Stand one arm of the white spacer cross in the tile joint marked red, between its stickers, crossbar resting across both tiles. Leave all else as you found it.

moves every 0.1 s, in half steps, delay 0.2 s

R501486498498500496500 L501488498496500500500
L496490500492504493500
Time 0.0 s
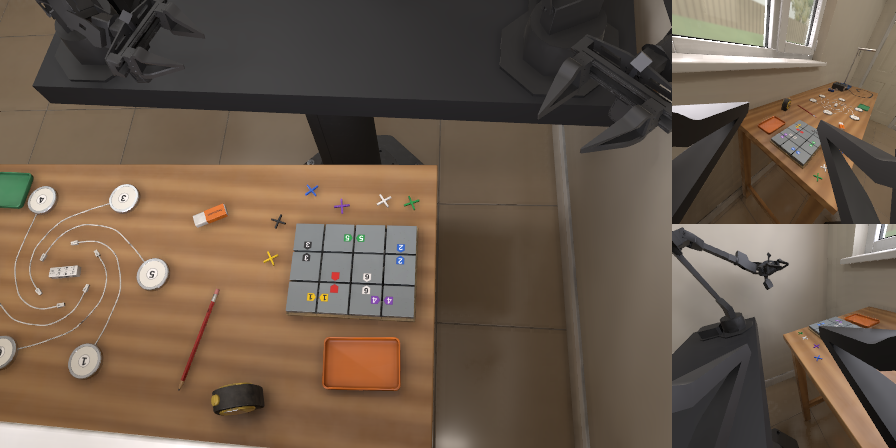C565 R419656395592510461462493408066 L547640334419508442442507581066

L486494501484512479500
L469506505472526458500
L450520510458544433500
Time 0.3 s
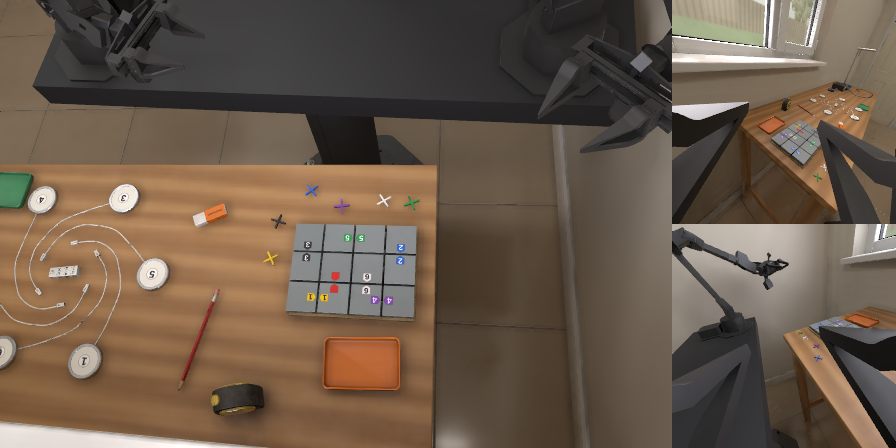C565 R419656395592510461462493408066 L547641334419509442442508581066

L437534516447558420500
L430542519443570412500
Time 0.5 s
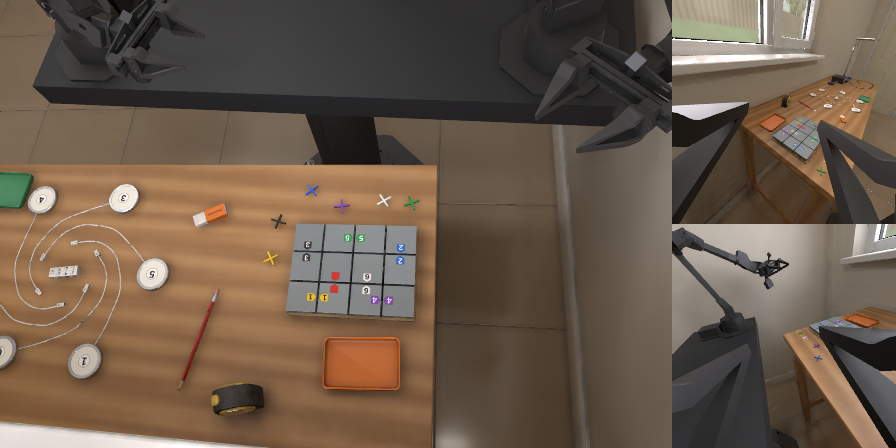C565 R419656395592510461462493408066 L546641335418513445447517583066

L430548519439578415500
L433550518439582419500
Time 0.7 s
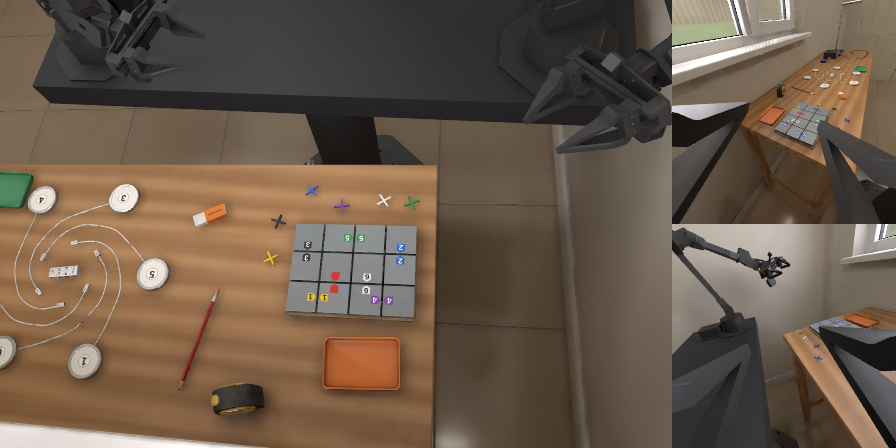C565 R419656395592510461462493408066 L541645336414524455465537586066

L437550521438588424500
L438548522438592428500
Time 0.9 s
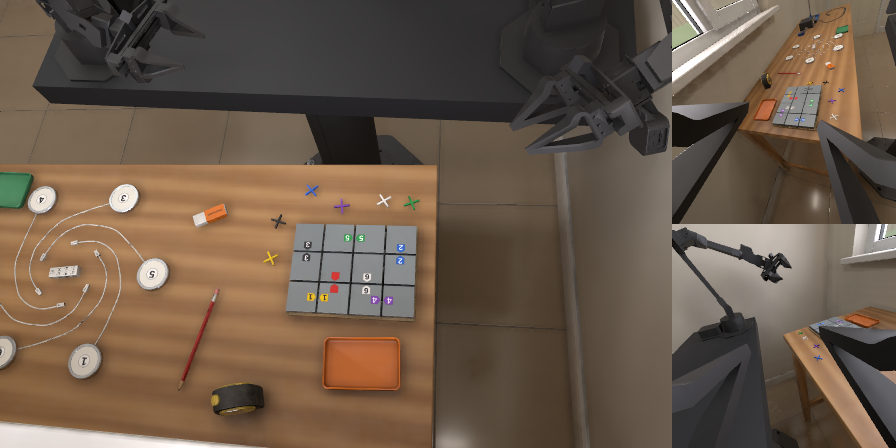C565 R419656395592510461462493408066 L536649338414539468494555583066

L438548522438598433500
L439546520440600436500
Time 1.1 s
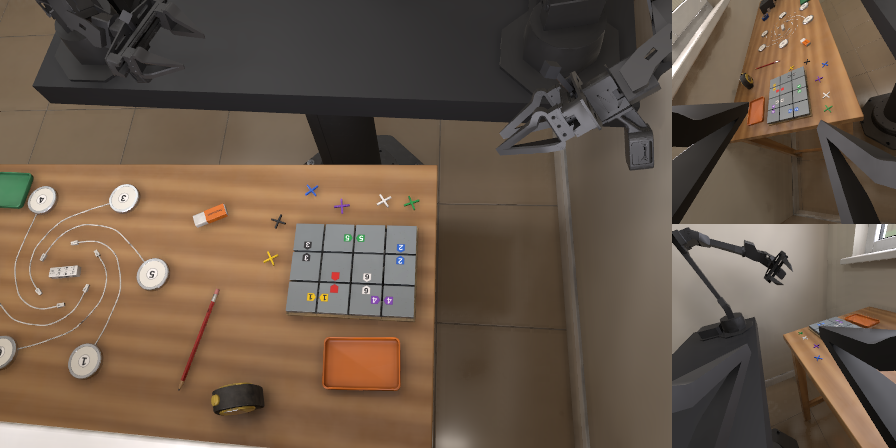C565 R419656395592510461462494408066 L530654340418553480525566571066

L439546517441604442500
L438546514442606445500
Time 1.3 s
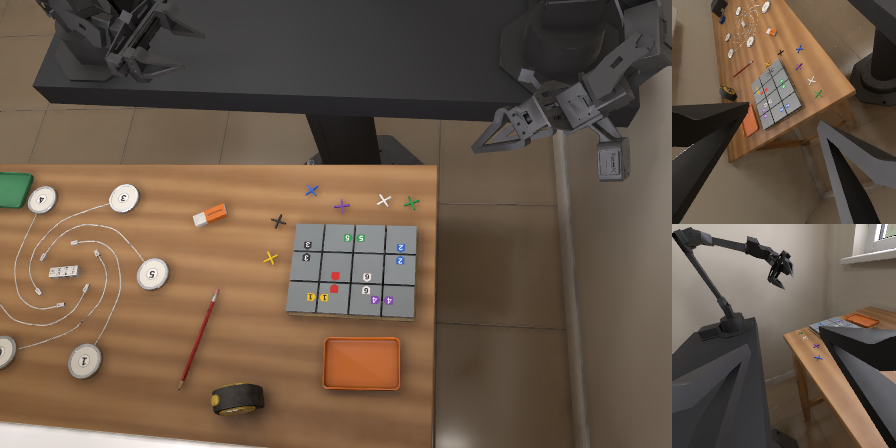C565 R419656395592510461462494408066 L526659342425566492555568549066

L440550515445608448500
L440552518446610449500
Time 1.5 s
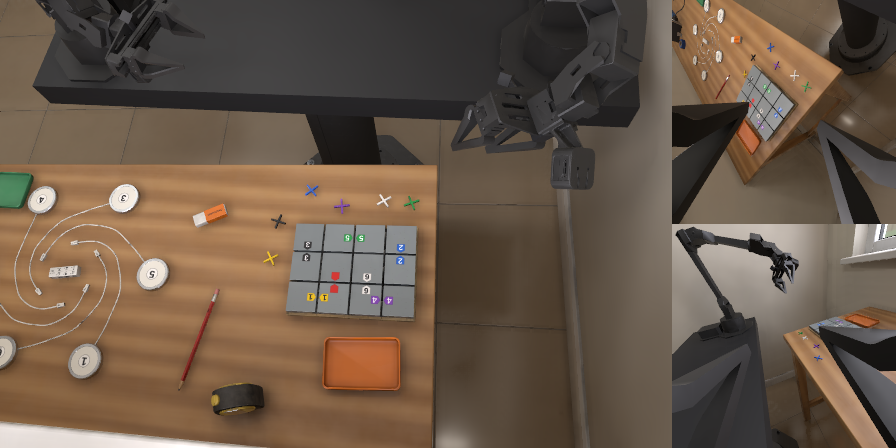C565 R419656395592510461462494408066 L521664345437577501576562521066

L443552517450612452500
L443552513450614454500
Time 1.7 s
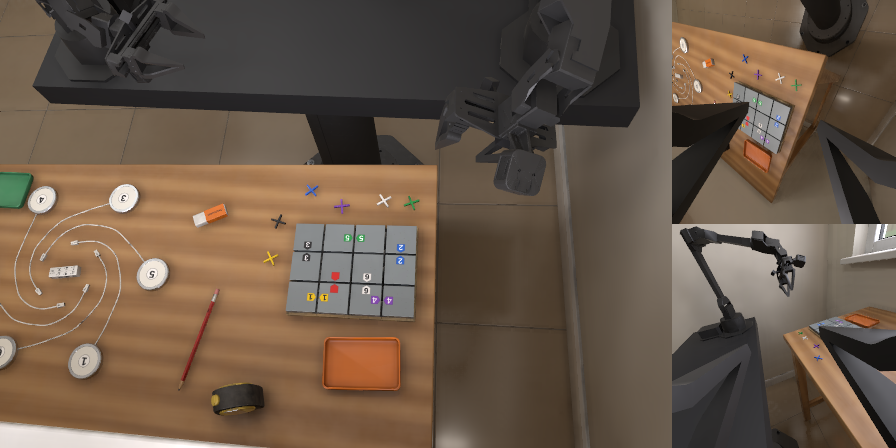C565 R419656395592510461462494408066 L517669346450586506585551488066

L447550511455616455500
L449546507457616456500
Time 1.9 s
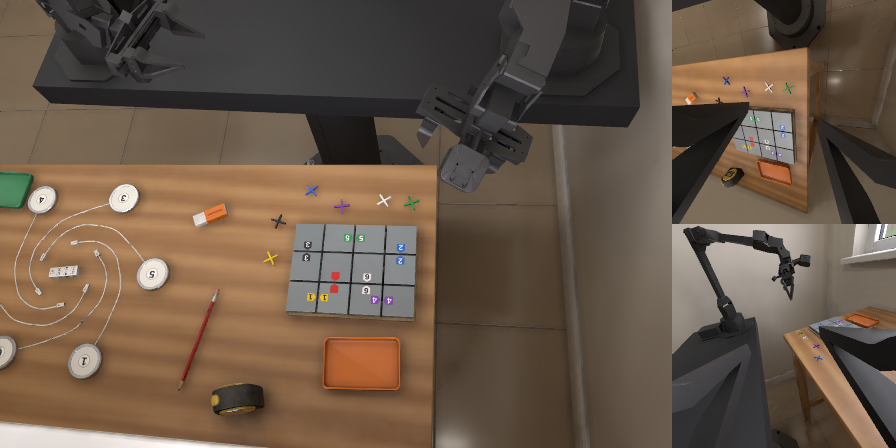C565 R419656395592510461462494408066 L512674349465593508583535456066

L451546508459616455500
L450546505462616454500
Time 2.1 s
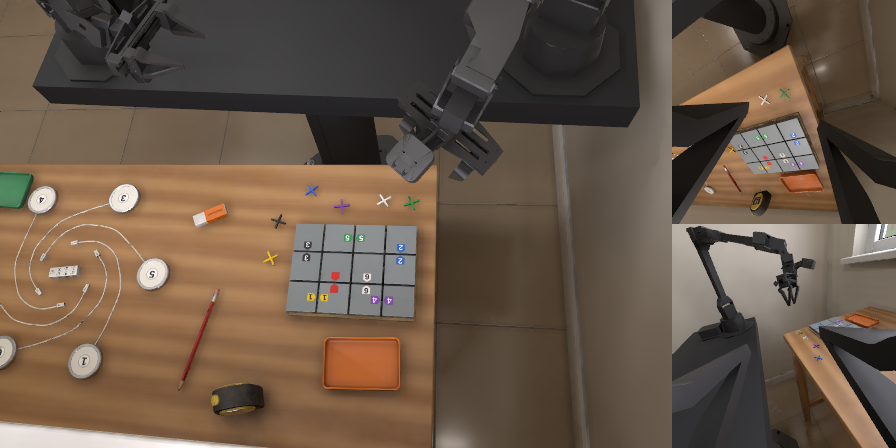C565 R419656395592510461462494408066 L509679350479598506567519428066

L450546505464616451500
L450542503467618450500
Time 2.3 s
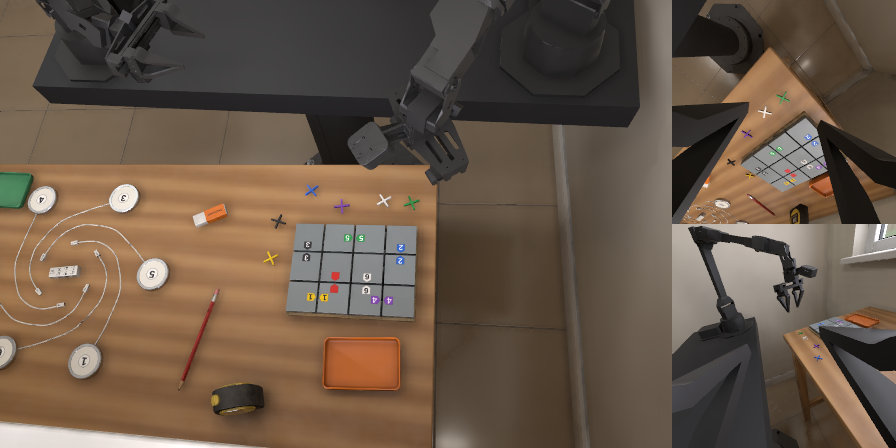C565 R419656395592510461462494408066 L506684352493600500542503409066

L452542506469618447500
L456542511473616444500
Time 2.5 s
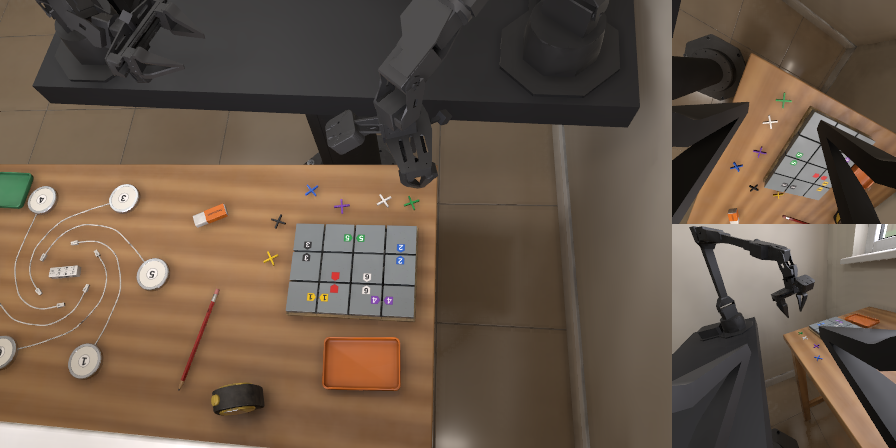C565 R419656395592510461462494408066 L502689353505600492511491401066

L461542511475612444500
L465538512480604444500
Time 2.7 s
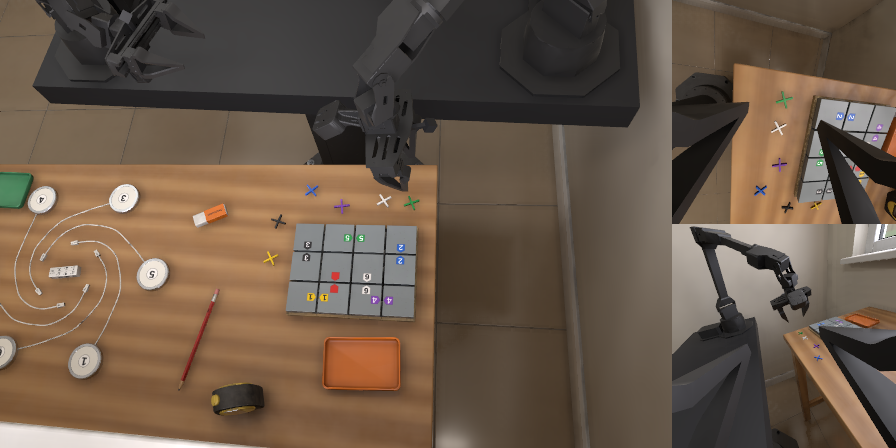C565 R419656395592510461462494408066 L499693354516597481476485404066

L473532507482586452500
L477520503486564464500
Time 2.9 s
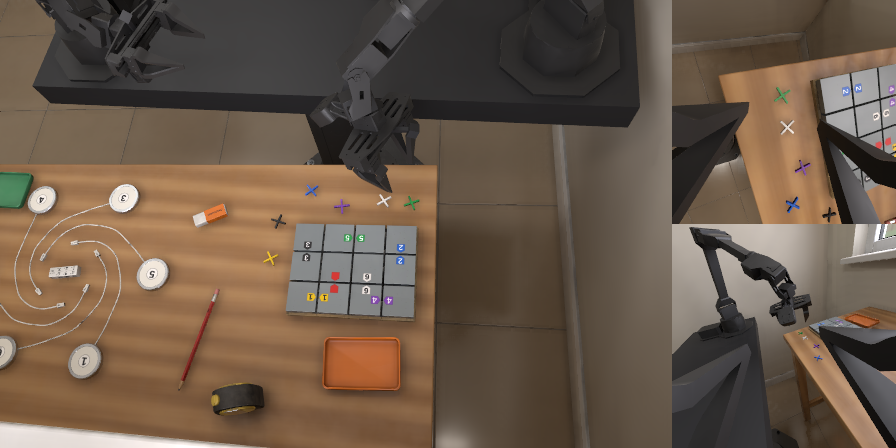C565 R419656395592510461462494408066 L496697355523592468445485418066

L484510500490542478500
hold
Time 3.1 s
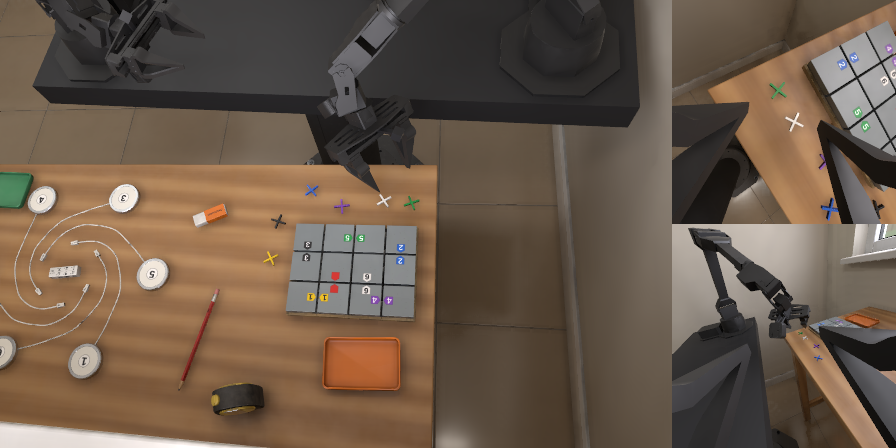C565 R419656395592510461462494408066 L494700356526588460428490431066

hold
hold
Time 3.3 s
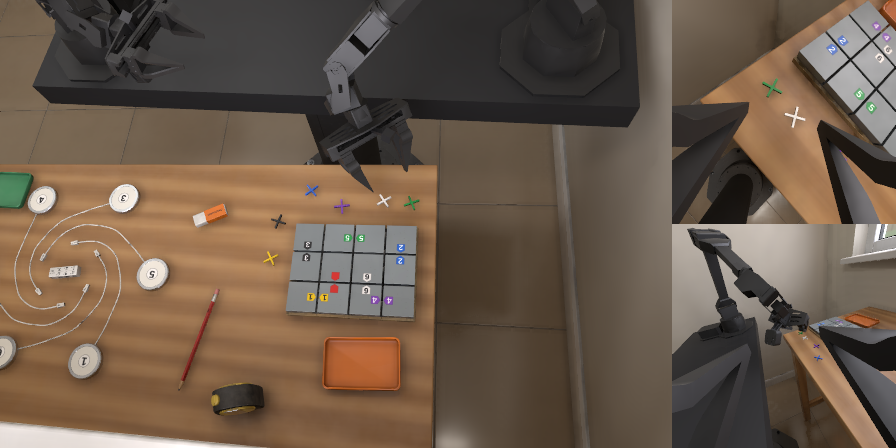C565 R419656395592510461462494408066 L493702356527583452415497447066

L495494497498502499472
L487502490496500502500
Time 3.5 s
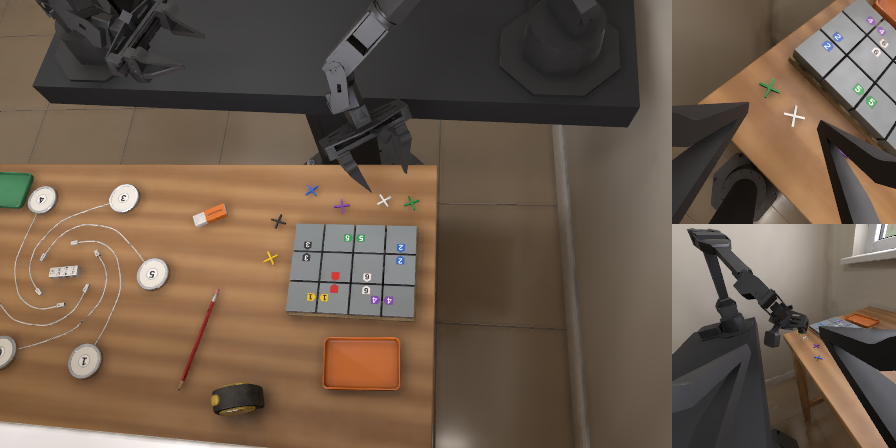C565 R419656395592510461462494408066 L493703356527582450414498449066

L477510480495498504500
L470518475494496506500
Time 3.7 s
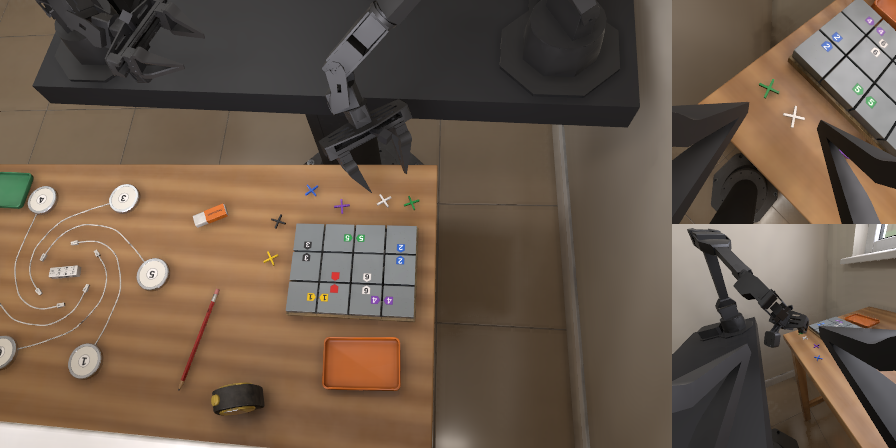C565 R419656395592510461462494408066 L493703356527582450414498450054

L470522473493496503500
L477520477
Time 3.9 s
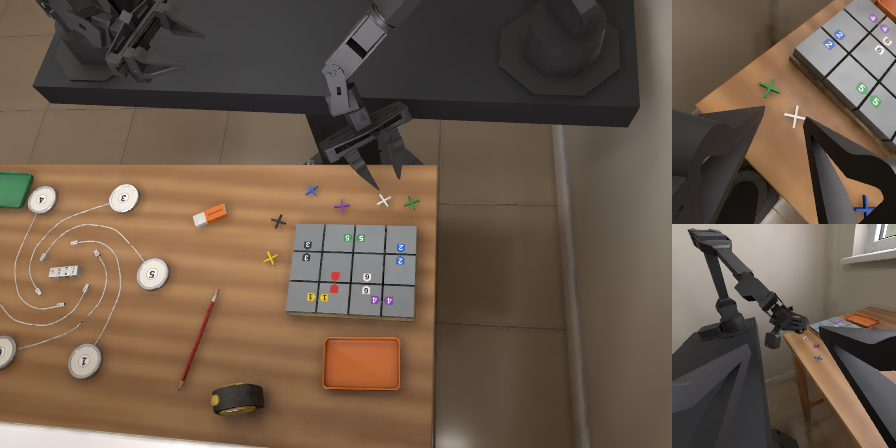C565 R419656395592510461462494408066 L492704355528582450414499450038

L483514481
L488504486
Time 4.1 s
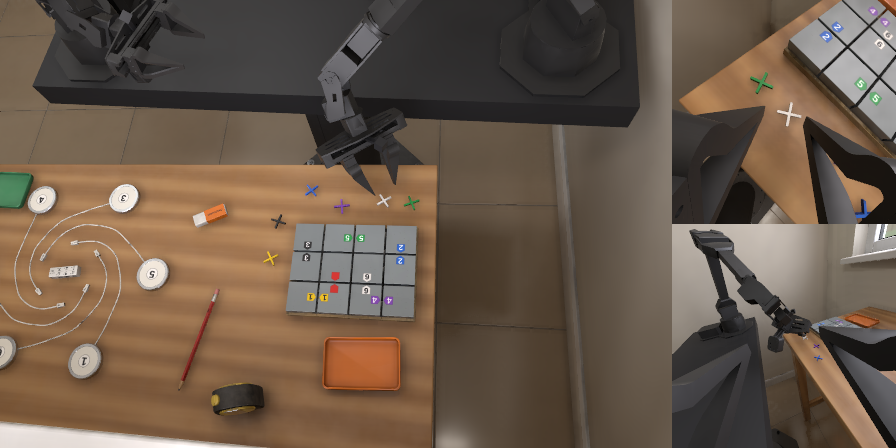C565 R419656395592510461462494408066 L490707354528582449414498449038

hold
hold
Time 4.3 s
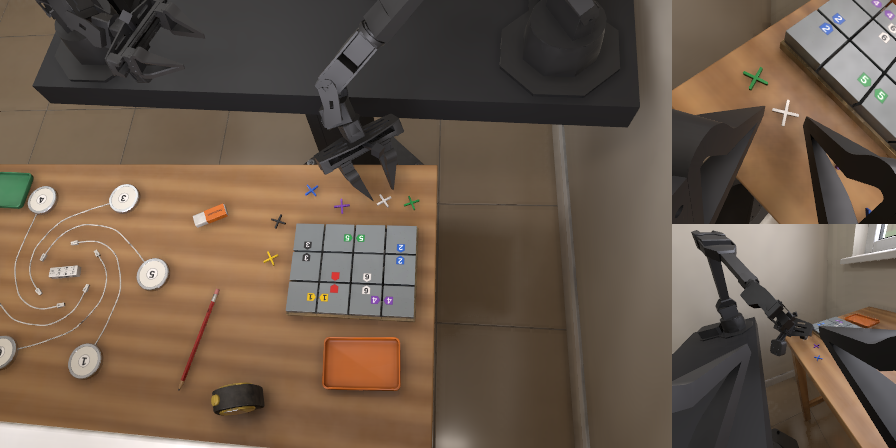C565 R419656395592510461462494408066 L489710353529581449414498449038

hold
hold
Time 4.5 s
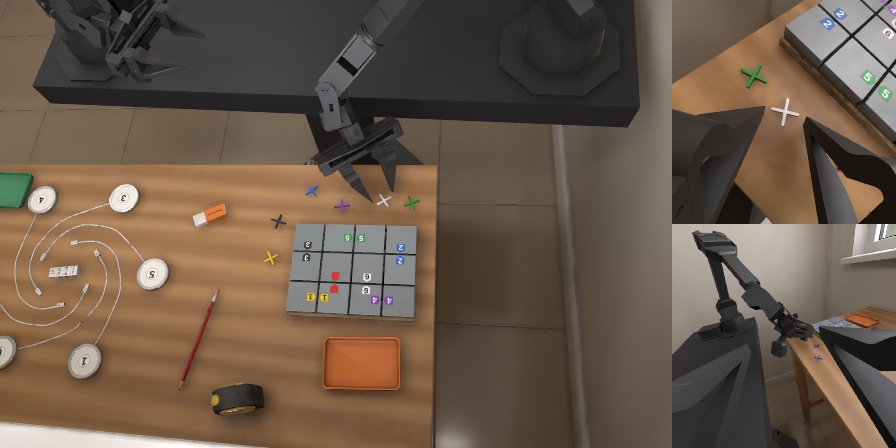C565 R419656395592510461462494408066 L489711353529581449414498449038

L493494496498500503500
L495500501499502502495
L496506502
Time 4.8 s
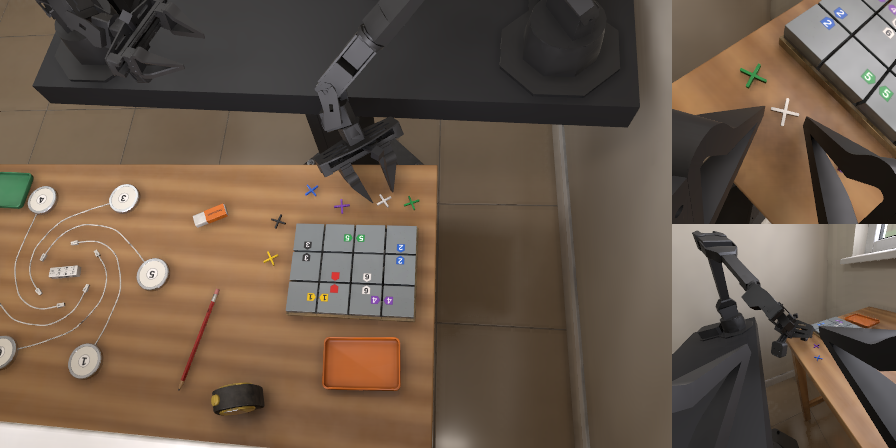C565 R419656395592510461462494408066 L489711353529581449414498449038

L496506502
hold
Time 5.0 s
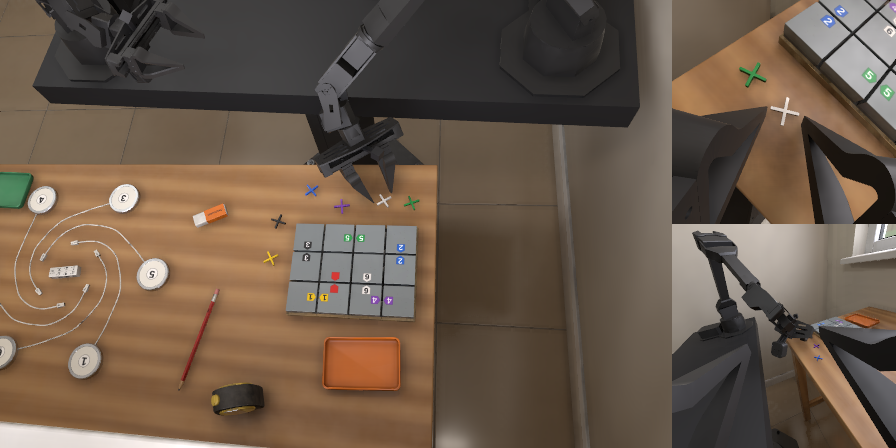C565 R419656395592510461462494408066 L489711353529581449414498449033

L495500501
hold
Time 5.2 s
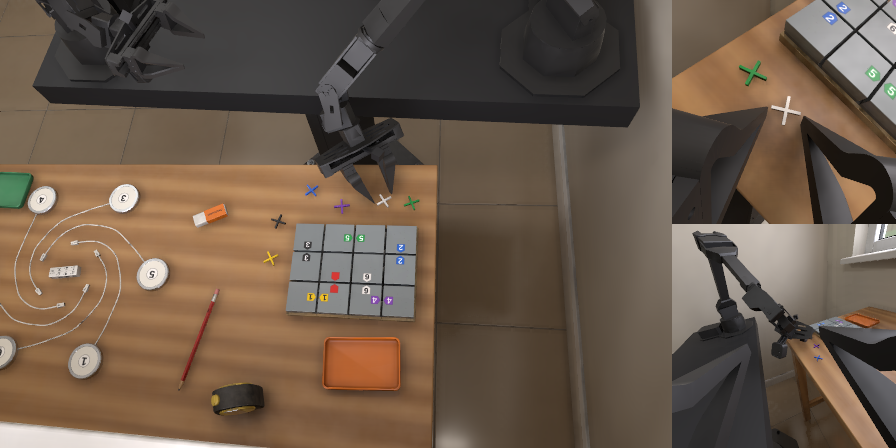C565 R419656395592510461462494408066 L489712353529581449414498449033

L495500501499500502467
hold
hold
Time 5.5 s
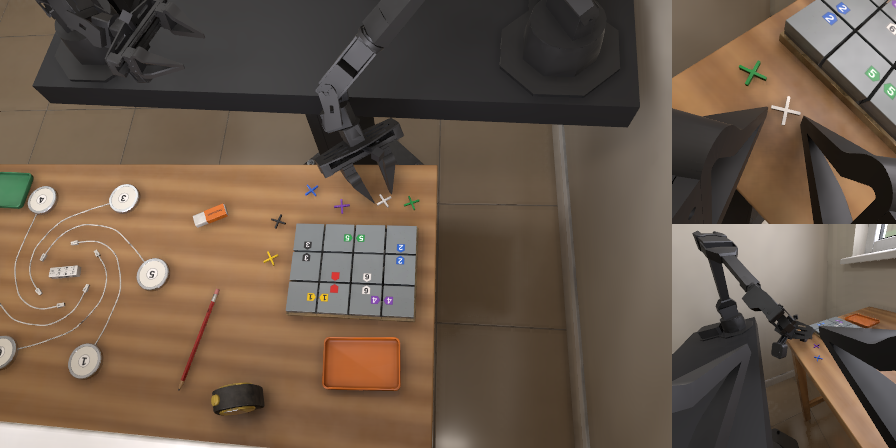C565 R419656395592510461462494408066 L489712353529581449414498449032

hold
L494488499
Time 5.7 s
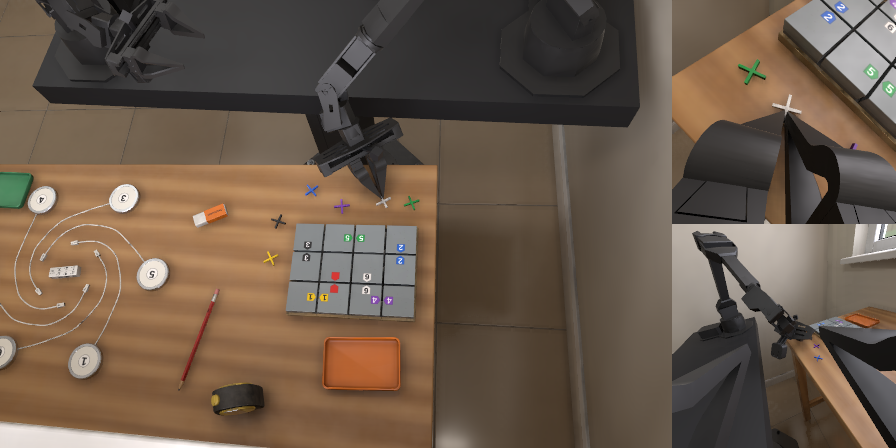C565 R419656395592510461462494408066 L489712353529581448414498449002

L488466497499500506500
L484446495
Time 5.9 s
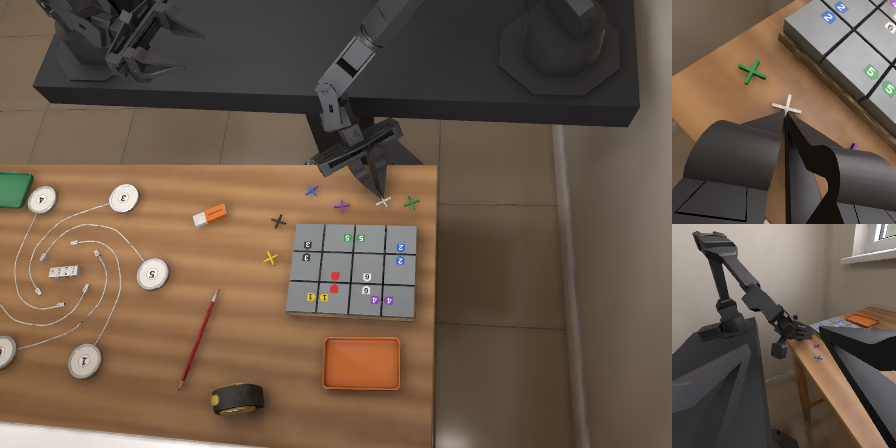C565 R419656395592510461462494408066 L489712353529581448414498449002

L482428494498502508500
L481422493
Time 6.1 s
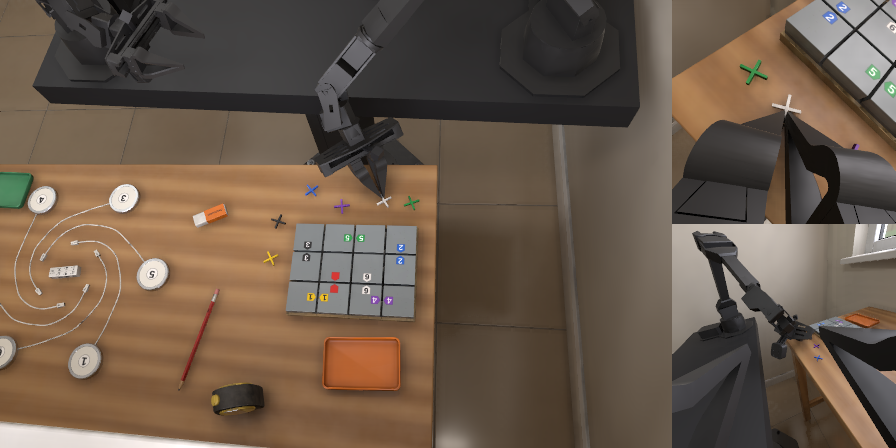C565 R419656395592510461462494408066 L489712354530581449414499449002

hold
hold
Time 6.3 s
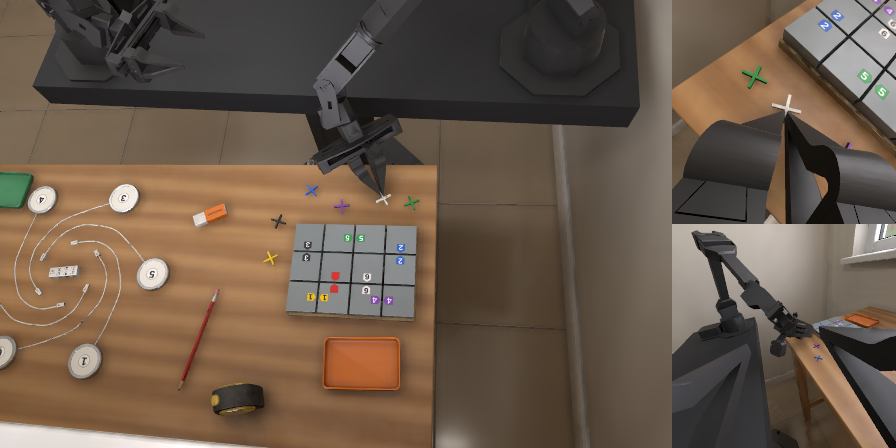C565 R419656395592510461462494408066 L489708353529581449414500450002

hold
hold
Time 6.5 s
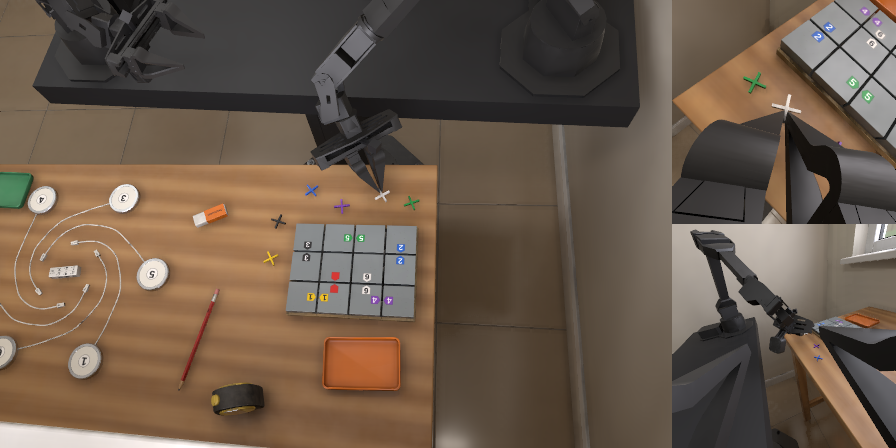C565 R419656395592510461462494408066 L489706353529581449414499450003

L479456485502492520500
L472442472513482533500
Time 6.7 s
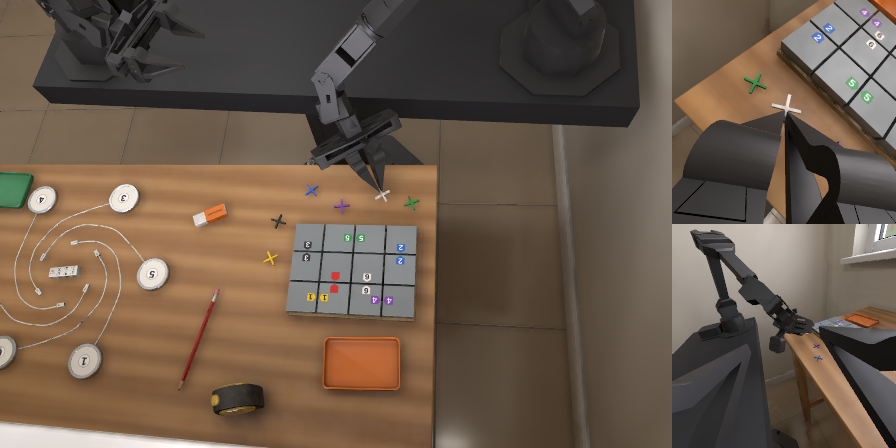C565 R419656395592510461462494408066 L489706353529581449414499449002

L460420446527466556500
L454404421542452574500
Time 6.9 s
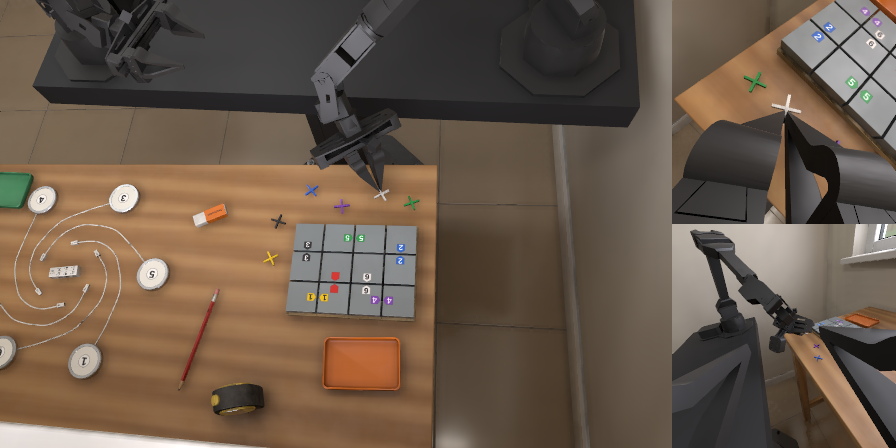C565 R419656395592510461462494408066 L488705354528582451414498448002

L447404401550444588500
L444412390555442595500
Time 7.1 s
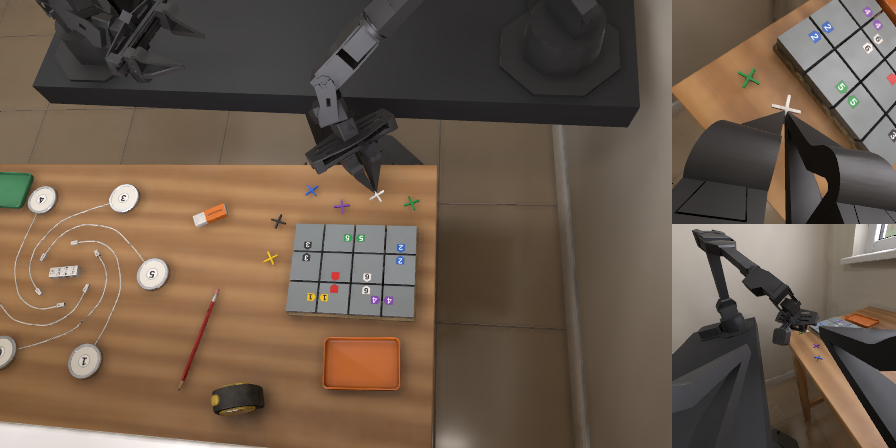C565 R419656395592510461462494408066 L486702351522589461420493441002

L441420384555444600500
L440430381553448603500
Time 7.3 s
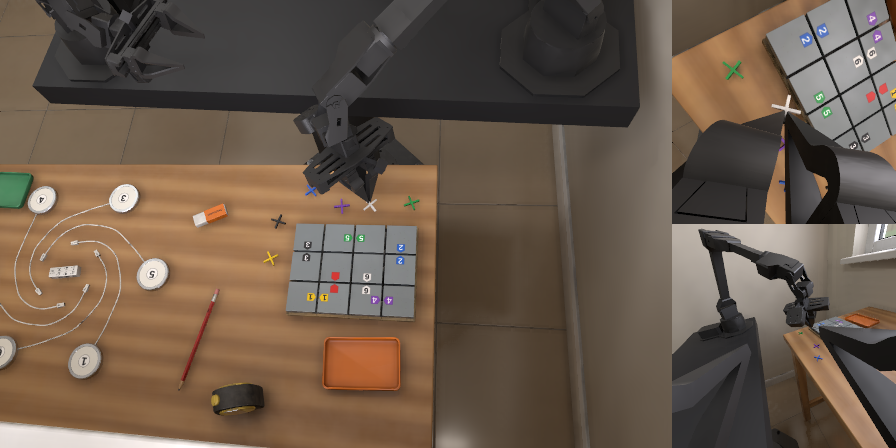C565 R419656395592510461462494408066 L482697344506597478432488427002

L444454378553452603500
L450470380548452603500
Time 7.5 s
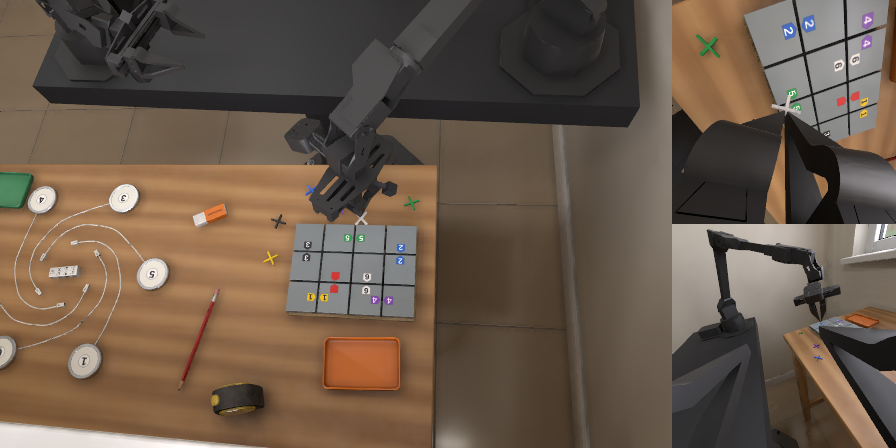C565 R419656395592510461462494408066 L479692335483598492448484416002

L460488390546452595500
L471498408543454584500
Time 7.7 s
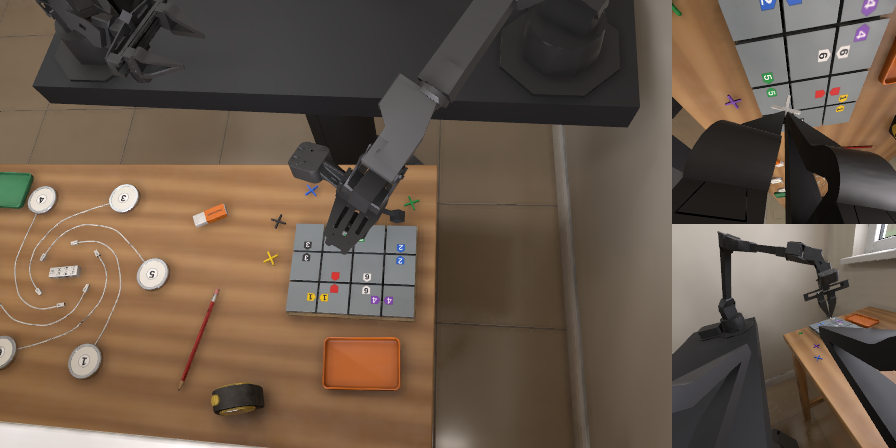C565 R419656395592510461462494408066 L475690327458591503463486408002

L480498432533462566500
L485492454523472548500
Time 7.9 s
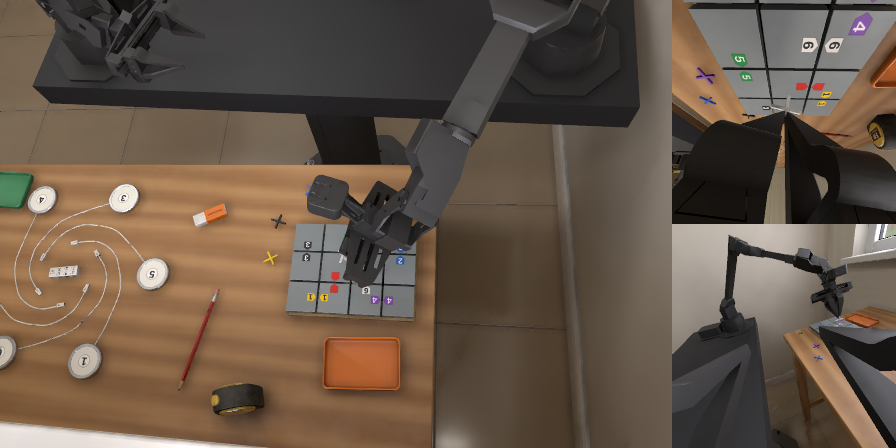C565 R419656395592510461462494408066 L472692319437577508478492403002

L490486473513482529500
L494486487
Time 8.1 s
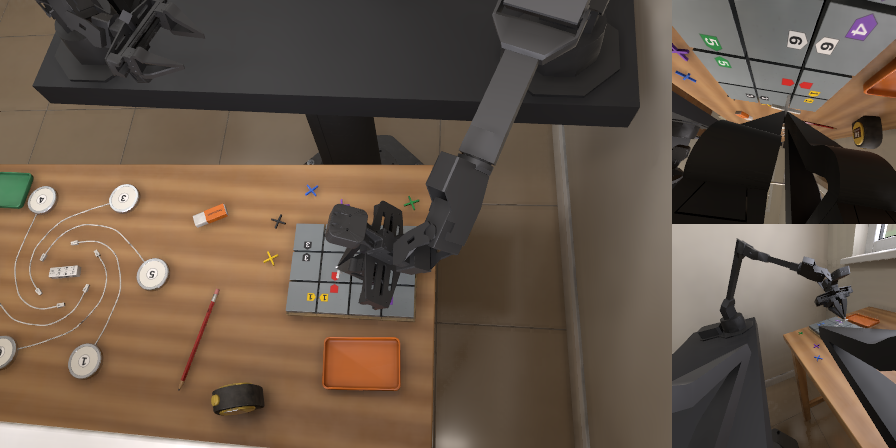C565 R419656395592510461462494408066 L471693313424564508489498401002

hold
hold
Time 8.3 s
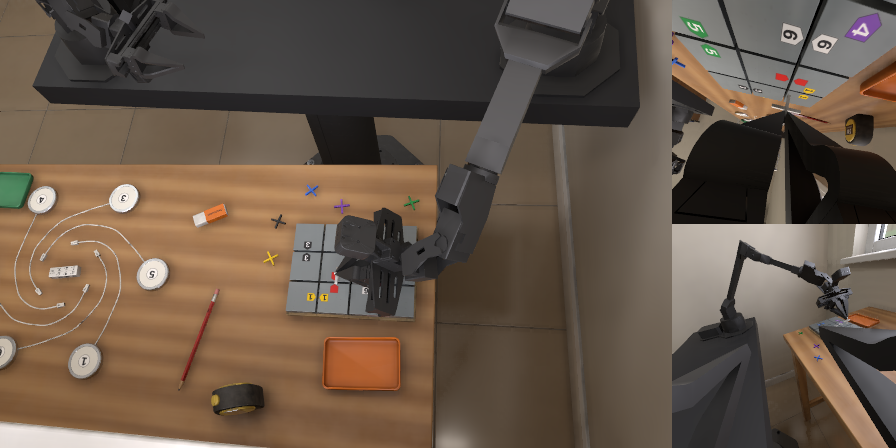C565 R419656395592510461462494408066 L471693312419558507493502400002

L491492495497500505500
L484500493496500507500
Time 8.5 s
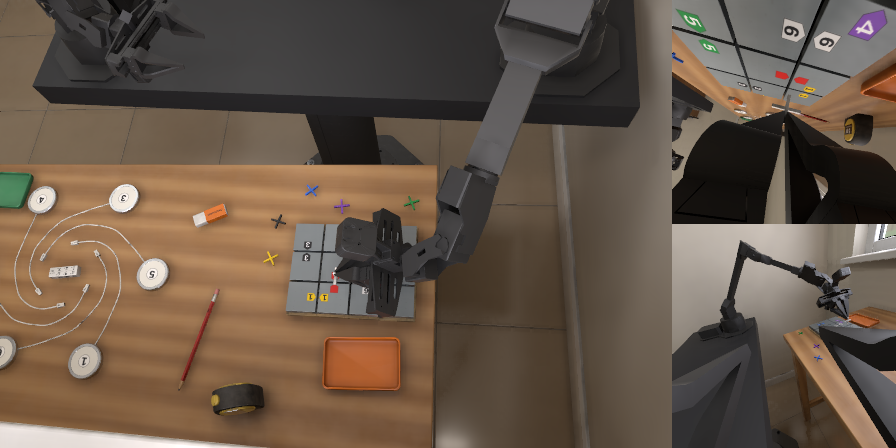C565 R419656395592510461462494408066 L470693312418557506494503400002

L481504493
L481502493497500505500
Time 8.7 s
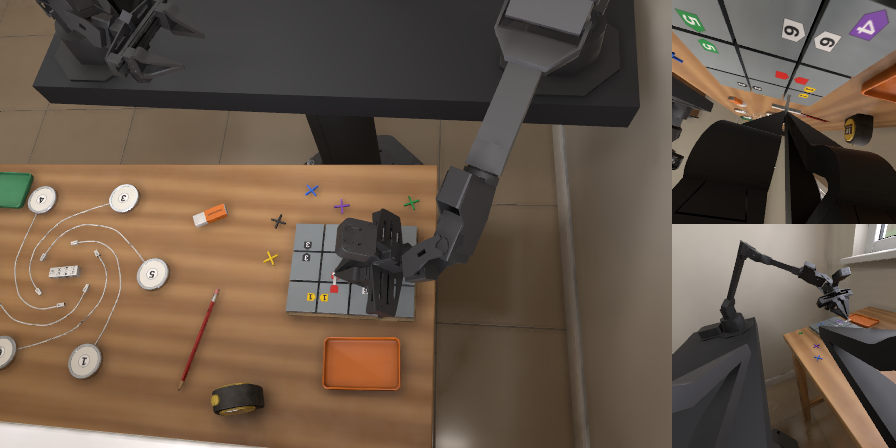C565 R419656395592510461462494408066 L470694312418557507494503400002

hold
hold
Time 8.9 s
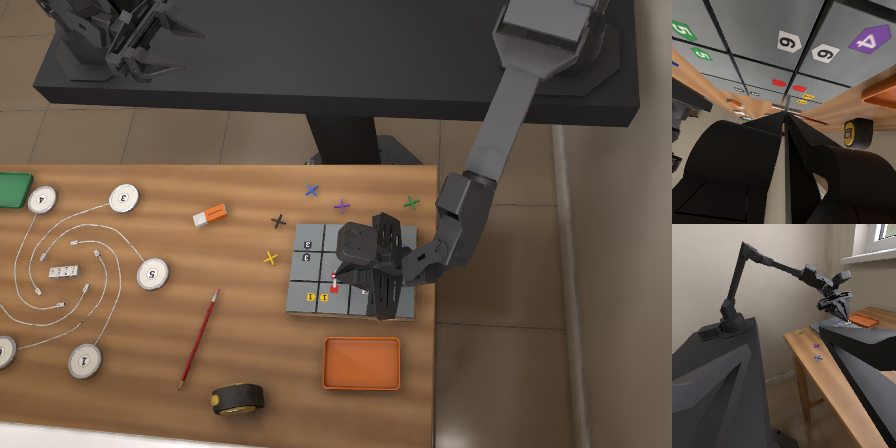C565 R419656395592510461462494408066 L470696312418557506495503400002

hold
hold
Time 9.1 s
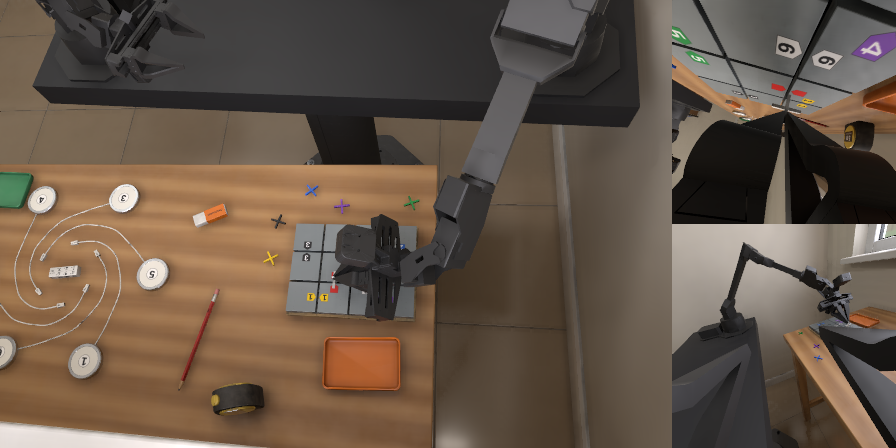C565 R419656395592510461462494408066 L469697312418557507494504400002

hold
L489484498497500505500
L491490504498500503500
L492494505
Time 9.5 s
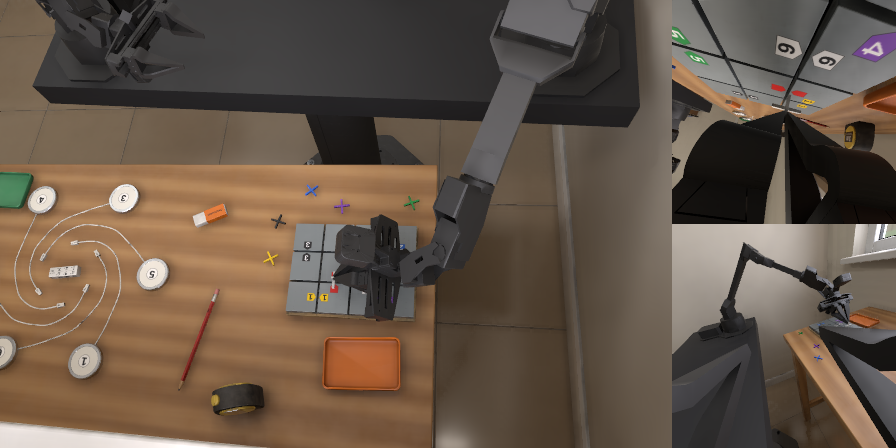C565 R419656395592510461462494408066 L469697312418557507495504400002

L494496506
L492496505
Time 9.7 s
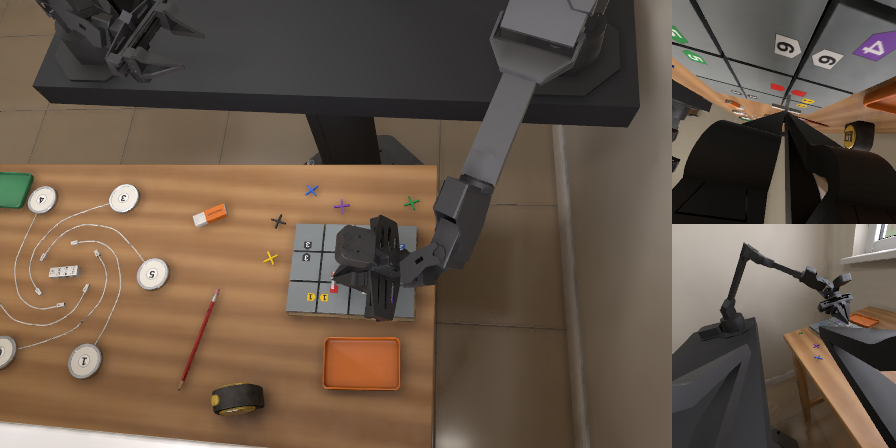C565 R419656395592510461462494408066 L469698312417556506495504400002

L492496502
L492494502
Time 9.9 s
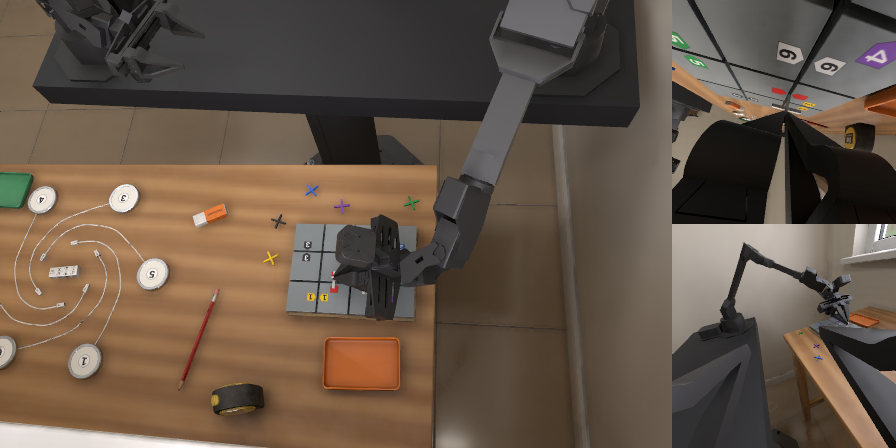C565 R419656395592510461462494408066 L469699312418556507495504400002

hold
hold
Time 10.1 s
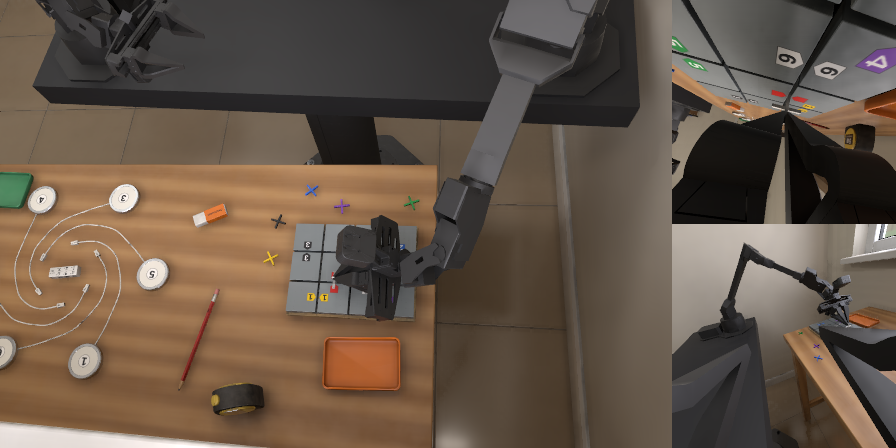C565 R419656395592510461462494408066 L469699312418556507495504400002

hold
L489488498
L487492495495502504500
L488498497496502502500
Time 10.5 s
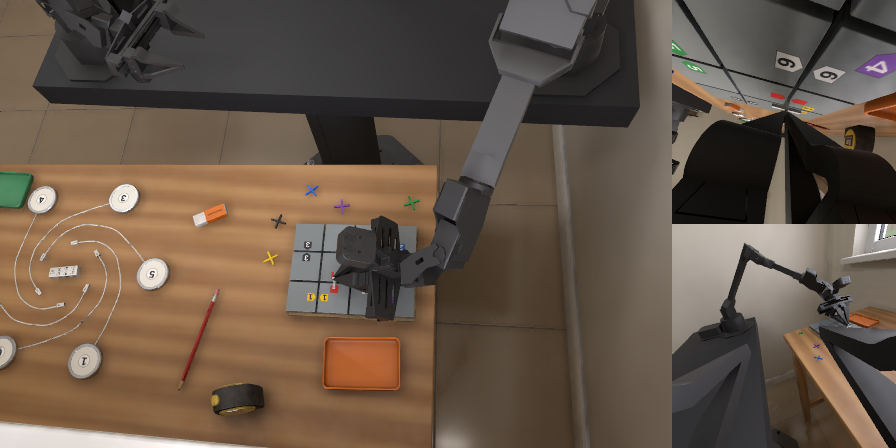C565 R419656395592510461462494408066 L469700312418556506495504400002

L489500498498500503500
L489494498
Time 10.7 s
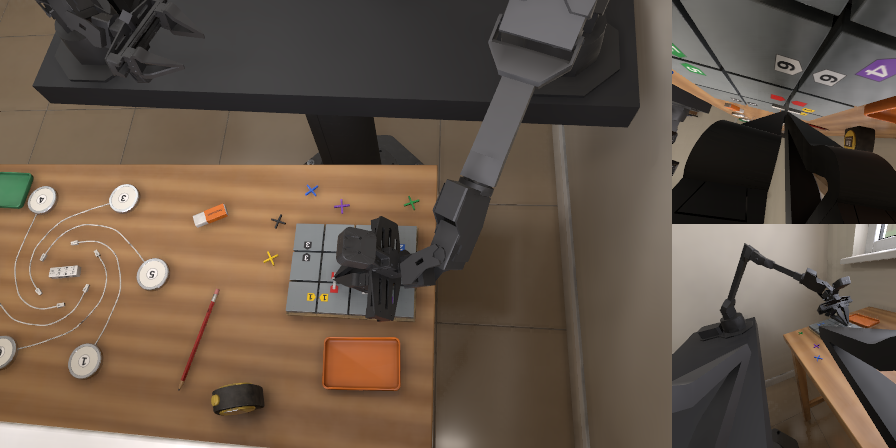C565 R419656395592510461462494408066 L469700312418556507495504400002

hold
hold
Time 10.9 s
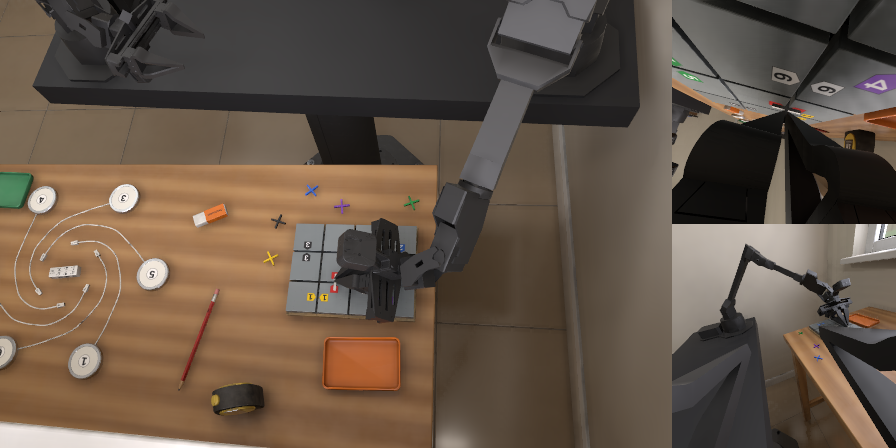C565 R419656395592510461462494408066 L469702312418556507495505400002

L491490499496502502516
hold
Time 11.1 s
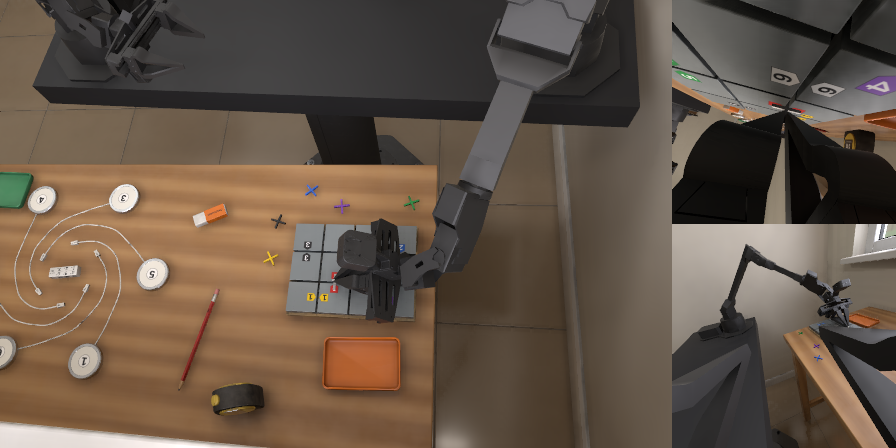C565 R419656395592510461462494408066 L469702312417556507495505400002

hold
L491484499
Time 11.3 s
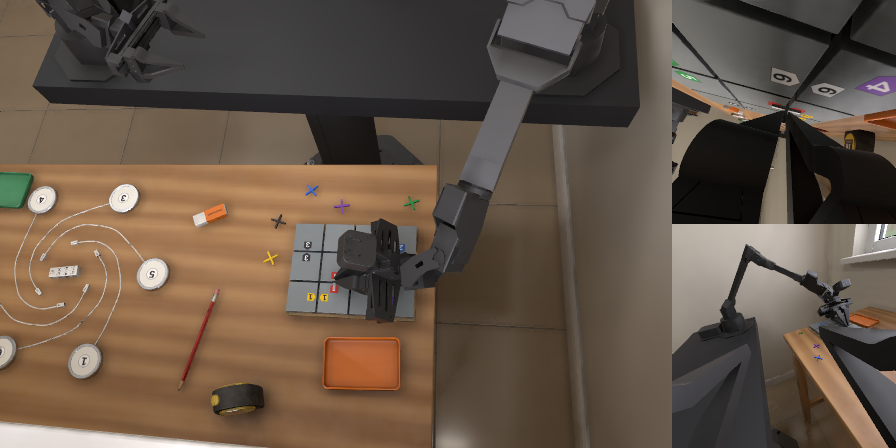C565 R419656395592510461462494408066 L469702312417556507495505400017

L494478499496500502506
L505456496495500504500
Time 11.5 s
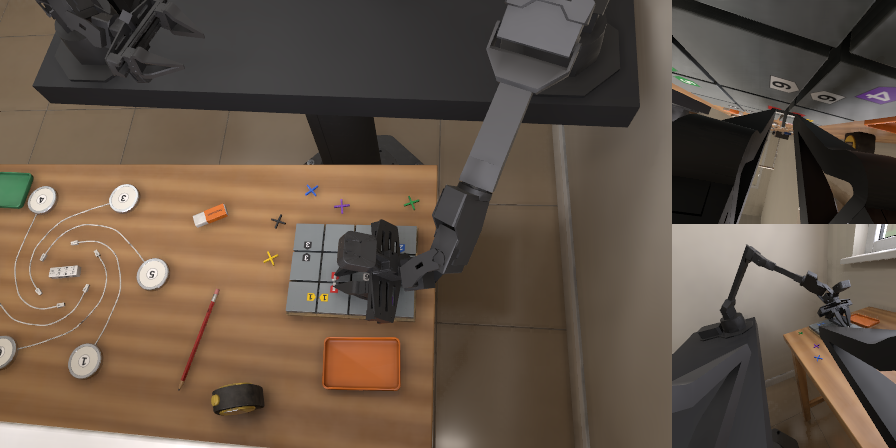C565 R419656395592510461462494408066 L469703312417556507495505400018

L518426492495498504521
L536394494494498506500
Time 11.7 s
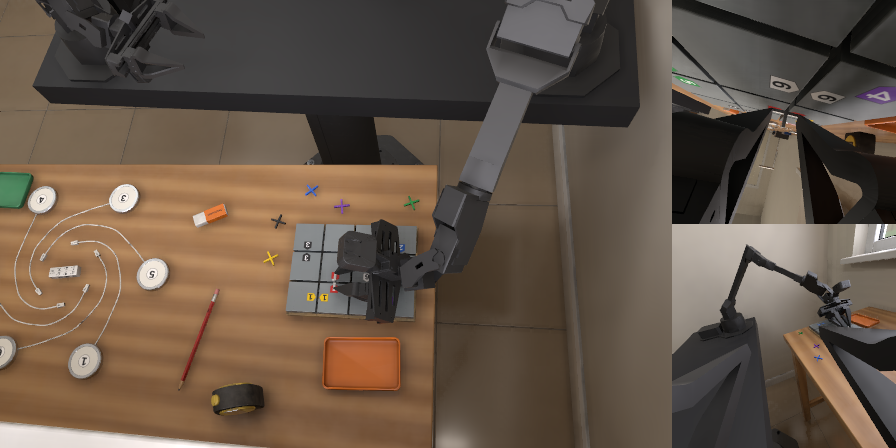C565 R419656395592510461462494408066 L469703312417556507495505400024

L553366489493498508521
L558360488491498507500
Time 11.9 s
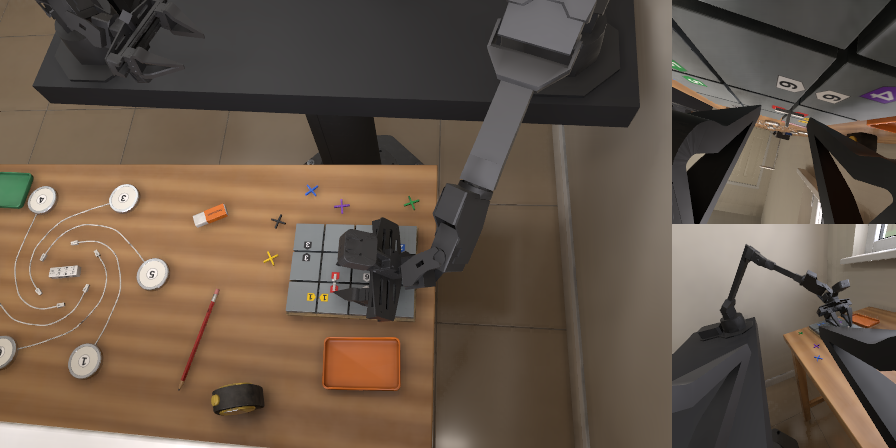C565 R419656395592510461462494408066 L470701313418556508494506400045

L554366490
L540382491491498507500
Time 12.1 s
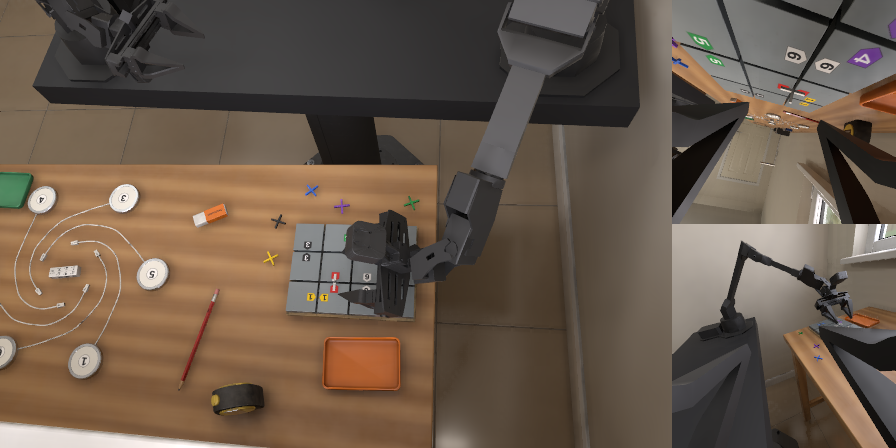C565 R419656395592510461462494408066 L474693312417555507495505400066

L526398492490500506500
L514422492
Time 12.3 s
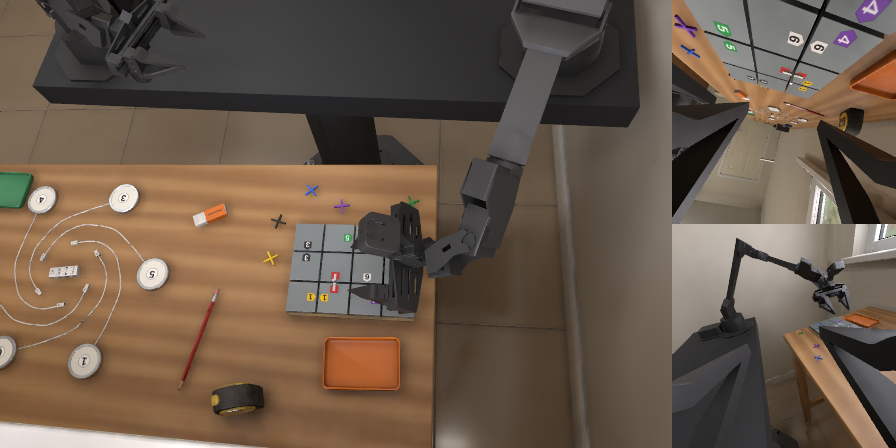C565 R419656395592510461462494408066 L478686312417555507495505400066

hold
hold
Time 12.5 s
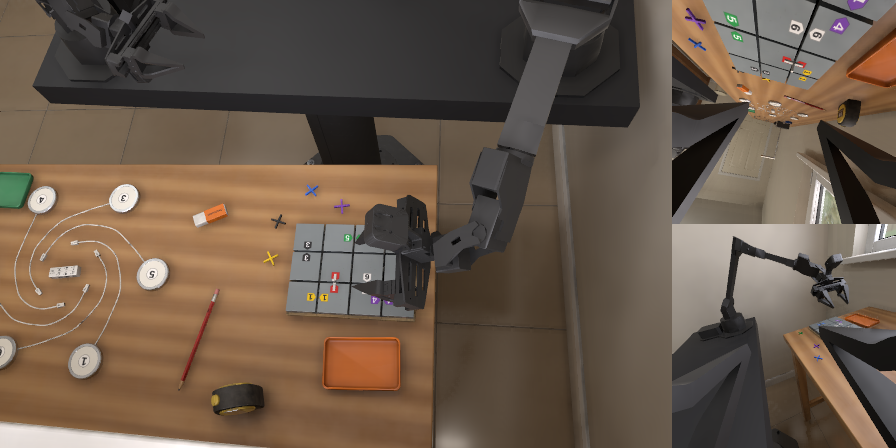C565 R419656395592510461462494408066 L480682311416555506495504400066

hold
hold
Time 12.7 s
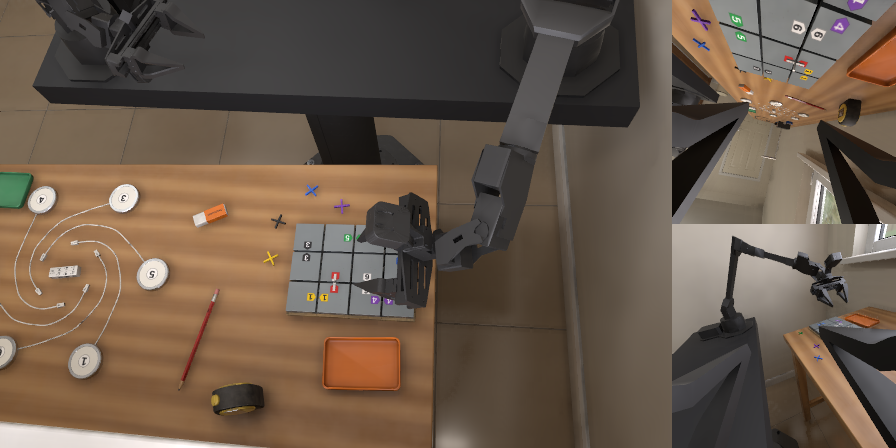C565 R419656395592510461462494408066 L480681312417555507495505400066

hold
hold
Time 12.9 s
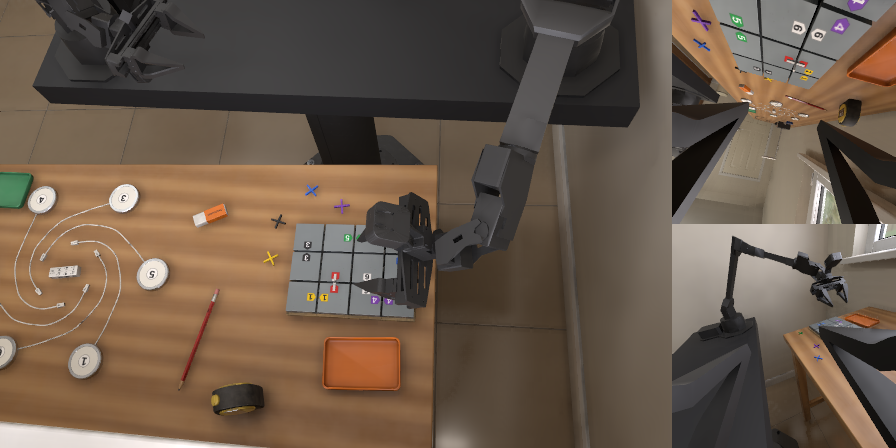C565 R419656395592510461462494408066 L480681312417555507494505400066

hold
hold
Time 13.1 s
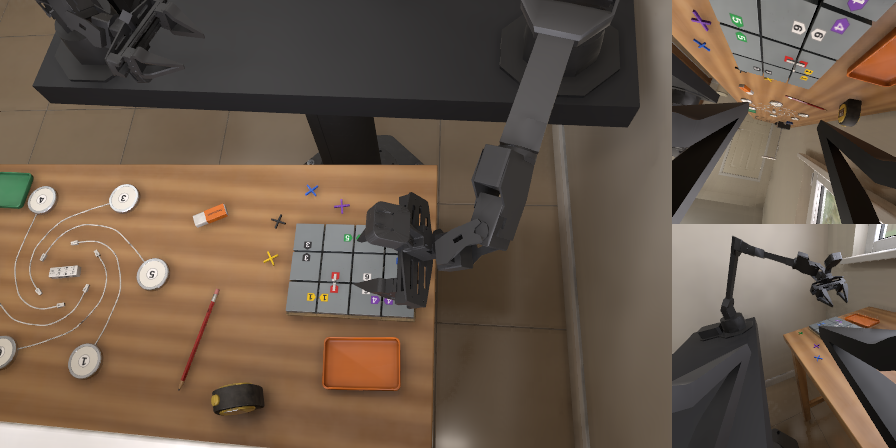C565 R419656395592510461462494408066 L480681312417555507494505400066

hold
hold
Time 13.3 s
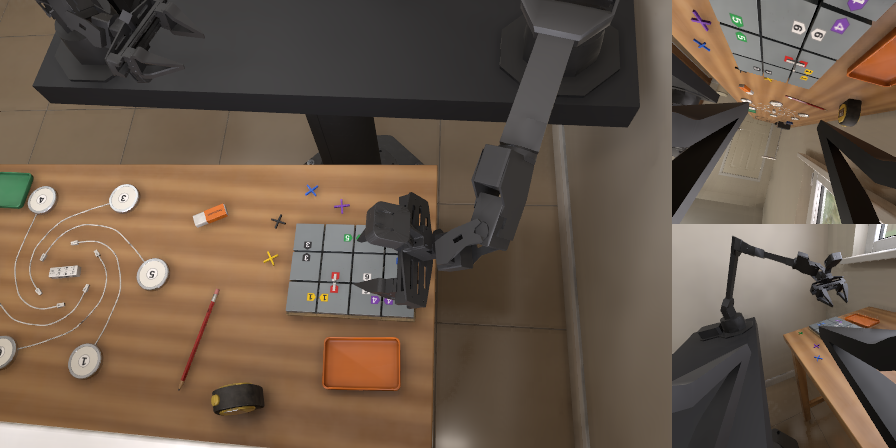C565 R419656395592510461462494408066 L480681312417555507494505400066

done
